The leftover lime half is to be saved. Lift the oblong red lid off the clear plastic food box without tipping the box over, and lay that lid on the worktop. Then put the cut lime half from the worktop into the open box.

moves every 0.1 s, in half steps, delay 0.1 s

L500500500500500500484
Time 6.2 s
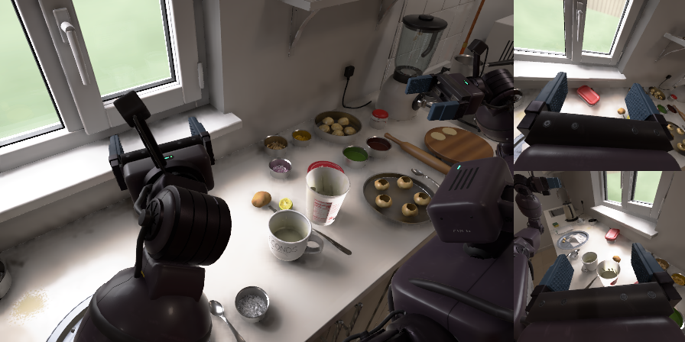C540 R592586418401507486486492599094e695645447 L468568351462508592592494538094e462633260

L498510510501498494500
L494524524501496489460
L488542544502496480462
L483558561503494472463
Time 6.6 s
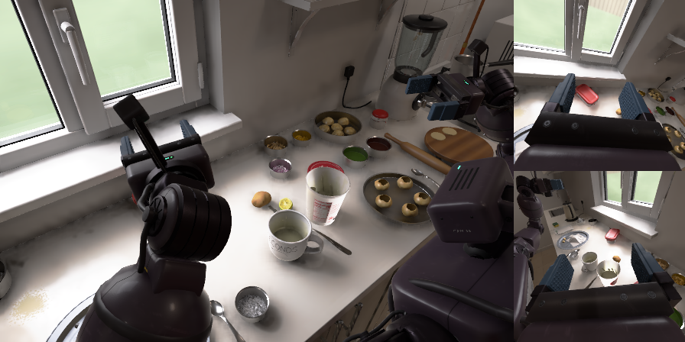C540 R592586418401507486486492599094e695645447 L467571354461510592591489540064e462633260

L481570571499488467500
L482574575493484467500e495456509
L486564564490482472500e496440508
L489546546486484480500e499434506
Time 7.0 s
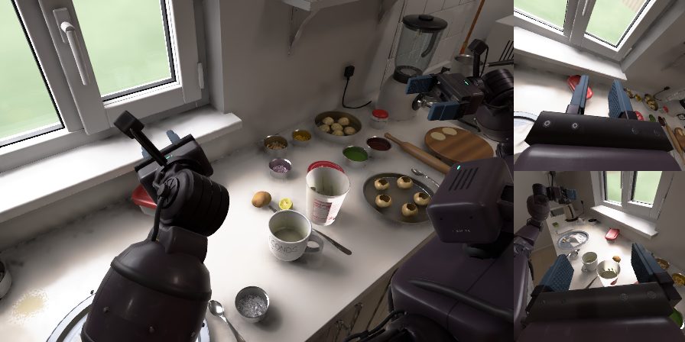C540 R592586418401507486486493599094e695645447 L463588370455523586580469550034e462625262

L493532529486486486500e506426501
L494528524485488489500e507430502
L492530525485486489500e498456523
L488528523484484490500e484492550
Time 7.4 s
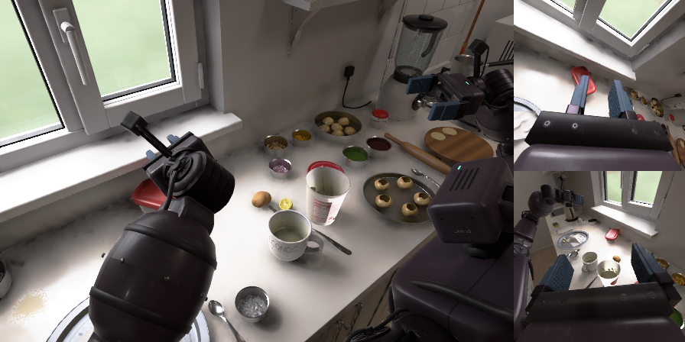C540 R592586418401507486486492599094e695645447 L462594376450535579573467560034e462613262

L491522518481482493500e475516570
L494522518476482494500e473526583
L494526521472480495500e476524593
L493526519465472495500
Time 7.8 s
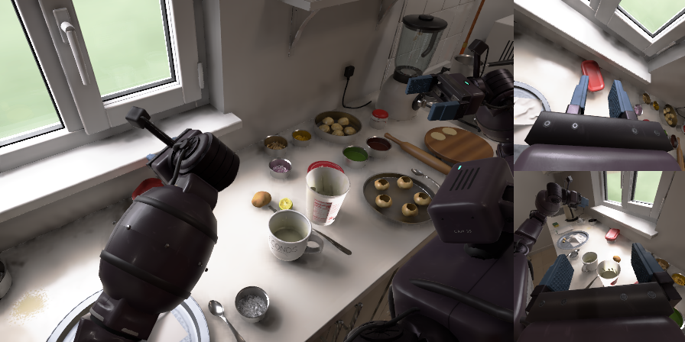C540 R592586418401507486486493599094e695645447 L460600380442551563561476576034e457616280

L493524514459468498500e490482594
L493522511459466501500e499460579
L491524508460466502500e502456568
L491524508466470503500e505464559
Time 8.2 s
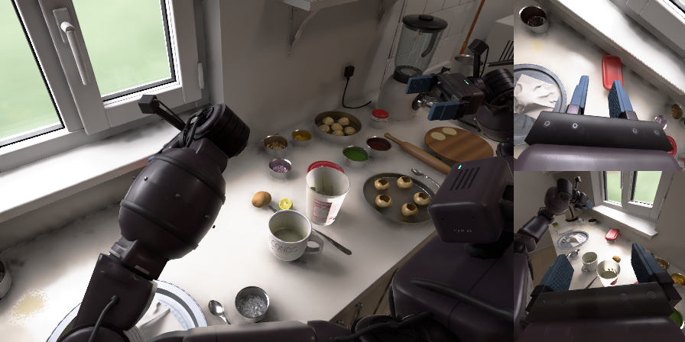C540 R592586418401507486486492599094e695645447 L458605383430565530540501591034e456610297

L491522511472474500500e508454540
L492520509476476499500e513438525
L484540518479476497500e513450531
L471570537481476493500e511472548
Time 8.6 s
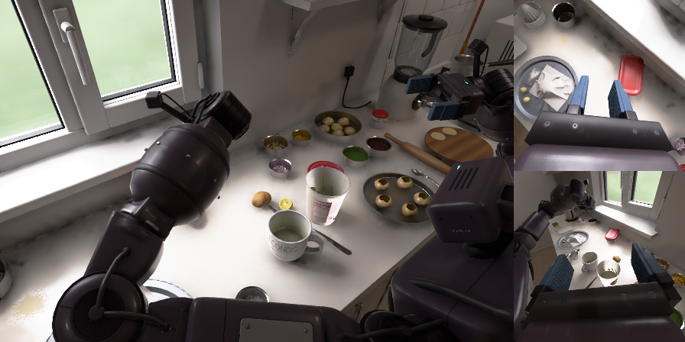C540 R592586418401507486486492599094e695645447 L456609385427568507525517595034e457602303

L463592552490484485500e507488543
L462590558502494480500e504496530
L468584555514504476500e498516517
L469586560519512473500e493536511
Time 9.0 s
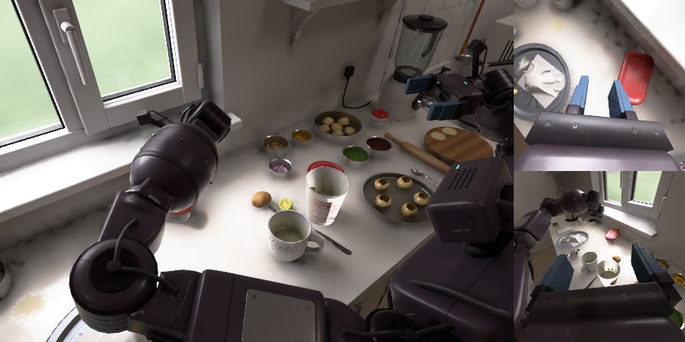C540 R592586418401507486486492599094e695645447 L449627395435576497518519597034e459598312

L468588558521514475500e491548508
L470580551519512479500e491552505
L474568535514508486500
L475562521509506492500
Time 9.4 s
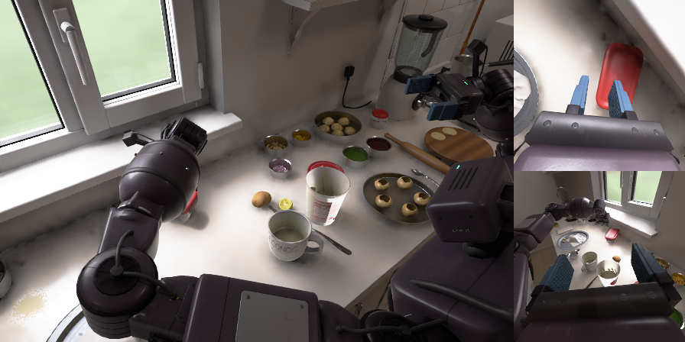C540 R592586418401507486486492599094e695645447 L442646407449585512527502596034e457609315

L478554511
L481542508
L488524505
hold
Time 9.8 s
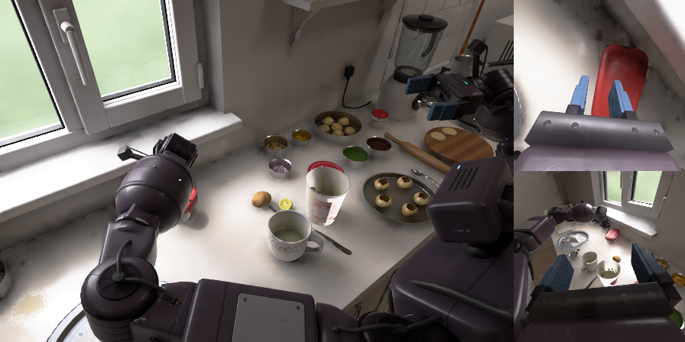C540 R592586418401507486486492599094e695645447 L438655409451586515528500596034e457613315

hold
hold
hold
L502502499
L503506500
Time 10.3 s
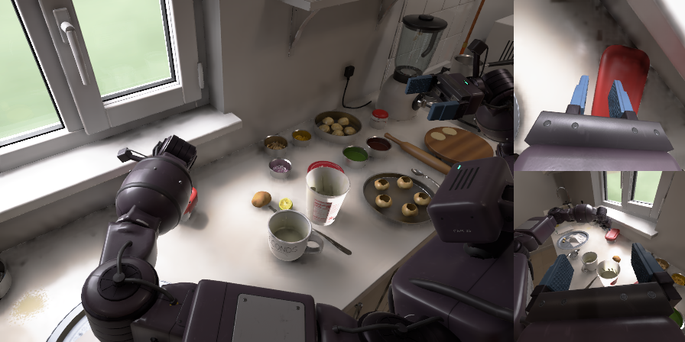C540 R592586418401507486486492599094e695645446 L438655409451586515529500596034e457613315

L503510500
L504510502500502500500
L503510500
L501508502
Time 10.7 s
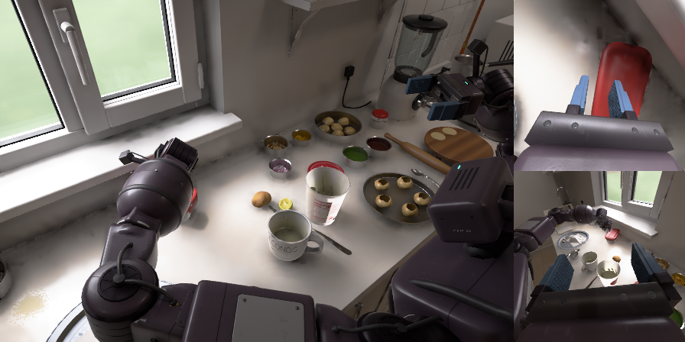C540 R592586418401507486486493599094e695645446 L439657409451586515529500596034e457614315

L501510502
L503510500
L503510500500502500500
L501508502
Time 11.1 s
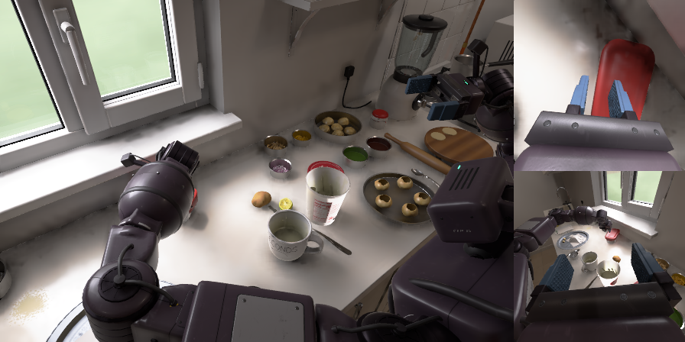C540 R592586418401507486486492599094e695645446 L439659409451586516530500595034e457615315

L500508500
L500510500
L500508500
L500508500
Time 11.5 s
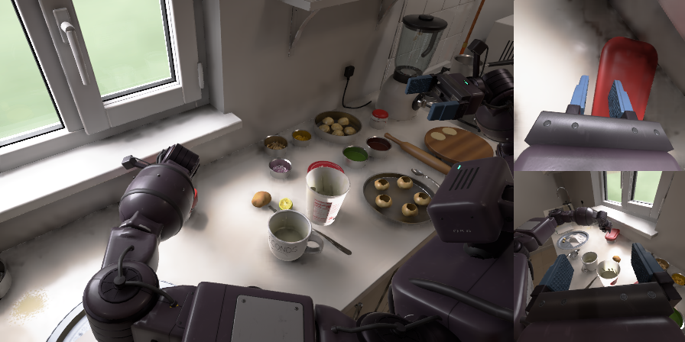C540 R592586418401507486486492599094e695645446 L439661409451586516530500595034e457616315

L500508500
L500500500
hold
hold
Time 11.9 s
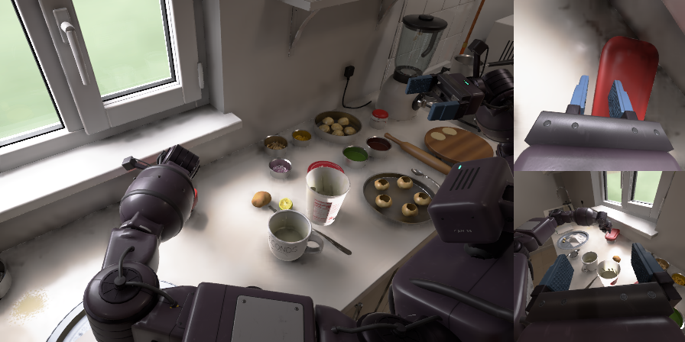C540 R592586418401507486486493599094e695645446 L439661409451586516530500595034e457616315

hold
hold
hold
L500500500500500500466
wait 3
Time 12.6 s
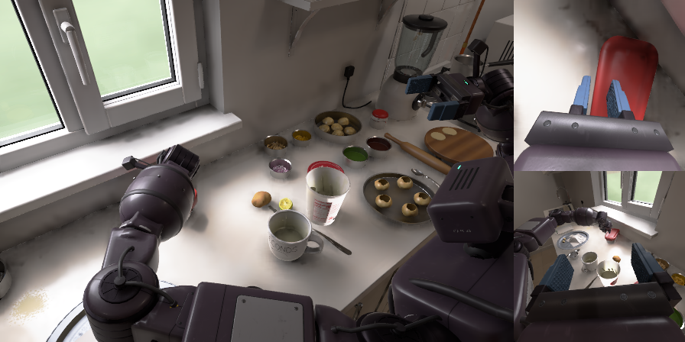C540 R592586418401507486486492599094e695645446 L439661409451586516530500595014e457616315

hold
hold
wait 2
R499514493503494500500e524492485 L506494492
R498526486504486499500e558470467 L513486484
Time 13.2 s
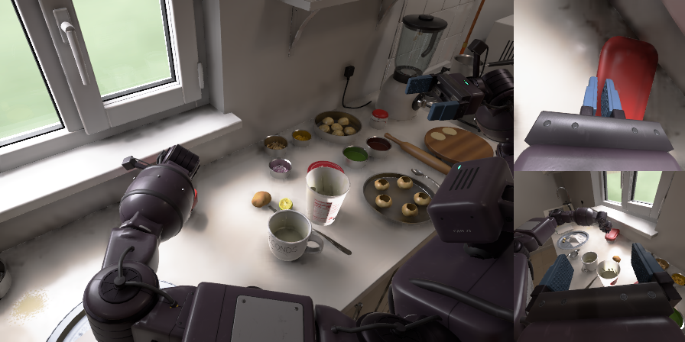C540 R592587417401507485484492598094e697644445 L439661409451586516530500595011e457616315

R497532481506482501500e578442450 L516478479
R483542473506474501500e568424456 L520468478
R468556464503466500500e530434480 L525464477500498500500
R459552469497468500500e494454508 L524462482
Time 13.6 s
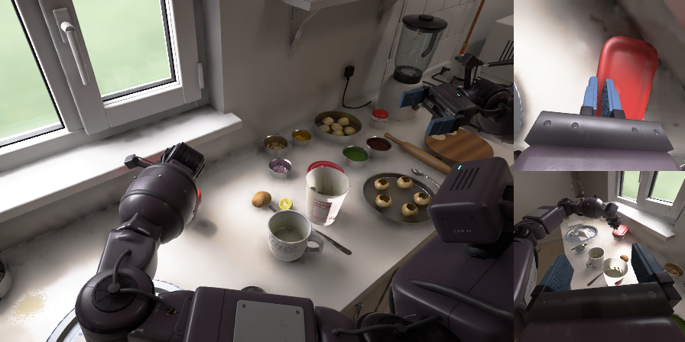C540 R588596411406509467466489593094e709631438 L444655404450585516530500595011e456613310

R456532479494476499500e474460525 L521462491499498498500
R456518485493484498500 L517458496500498500500
R454512486493488498500 L516458497500496500500
R454512486490490498500 L517460496
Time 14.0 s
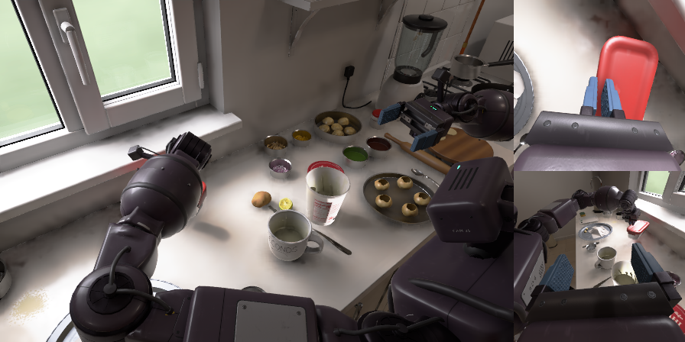C540 R579602408412507454453494588094e702624444 L448646402450586514528500596011e457609310

R454510489490492498500e450480534 L517462499500498500500
R453506490492496496500 L516462497500498500500
R454502492492498496500 L517458496500498500500
R454502492492498496500 L517458496500498500500
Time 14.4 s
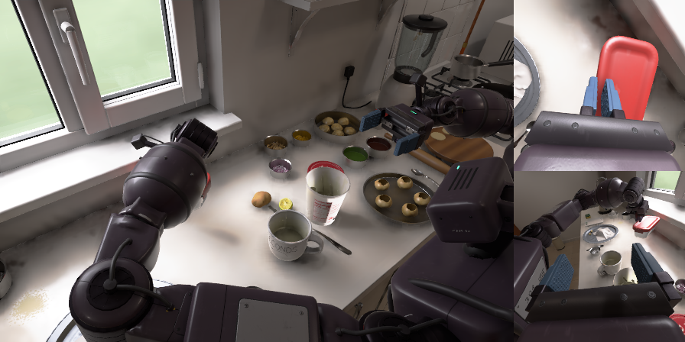C540 R569603406413505451451501587094e691619451 L451638402450586513526500596011e457606311

R452504493492498496500 L519462497500498500500
R445504494492502496500 L517464499500498500500
R444504492491504495500 L516464497500498500500
R442504493491506495500 L516462497500498500500
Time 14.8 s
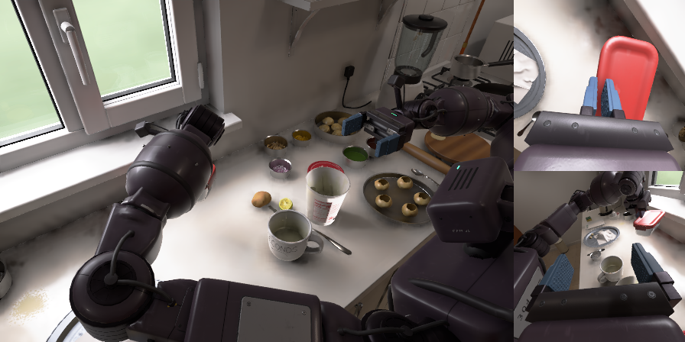C540 R558604405413504451451509587094e679615456 L455630401450586513525501597011e458603312

R445506494493506495500 L516466497500498500500
R452506496496508495500 L510478499
R458506496496508495500 L507486499
R461506496496508495500 L506488498500498500500
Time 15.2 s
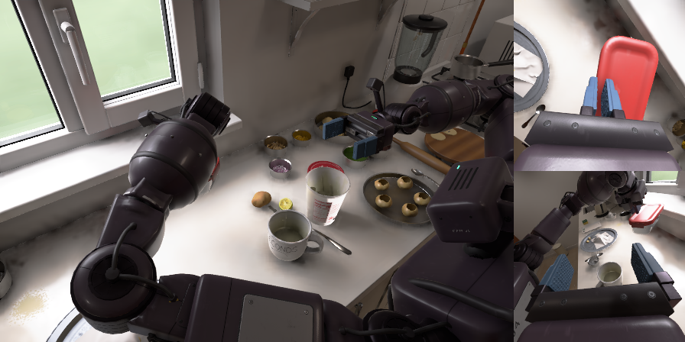C540 R548605404411504455456514589094e669601458 L457625401450586512524501597011e458601313

R459508498496508495500e456438495 L504488499
R457508499497510497500e455448496 L503488500
R446516498499514496500e435440491 L503492500
R429522496499520493500e413428487
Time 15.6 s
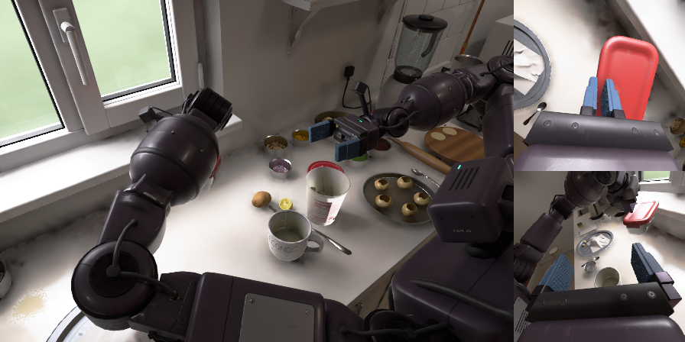C540 R538607404408505462463518591094e657589456 L458622401449586511523501597011e459600313

R415530495501526492500e391426479
R407542494504532492500e370424466
R404552494509538492500e357424453
R407562492514544491500
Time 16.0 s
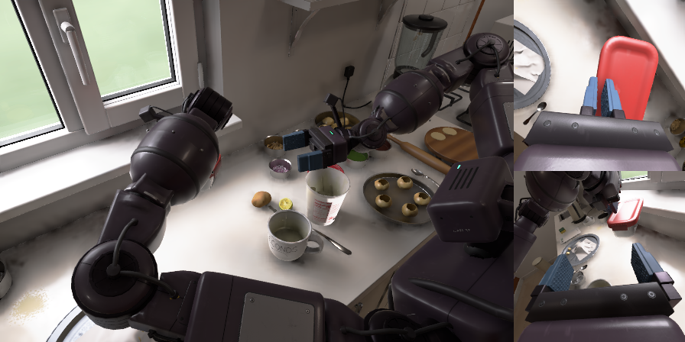C540 R521614404403510479481518597094e639577453 L458623401450586511523501597011e459600313

R411570493518546490500
R417572494522544492500
R424566493520540493500
R427554496513528497500
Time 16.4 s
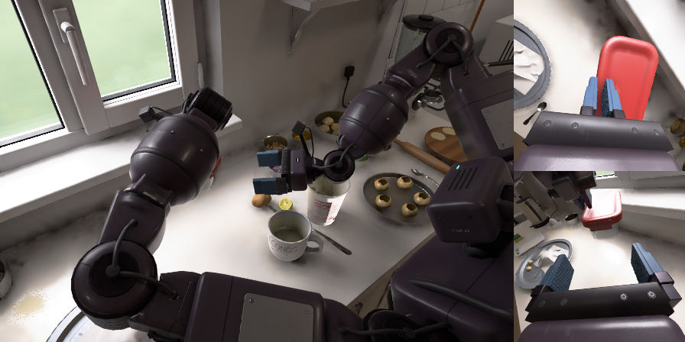C540 R501630403403517516517503598094e600568435 L458622401449586511523501597011e459600313

R430540504506514498500
R445526509 L501500502
R461514506
hold
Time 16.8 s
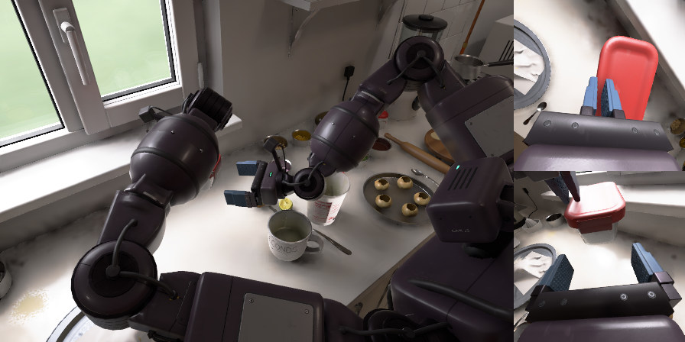C540 R490635404404518523523500597094e590572431 L458623401450586511523501597011e459600313

R495502497500500500500
hold
hold
R500500500
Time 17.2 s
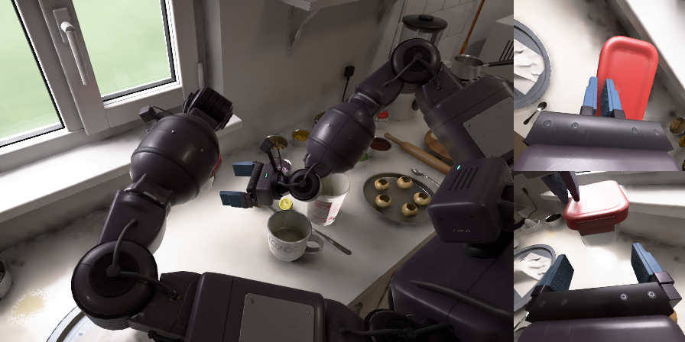C540 R488636404404517523523500597094e588574430 L458622401450586511523501597011e459600313

hold
R494500502e498494494
R480496507
R464494510500502500500
R453496513
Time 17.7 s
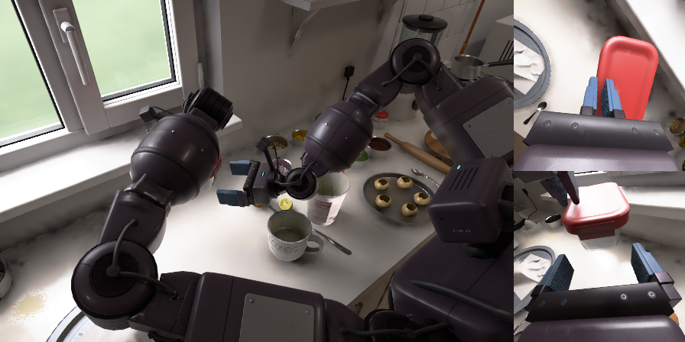C540 R484635405404517524524500597094e586574429 L458622400450586511523501597011e459600313

R451496513
R453496513
R456498510
R464500510
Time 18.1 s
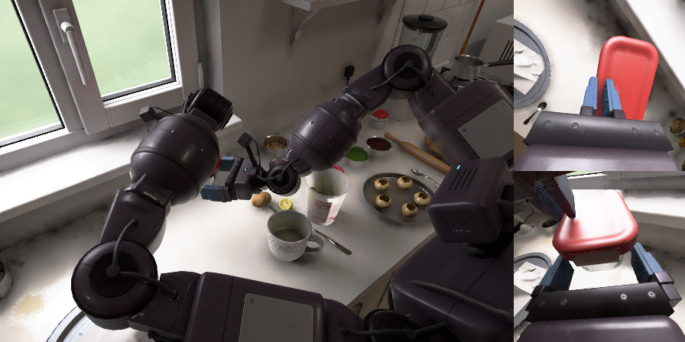C540 R474635408405518524524500597094e582577427 L458622401450586511523501597011e459600313

R472500507
R485500504 L500500500
hold
R500500500
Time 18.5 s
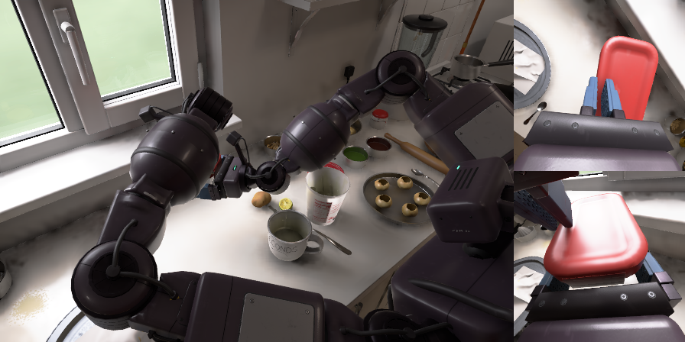C540 R470635409405518524524500597094e580578426 L458622400450586511523501597011e459600313

R500500500500500500460
R500500500500500500460
R500500500500500500460
hold
hold
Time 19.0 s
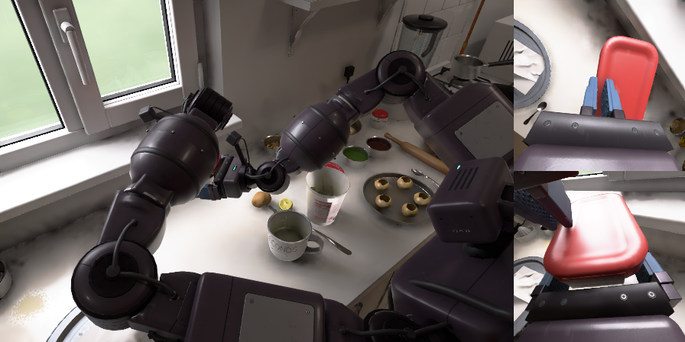C540 R470635409405518524524500597080e580579426 L458622400450586511523501597011e459600313

R500500500500500500460
R500500500500500500490
R500500500500500500490
R500498500500500500490
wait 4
L500492500
L500482500e503486497
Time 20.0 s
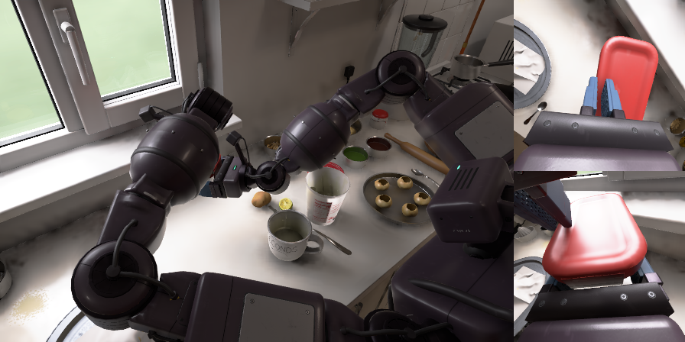C540 R470635409405518524524500597078e580578426 L458622400450586511523501597011e459600313

L499468498
L496460495
L484460487
R500502500 L469466476500502500500
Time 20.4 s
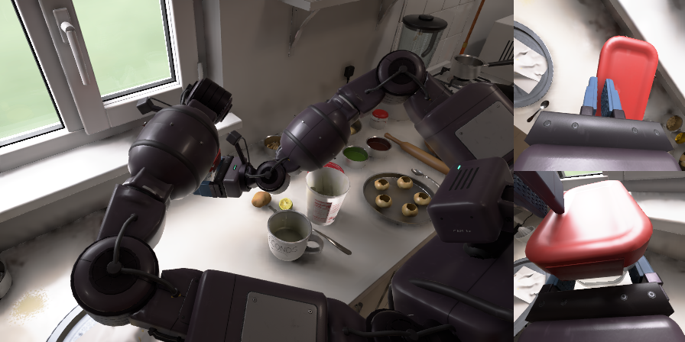C540 R470634409405518524524500597078e580578426 L458615400450586512523501597011e460596312

L450478459
L433488444501504502500
L422496438500504500500
L421502436500504500500
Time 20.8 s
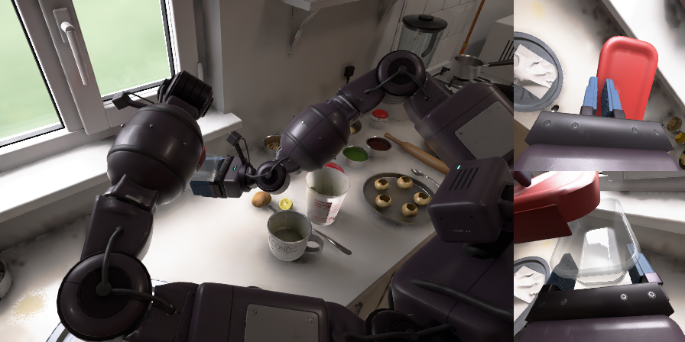C540 R470635409405518524524500597078e580579426 L446611391450585513526500597011e458597300

L427518441
L435542447500504500500e503506435
L459572467
L482592484
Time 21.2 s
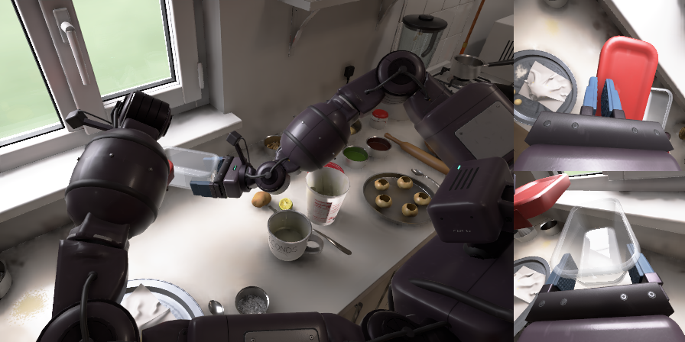C540 R470635409405518524524500597078e580578426 L433616380451586514528500596011e459598289

L496604498
L498604501
L500604500
L502602499
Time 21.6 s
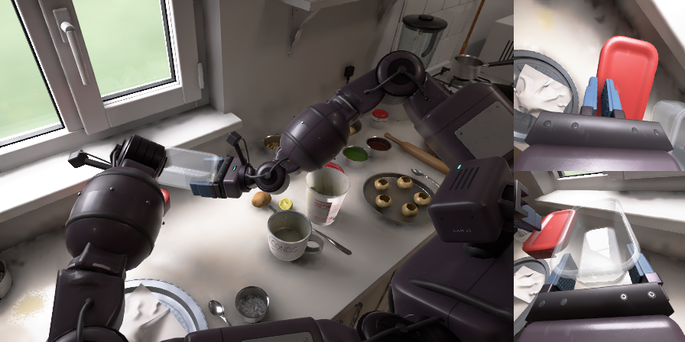C540 R470635409405518524524500597078e580578426 L430639378451586514528501596011e458605284

L501598502
L500590500e495522504
L500572500e497516505
L500554500e497516503
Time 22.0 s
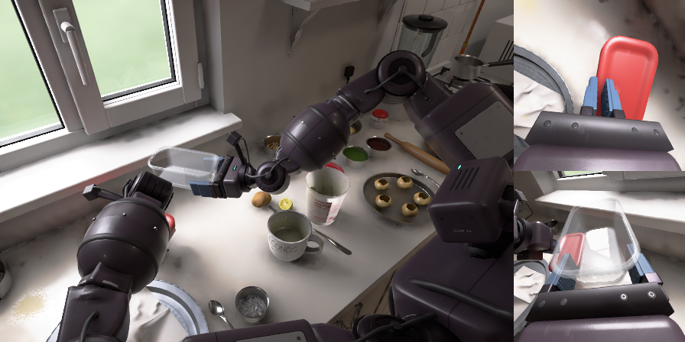C540 R470635409405518524524500597078e580579426 L430660378451586514528501596011e457610285

L502544499e498512504
L502542499
L498536501
L500532500
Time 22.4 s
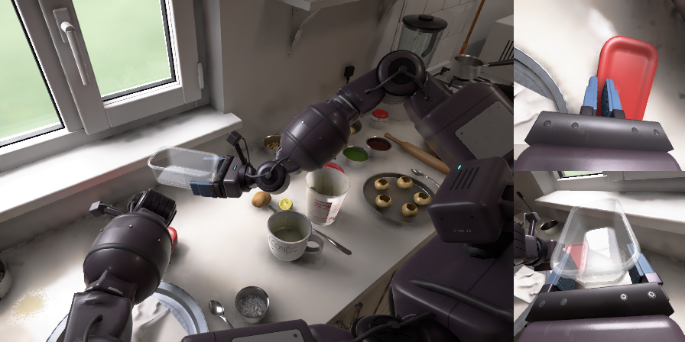C540 R470635409405518524524500597078e580578426 L430669378451586514529500596011e456613286

L500518500
hold
L500500500
hold
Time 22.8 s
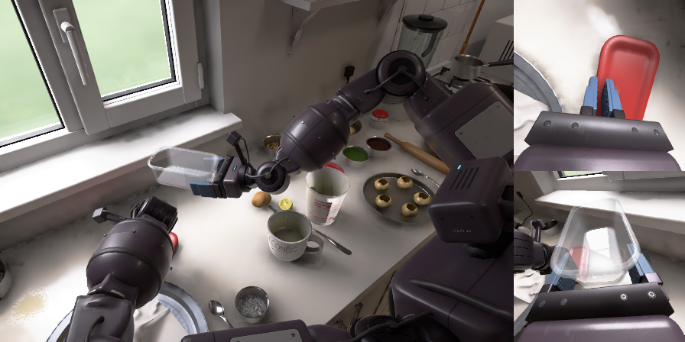C540 R470635409405518524524500597078e580578426 L430672378451586514528500596011e456614286

L500502500500500500511
hold
L500500500
hold
hold
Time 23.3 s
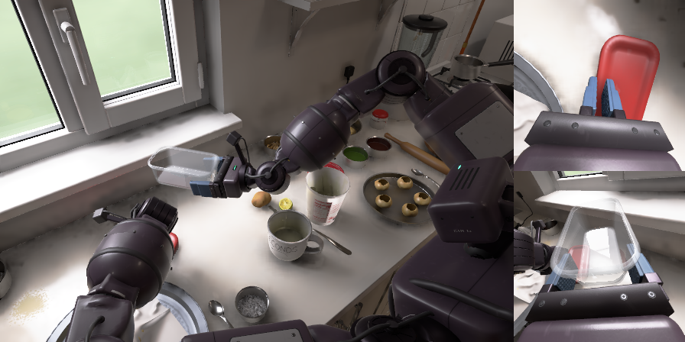C540 R470635409405518524524500597078e580579426 L430672378450586514529500596019e456614286

hold
L500496500
L500478500
L500454500
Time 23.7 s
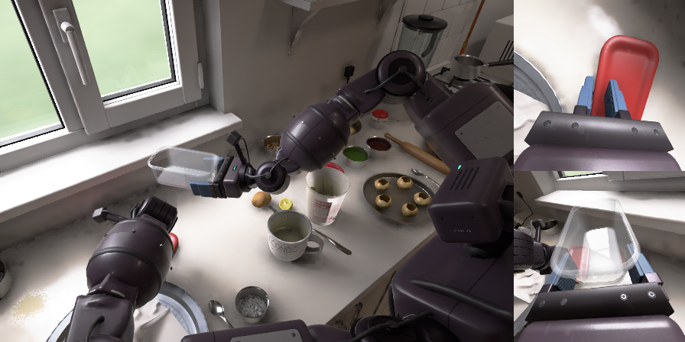C540 R470635409405518524524500597078e580579426 L430671378451586514528500596022e456613286

L502426499
L502408499500500500504
L500396500
L500392500500500500506
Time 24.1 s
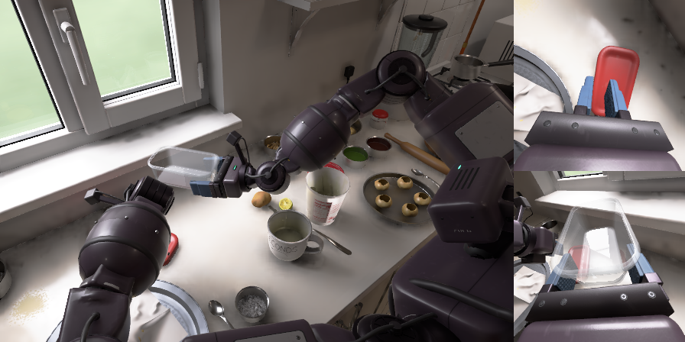C540 R470635409405518524524500597078e580578426 L430652378450586515529500596026e457608284

L500390500
L500388500e507464505
L500388500
L503390500500500500504
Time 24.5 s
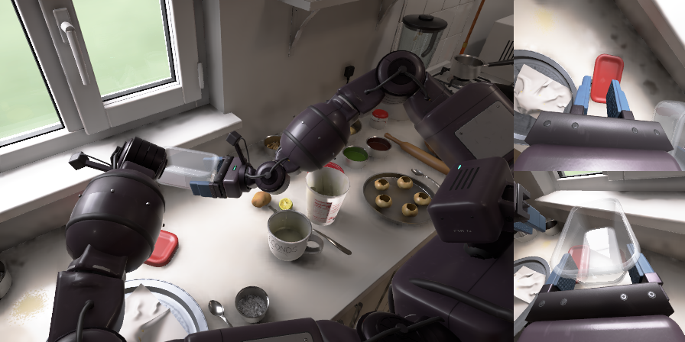C540 R470635409405518524524500597078e580578426 L430628378450586515529500596028e458601285

L513396513500498500500
L527408527
L551442549503496500500
L569478564506496498500
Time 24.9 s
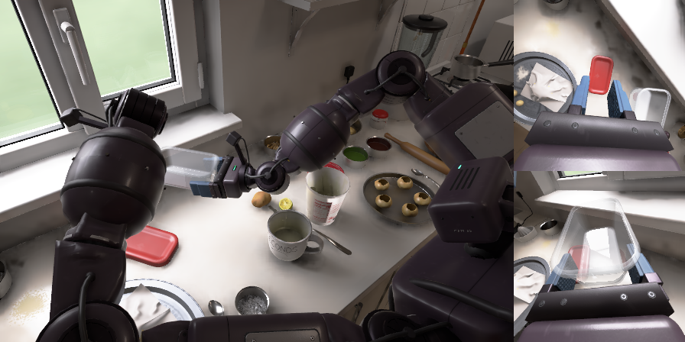C540 R470635409405518524524500597078e580579426 L434611382451586515528500596032e459597290

L578504575506496498500e501496572
L577512576507496499500e503496573
L567520564504496499500e504502564
L553528547504496499500e503508547
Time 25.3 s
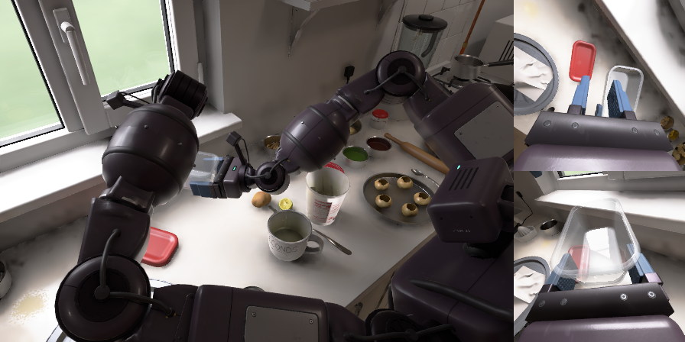C540 R470635409405518524524500597078e580579426 L452612398451585517524495597032e459596308

L529538525
R499500498 L511538509
L498524501
hold
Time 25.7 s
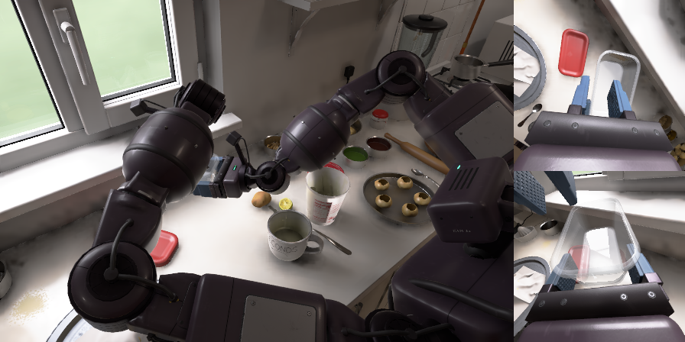C540 R470635409405518524524500597078e580579426 L455619402451585517523494597032e459599312

hold
R500500500 L502500499
L500504500
L500518500
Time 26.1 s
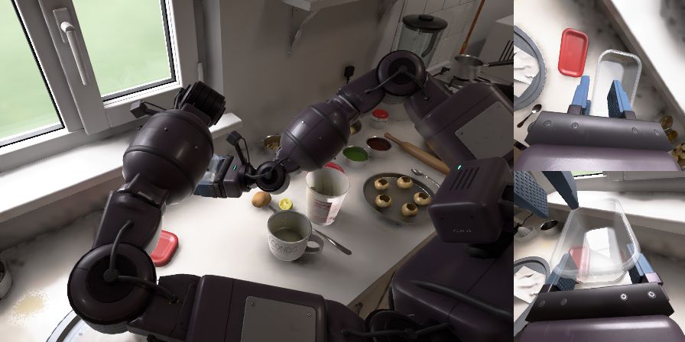C540 R470635409405518524524500597078e580579426 L456619402451585517523493597032e459599311

L500532500
L499538498
L497532500
L500520500
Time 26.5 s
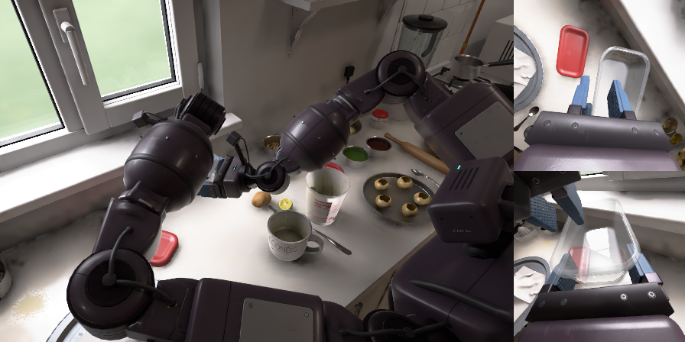C540 R470635409405518524524500597078e580579426 L455626402451585517523494597032e458602310

hold
hold
L499500498500500500468
hold
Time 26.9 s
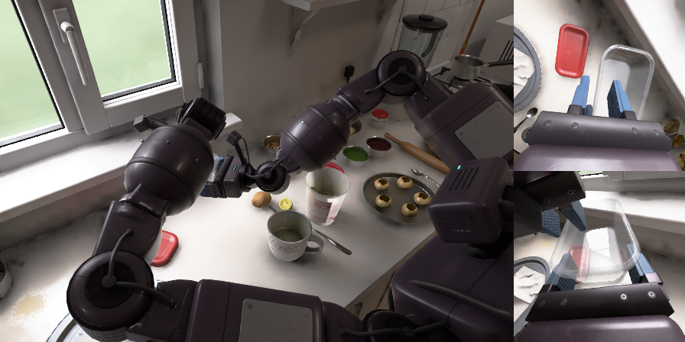C540 R470635409405518524524500597078e580578426 L455627402451585518523493597032e458602310

L500500500
hold
hold
hold
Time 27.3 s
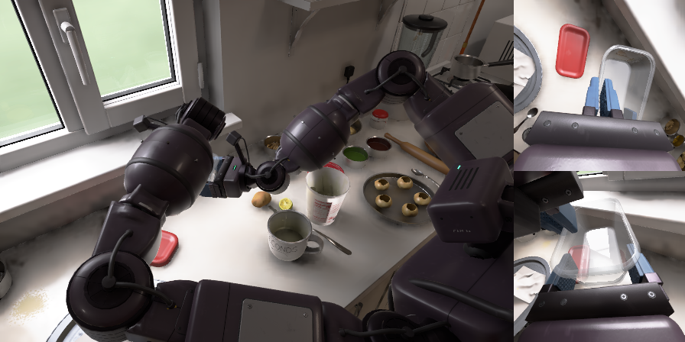C540 R470635409405518524524500597078e580579426 L455627401451585518523494597007e458602310

hold
hold
R502500499501500502516
hold
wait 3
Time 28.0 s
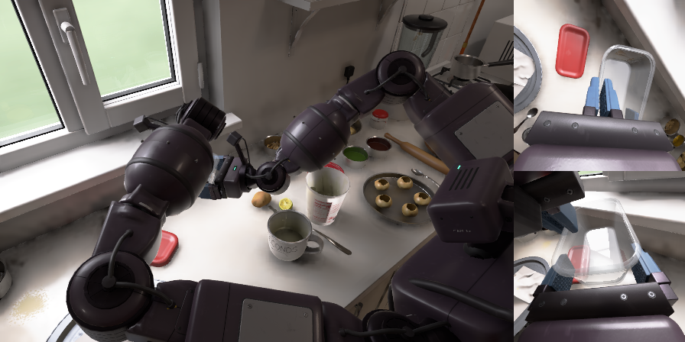C540 R470635409404517524524500597094e580579426 L455627402451585517523493597006e458602310

R498500501
R512498498
R532498492
R559494487e528472508 L491496502
R581492482 L474492506
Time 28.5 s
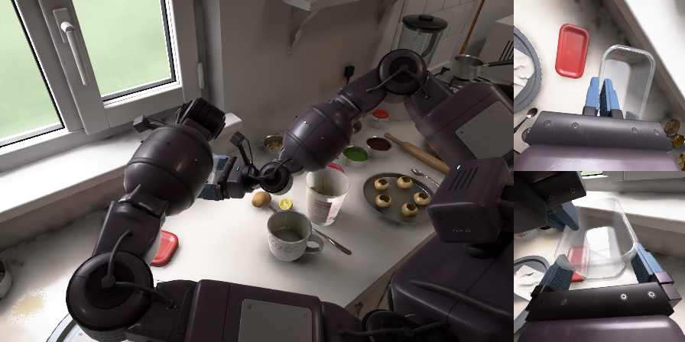C540 R475634408404517524524500597094e583576427 L455627402451585517523494597006e458602310

R593484490499502496500 L460506508
R599474509497502490500 L458538509500504500500
R592462532496500483500 L464570507500506500500
R580454553494500477500e612450531 L473590502500506500500e494530487
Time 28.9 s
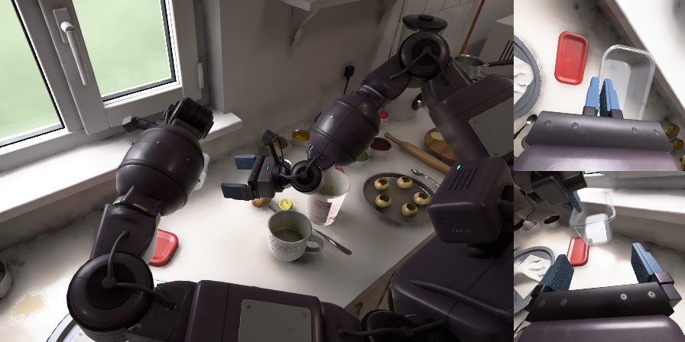C540 R495630408405522524525500597094e599565432 L447632403451585518525494597006e457606310

R569448567493500472500e623466538 L480596501500506500500e494530487
R567444574493500472500e622472531 L483592501e494532490
R566446573493500472500e615468513 L486582502500504500500
R563446570493500472500e600458489 L487564503
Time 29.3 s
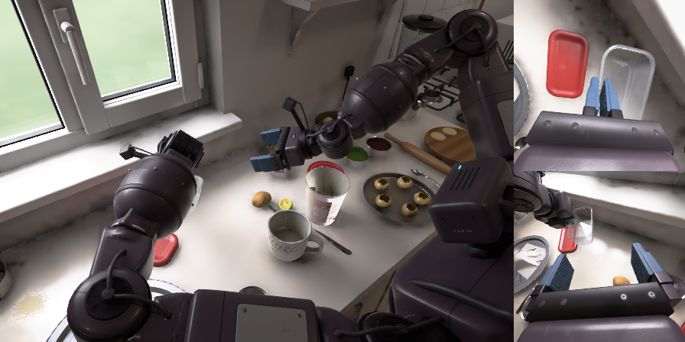C540 R510619422411541523525500597094e624558438 L443651403452586519528494596006e456612308

R557448559495498475500e580444465 L490542503503502500500
R547458547496498483500e553442451 L494526505
R536470540496500485500e539460462 L494522505
R532474538496502485500e538488489 L494520508
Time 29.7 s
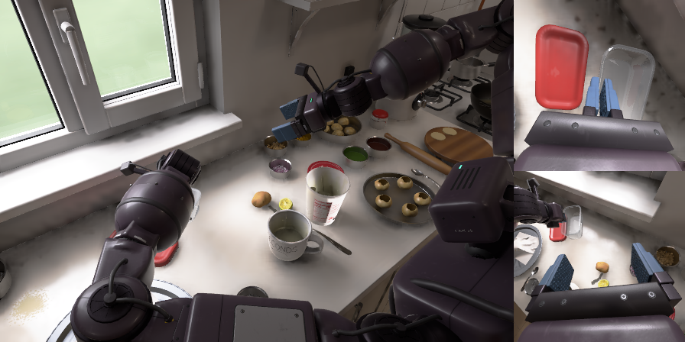C540 R520610432418553520523500597094e635550432 L441659404452585521529493595006e456615308

R535472541497502484500e546512514 L495518509
R542464543496500483500e554532533 L496514508
R547462547496500480500e557548546 L495518507
R549460550495498478500e551556549 L495514507
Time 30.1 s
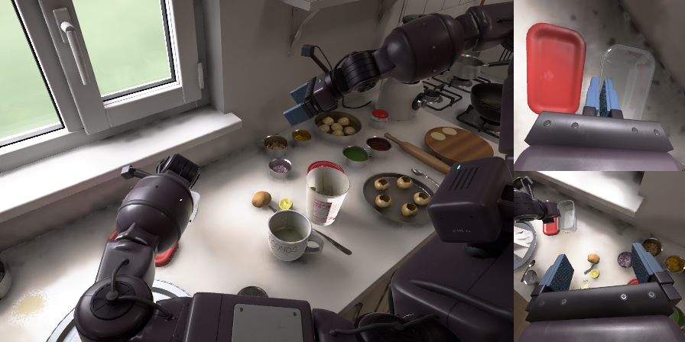C540 R529603442426564518524500597094e648554436 L440664406452585521529493595006e456617310

R551460554495498478500e541560546 L497508503
R545462548495500481500e532550536
R535472536496500485500e518536524
R519484520498500491500e507518512
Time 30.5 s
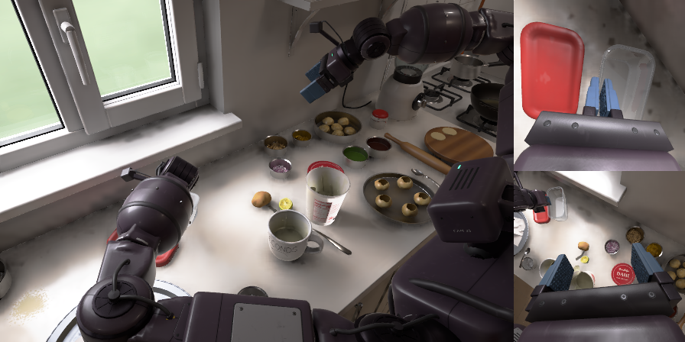C540 R538596451435574516523500597094e654563443 L439665407452585521529493595006e456618310

R506494508e499508506
hold
hold
L500500500500500500518
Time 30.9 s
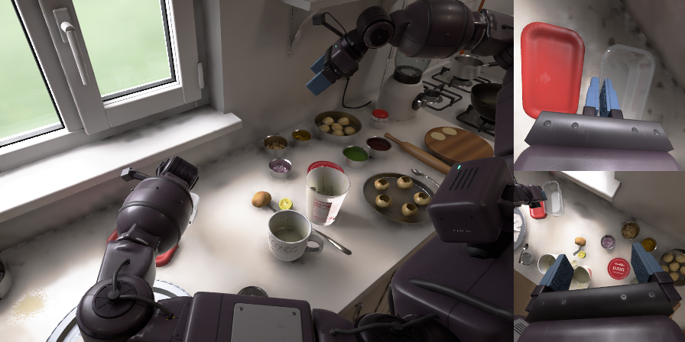C540 R541593454437577515523500597094e655565445 L439665407452585521529493595006e456618310

hold
hold
hold
hold
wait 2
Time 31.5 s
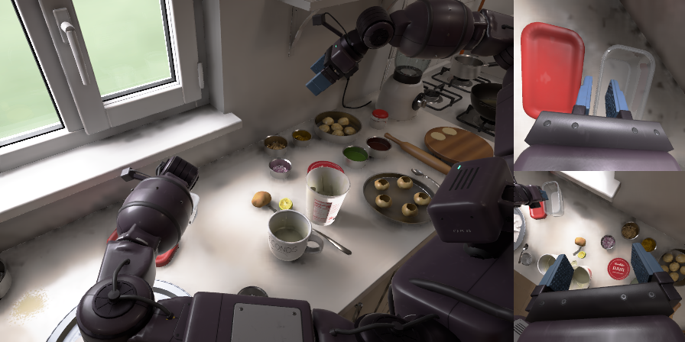C540 R541594454437577515523500597094e655565445 L439665406452585521529493595024e456618310

L500486500
L500466500
L510452502500508500500
L524450504497516500504
L545462507497530500500
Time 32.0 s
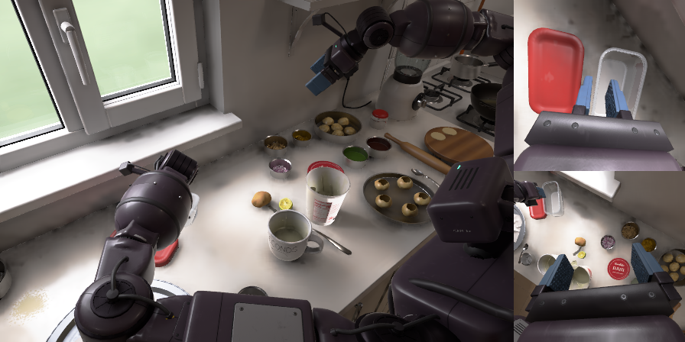C540 R541593454437577515523500597094e655565445 L440660407453585522531493595024e456616310

L566484510499544498507
L579496510500552500500
L583498509500554500510
L586498509497556500500
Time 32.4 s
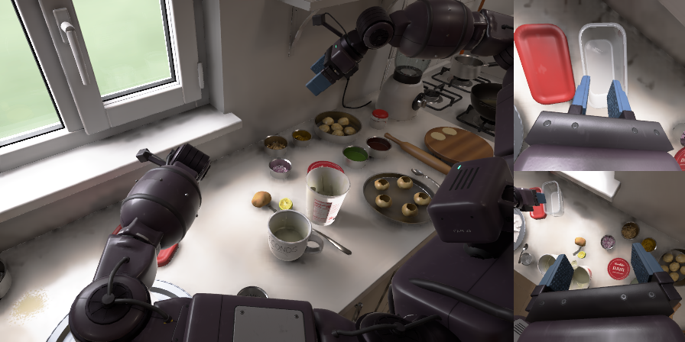C540 R541594454437577515523500597094e655565445 L455654409463586535561494579034e456613307

L584500510497556500503
L584500510499556498500e501494502
L586498509499556498503
L585496508499556498500
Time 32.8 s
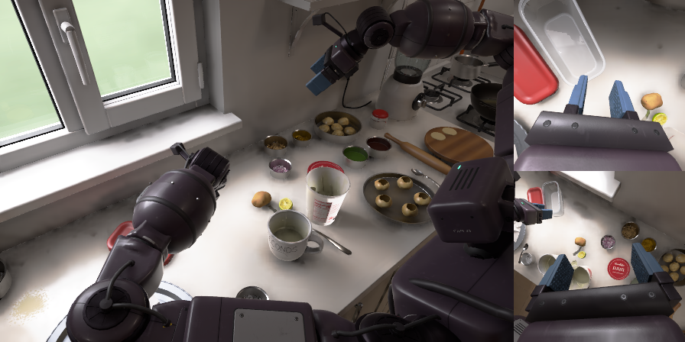C540 R541594454437577515523500597094e655565445 L473654411480587546588495548040e456613307

L586498506497556500503
L585500508497556500500
L585498508499554498503
L586498506499554498500
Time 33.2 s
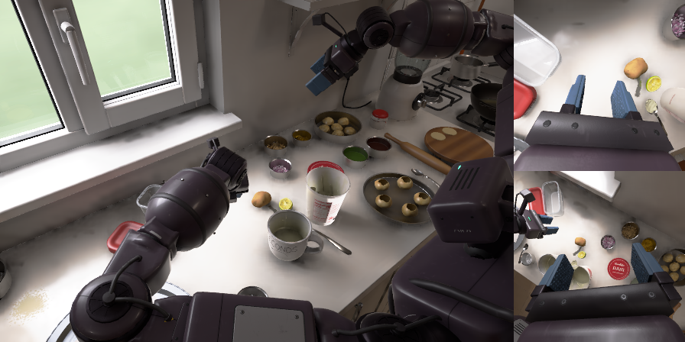C540 R541594454437577515523500597094e655565445 L491654412500587548599495509046e456614311

L586498503499556498503
L585498505499556498500e506504539
L583500506497554500500
L577508508497548500500
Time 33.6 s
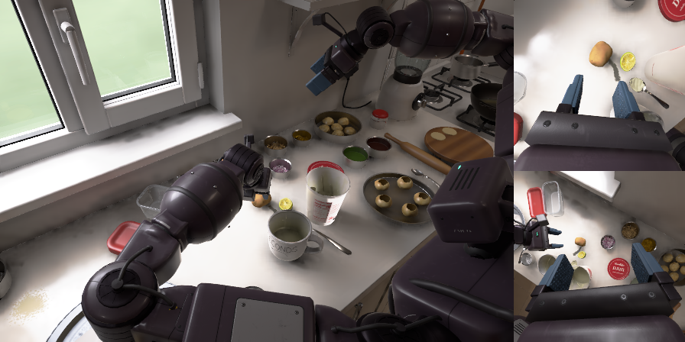C540 R541594454437577515523500597094e655565445 L507654413518588545596494474049e457615316

L564520511499538498500
L547534516499524498500
L532548520499512498500
L522548520
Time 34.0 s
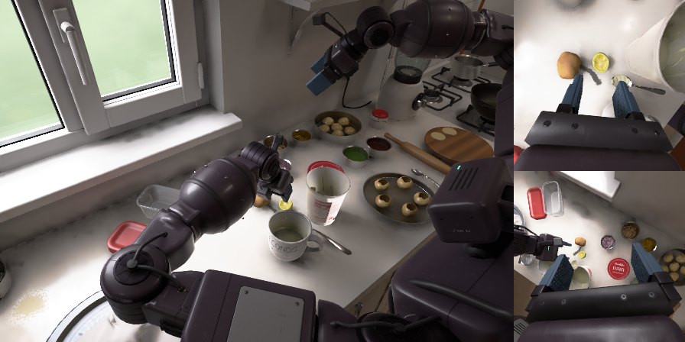C540 R541593454437577515523500597094e655565445 L521659416530588536585493447049e460621328

L514542517
L509526511
hold
L501502502
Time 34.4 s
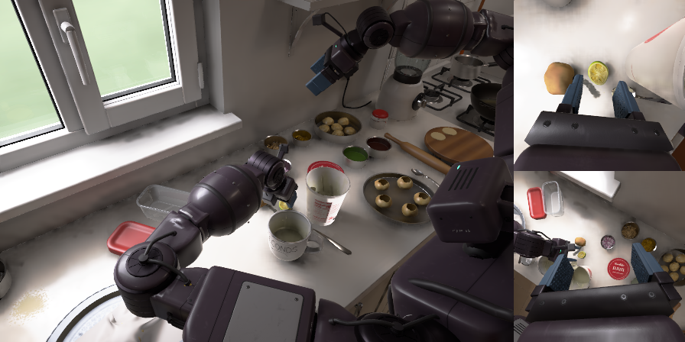C540 R541593454437577515523500597094e655565445 L524666419531588536584493446049e461625331

hold
hold
L502510506
L507524518
L511534522
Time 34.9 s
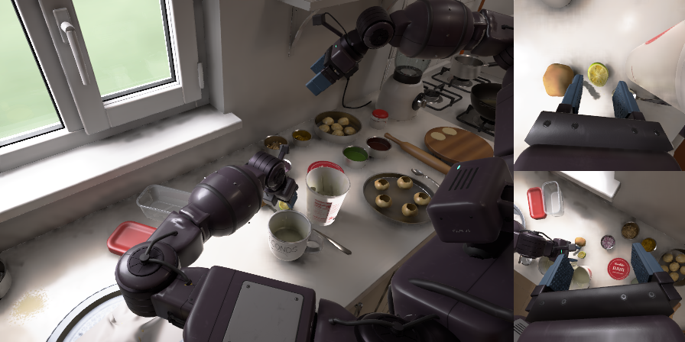C540 R541593454437577515523500597094e655565445 L525668420530588536584493446049e462626333

L511536519
L510532515e508512516
L510528512
L506518510
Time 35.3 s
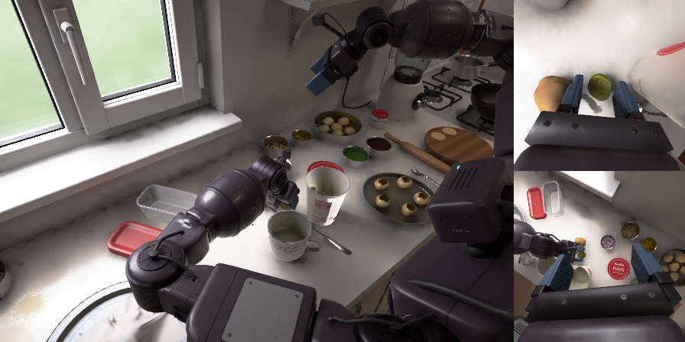C540 R541593454437577515523500597094e655565445 L527675424531588536584493446049e463630337

L503510503
hold
L500500500500500500497
L500498500500500500496
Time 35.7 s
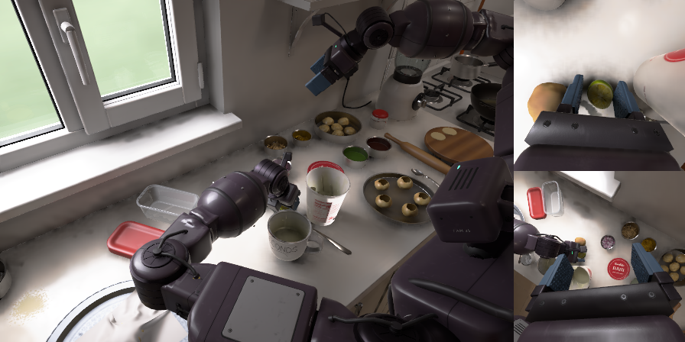C540 R541594454437577515523500597094e655565445 L528677425530588536584493446049e464630337

L500500500
hold
hold
L500500500500500500497
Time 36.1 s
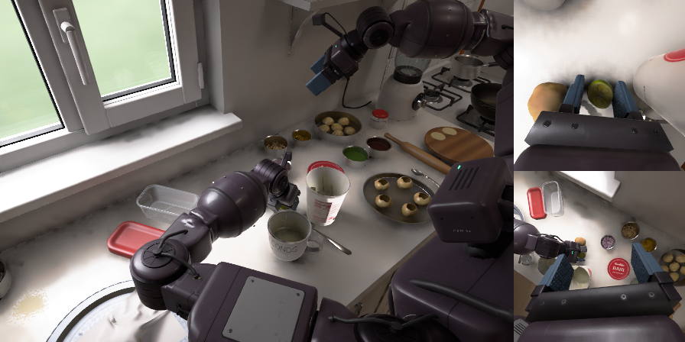C540 R541594454437577515523500597094e655565445 L528677425530588536584493446045e464630337

hold
L500500500500500500497
hold
L500500500500500500497
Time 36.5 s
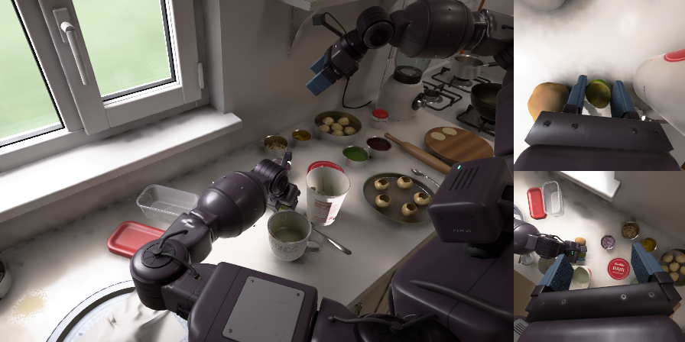C540 R541594454437577515523500597094e655565445 L528677425530588536584493446040e464630337

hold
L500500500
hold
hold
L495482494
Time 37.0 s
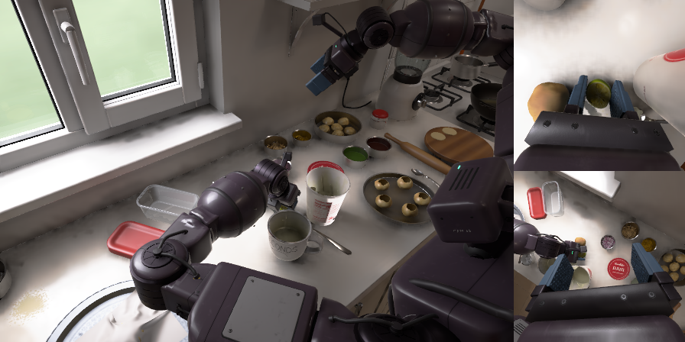C540 R541594454437577515523500597094e655565445 L528677425530588536584493446038e464630337

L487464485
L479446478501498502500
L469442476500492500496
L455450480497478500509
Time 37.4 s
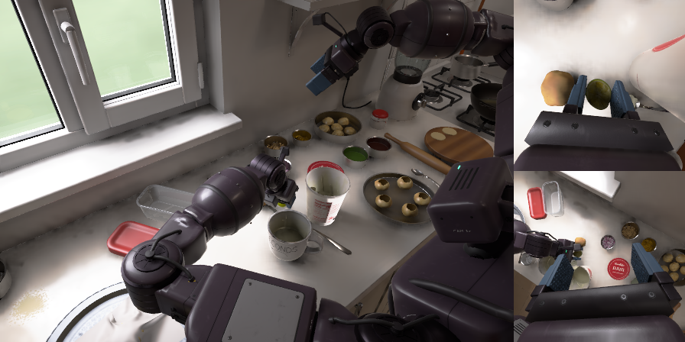C540 R541593454437576515523500597094e655565445 L523667421529588537586493449040e461625332

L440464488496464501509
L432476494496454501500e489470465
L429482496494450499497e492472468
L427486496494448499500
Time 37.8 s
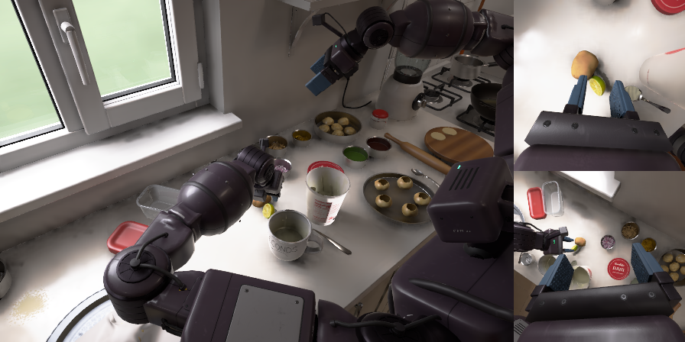C540 R541593454437577515523500597094e655565445 L510661419517590541597492478039e459619325

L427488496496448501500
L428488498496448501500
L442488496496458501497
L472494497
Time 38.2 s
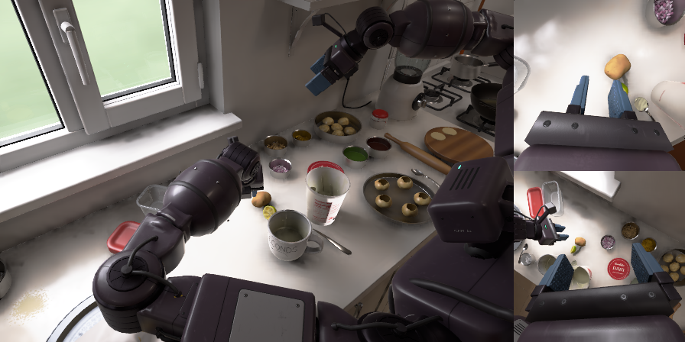C540 R541594454437577515523500597094e655565445 L495658418502591542599492513031e458616320

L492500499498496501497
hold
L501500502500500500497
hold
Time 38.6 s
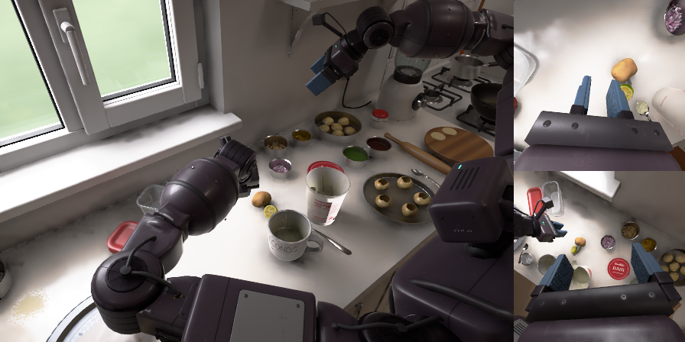C540 R541594454437577515523500597094e655565445 L494658418501591541598492516025e458616320

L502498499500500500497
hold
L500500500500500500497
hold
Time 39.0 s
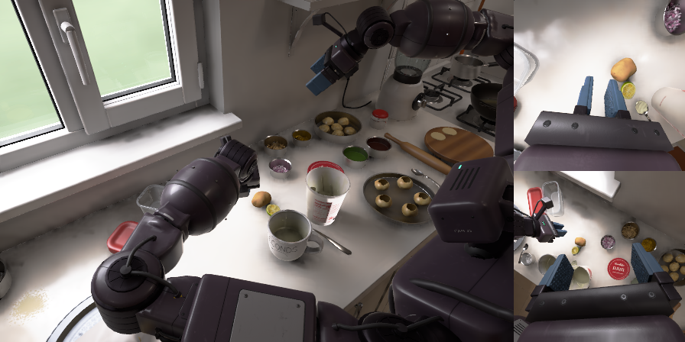C540 R541594454437577515523500597094e655565445 L494658418500591541598492516019e458616320

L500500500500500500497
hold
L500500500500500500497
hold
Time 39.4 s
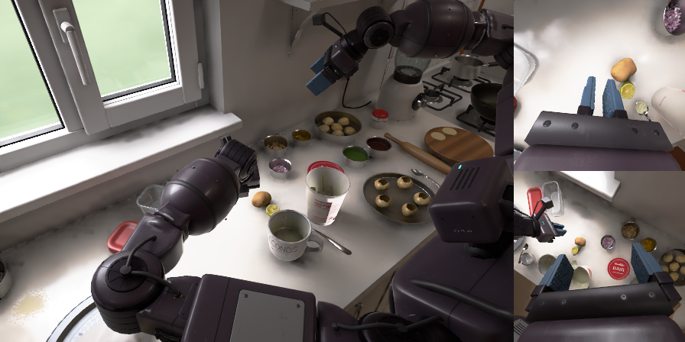C540 R541593454437577515523500597094e655565445 L494658418500591541598492516013e458616320

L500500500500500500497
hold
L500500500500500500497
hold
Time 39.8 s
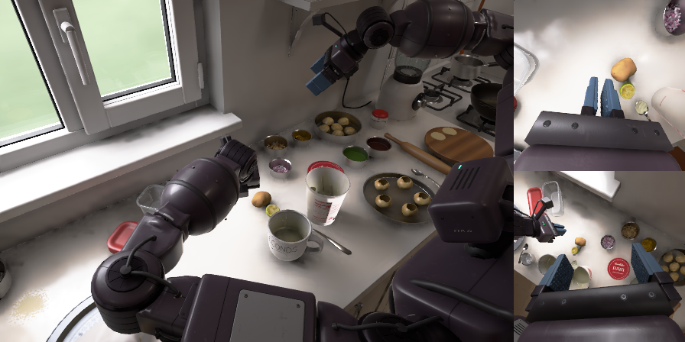C540 R541593454437577515523500597094e655565445 L494658418500591541598492516003e458616320

L503500500500498500540
L510502499494494499540
L520504499490486498540
L530504498486480499540
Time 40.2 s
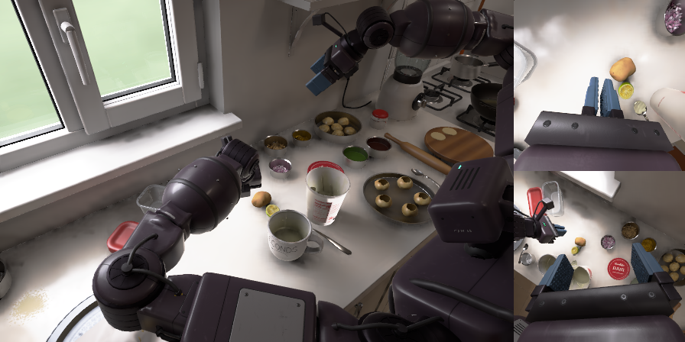C540 R541593454437577515523500597094e655565445 L496658418499593538598492521022e459615323

L539506496483476498528
L543506495479472497500
L546508496479470497500
L546506496479470497500
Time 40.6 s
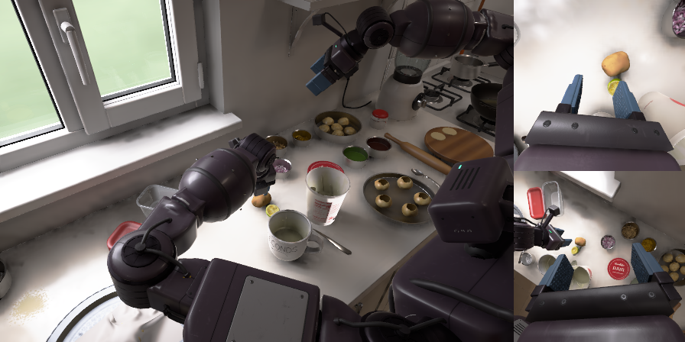C540 R541593454437577515523500597094e655565445 L504659417495596526592495538050e461615329

L546510496479472497500
L541516497482478497500
L536528499487484497500
L526532499494492499500
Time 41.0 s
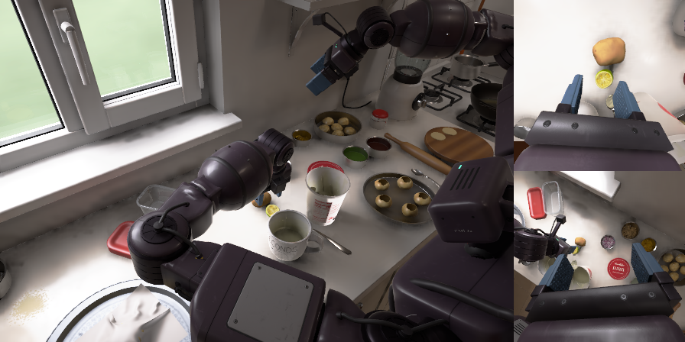C540 R541593454437577515523500597094e655565444 L513662416493599512584499555050e465615340

L517530499
L509516498
L503506500
hold
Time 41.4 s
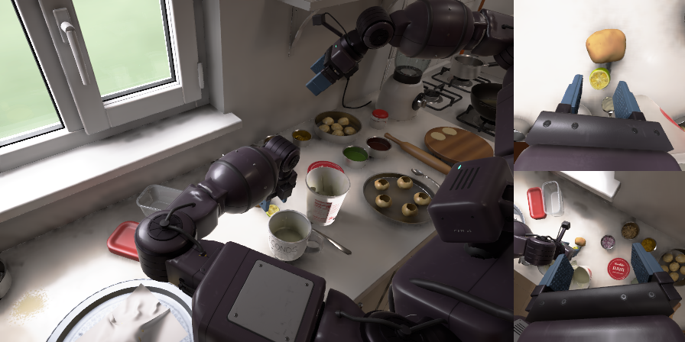C540 R541593454437577515523500597094e655565445 L516667416493599510582500557050e466618343

hold
L500518503
L501534504e501512504
L501542504
L501536504
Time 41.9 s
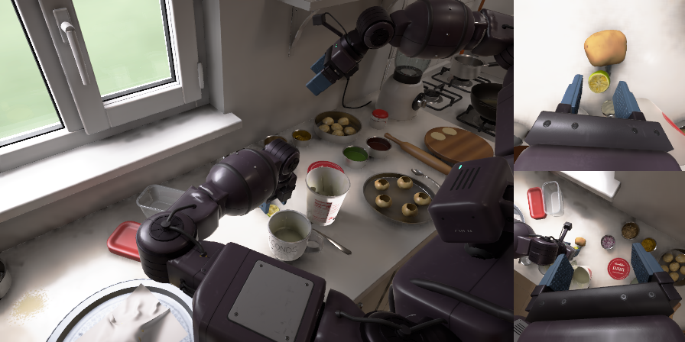C540 R541594454437577515523500597094e655565445 L516672417493599510582500557050e467620344

L498532501
L500528500
L500516500
L500506500
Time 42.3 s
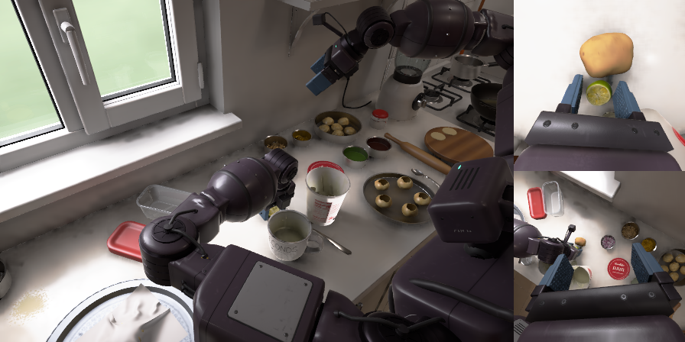C540 R541593454437577515523500597094e655565445 L516678417493599510583500556050e467623344

hold
L500500500500500500497
L500500500500500500496
hold
hold
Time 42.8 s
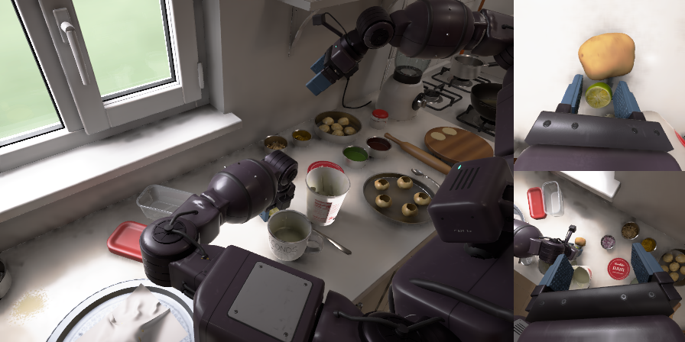C540 R541594454437577515523500597094e655565445 L516678417493599510583500556050e467623344

hold
L500500500500500500497
hold
L500500500500500500497
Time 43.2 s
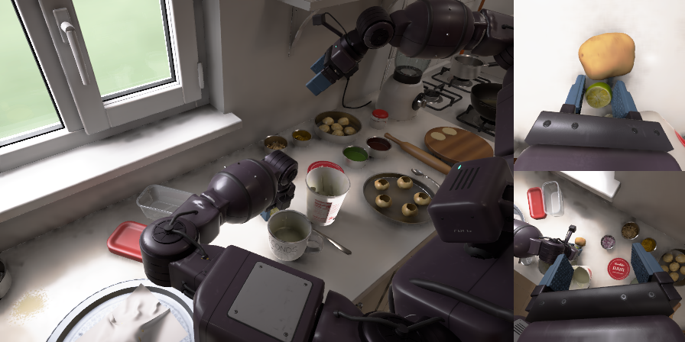C540 R541593454437577515523500597094e655565445 L516678417493599510583500556043e467623344

L500500500
L500500500500500500497
hold
hold
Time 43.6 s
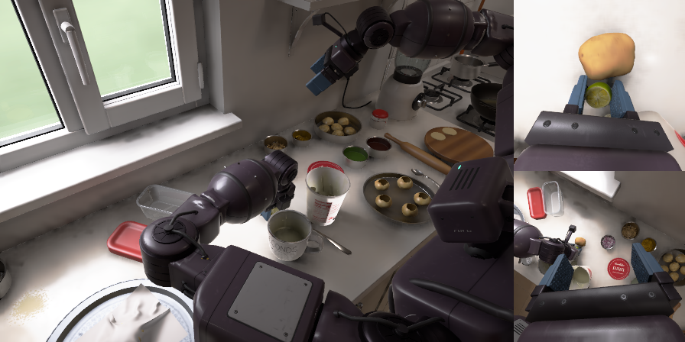C540 R541593454437577515523500597094e655565445 L516678417493599510583500556038e467623344

hold
hold
L500482500
L500460500
L498440501
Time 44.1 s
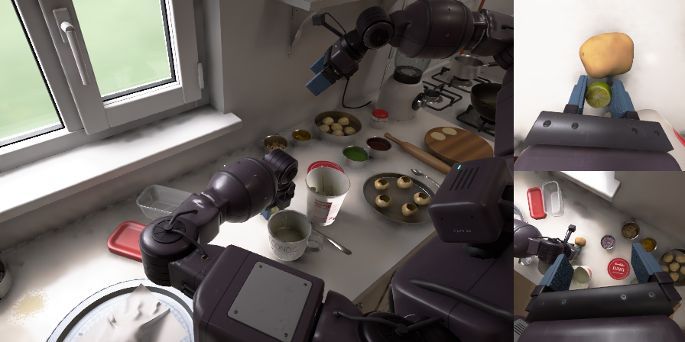C540 R541594454437577515523500597094e655565445 L516675417493599510583500556038e467622344

L494434499500498500500
L477436498500494500500
L456444497500488500500e491464476
L429460496501480502500
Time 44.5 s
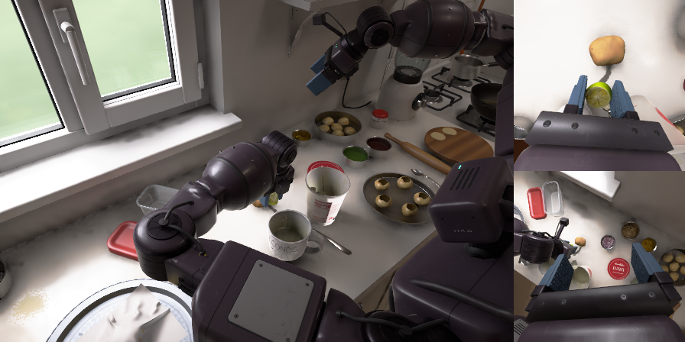C540 R541594454437577515523500597094e655565445 L511662417493599510580500560038e466614341

L408474496503474503500
L398484494501470502500
L395486496501468502500
L395484496501470504500
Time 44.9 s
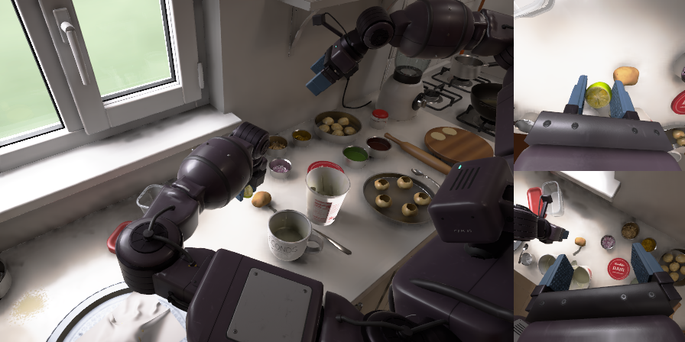C540 R541594454437577515523500597094e655565445 L491657416489599509566500575038e462612332

L396484493501470504500e490486466
L396486493503470503500
L396486493503470503500
L398486497503470503500
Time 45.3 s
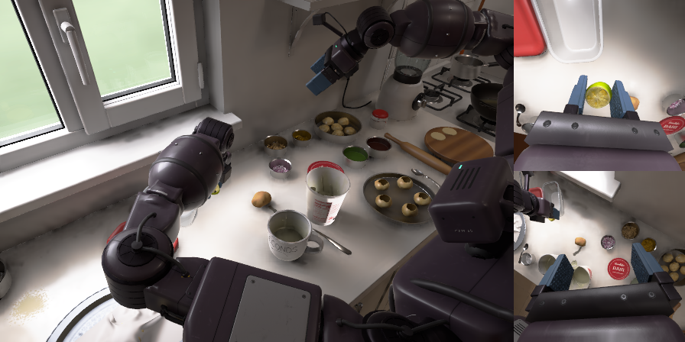C540 R541593454437577515523500597094e655565444 L469654415485599508548500588038e460610326

L401488497503472503500
L418500495501476502500
L439514496501482502500
L466526500
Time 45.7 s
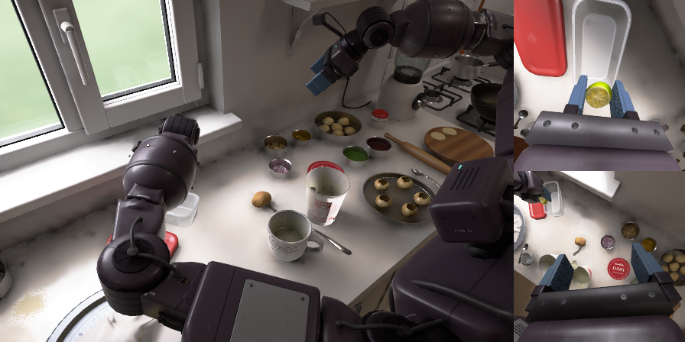C540 R541593454437577515523500597094e655565444 L451654414483598506531500595038e460611324

L487528500
L498518501e500500500
hold
hold
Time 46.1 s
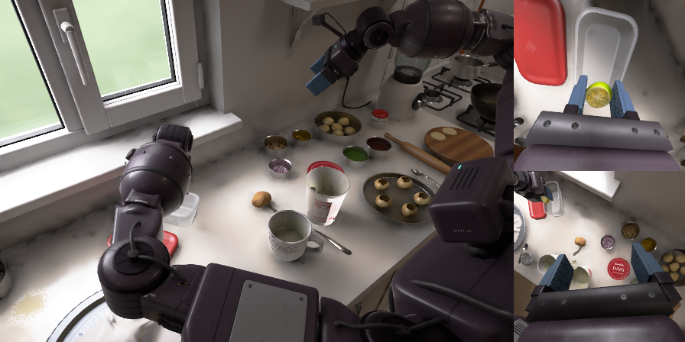C540 R541593454437577515523500597094e655565444 L450658414482598506531500595038e459612324

hold
hold
hold
hold
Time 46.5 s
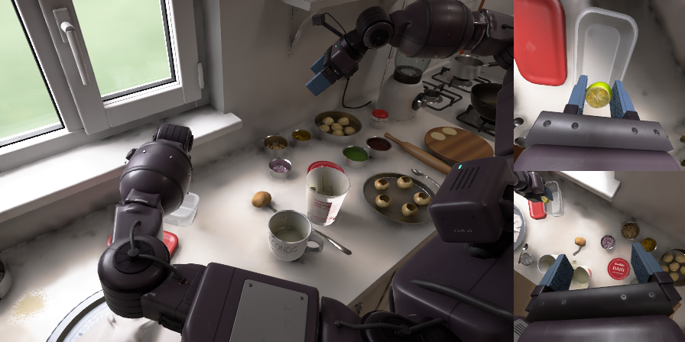C540 R541594454437577515523500597094e655565445 L450658414482598506531500595038e459612324

L499516498500498500500
L497534500
L496542501
L496538501
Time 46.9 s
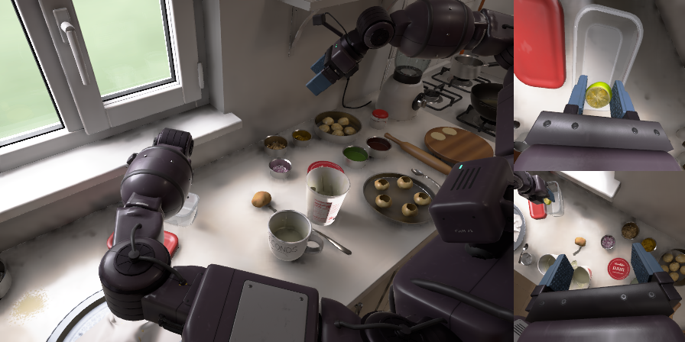C540 R541594454438577515523500597094e655565445 L449663414482598506530500595038e459615325

L497536500
L497536500
L496538501
L497538503
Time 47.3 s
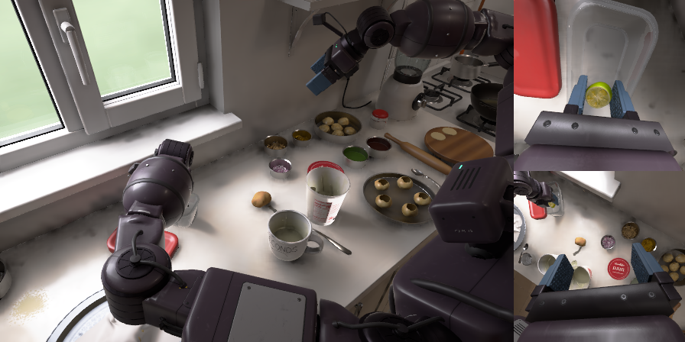C540 R541593454437577515523500597094e655565444 L448671414482598506530500595038e459619325

L498534501
L498526501
L500514500
L500506500
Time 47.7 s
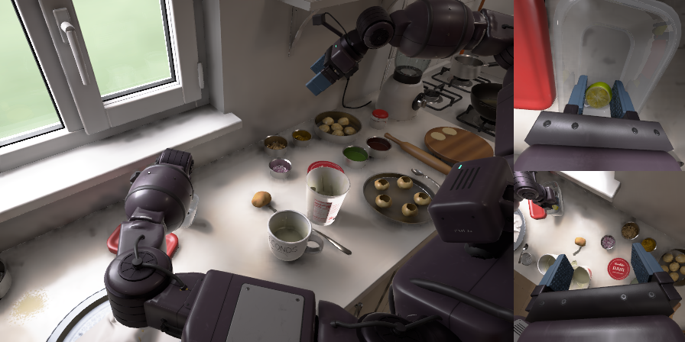C540 R541593454437577515523500597094e655565444 L448677414482598506530500595038e459621325

hold
hold
L500500500500500500506
hold
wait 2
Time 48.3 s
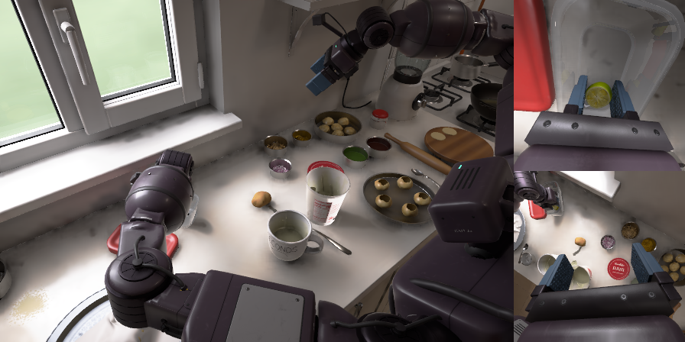C540 R541594454437577515523500597094e655565444 L448677414482598506530500595040e459621325

L502496499
L502478499
L504454499e500474497
L506434498e500464497
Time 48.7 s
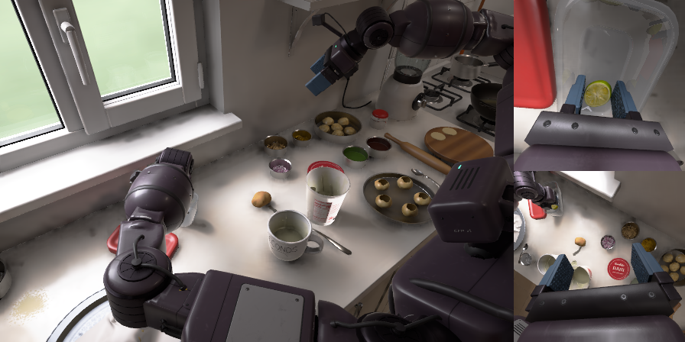C540 R541594454437577515523500597094e655565444 L448672414482598506530500595043e459619325

L509424495500502503508e499462493
L514426486502506506500e498464478
L524430475505512512520e494464461
L532432460509518521500e491462442
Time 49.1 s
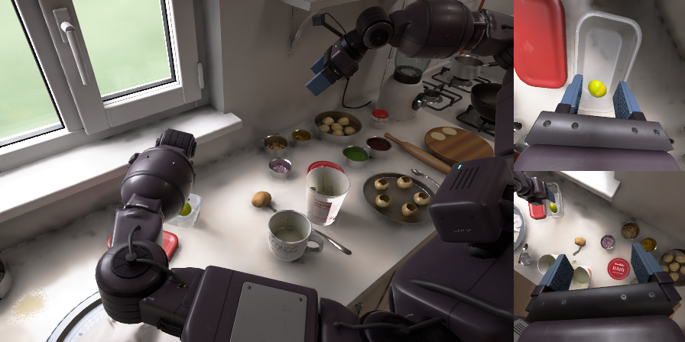C540 R541594454437577515523500597094e655565445 L452657412478597509534499594064e458611320

L540440451511524525512
L538446452512524524500
L535452458509520521504
L527462467506516516500
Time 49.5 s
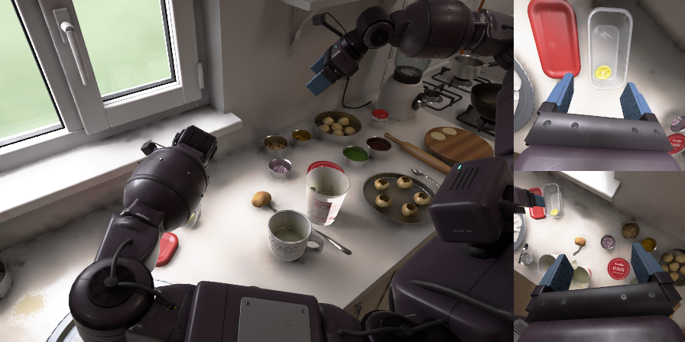C540 R541594454437577515523500597094e655565445 L460645402464591521549499587080e457605307

L519474479505512512500
L509488489
hold
hold
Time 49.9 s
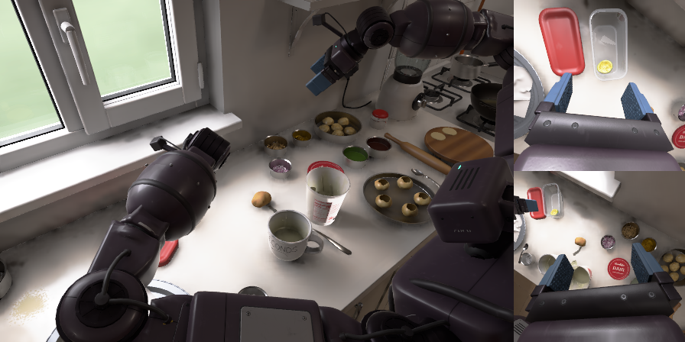C540 R541594454437577515523500597094e655565445 L462641399460588525554500584080e457603303

hold
hold
hold
hold
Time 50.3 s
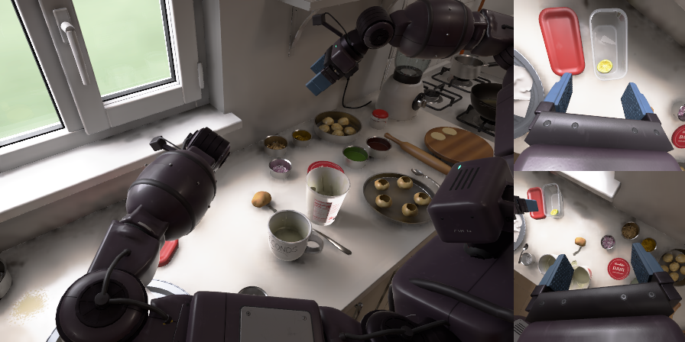C540 R541593454437577515523500597094e655565445 L462641399460588525554500584080e457603303

hold
hold
hold
hold
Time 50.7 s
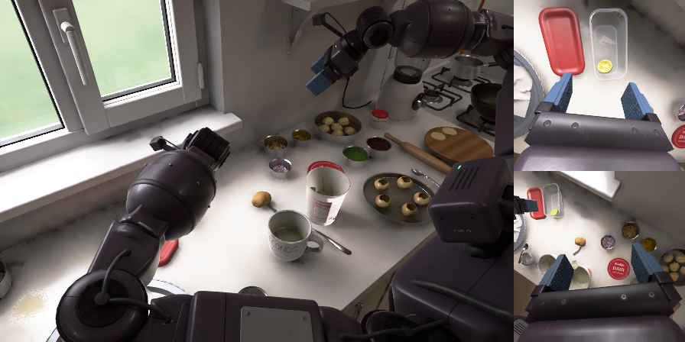C540 R541593454437577515523500597094e655565445 L462641399461588525554500584080e457603303

hold
hold
hold
hold
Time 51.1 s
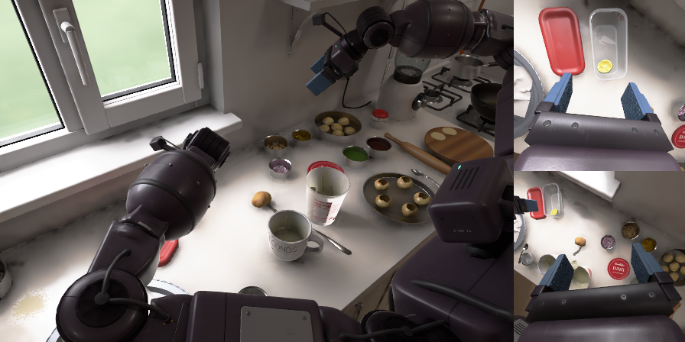C540 R541594454437577515523500597094e655565445 L462641399461588525554500584080e457603303

hold
hold
hold
hold
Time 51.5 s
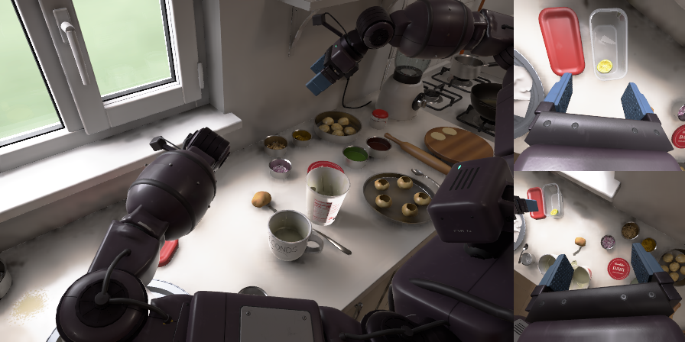C540 R541593454437577515523500597094e655565445 L462641399461588525554500584080e457603303

done
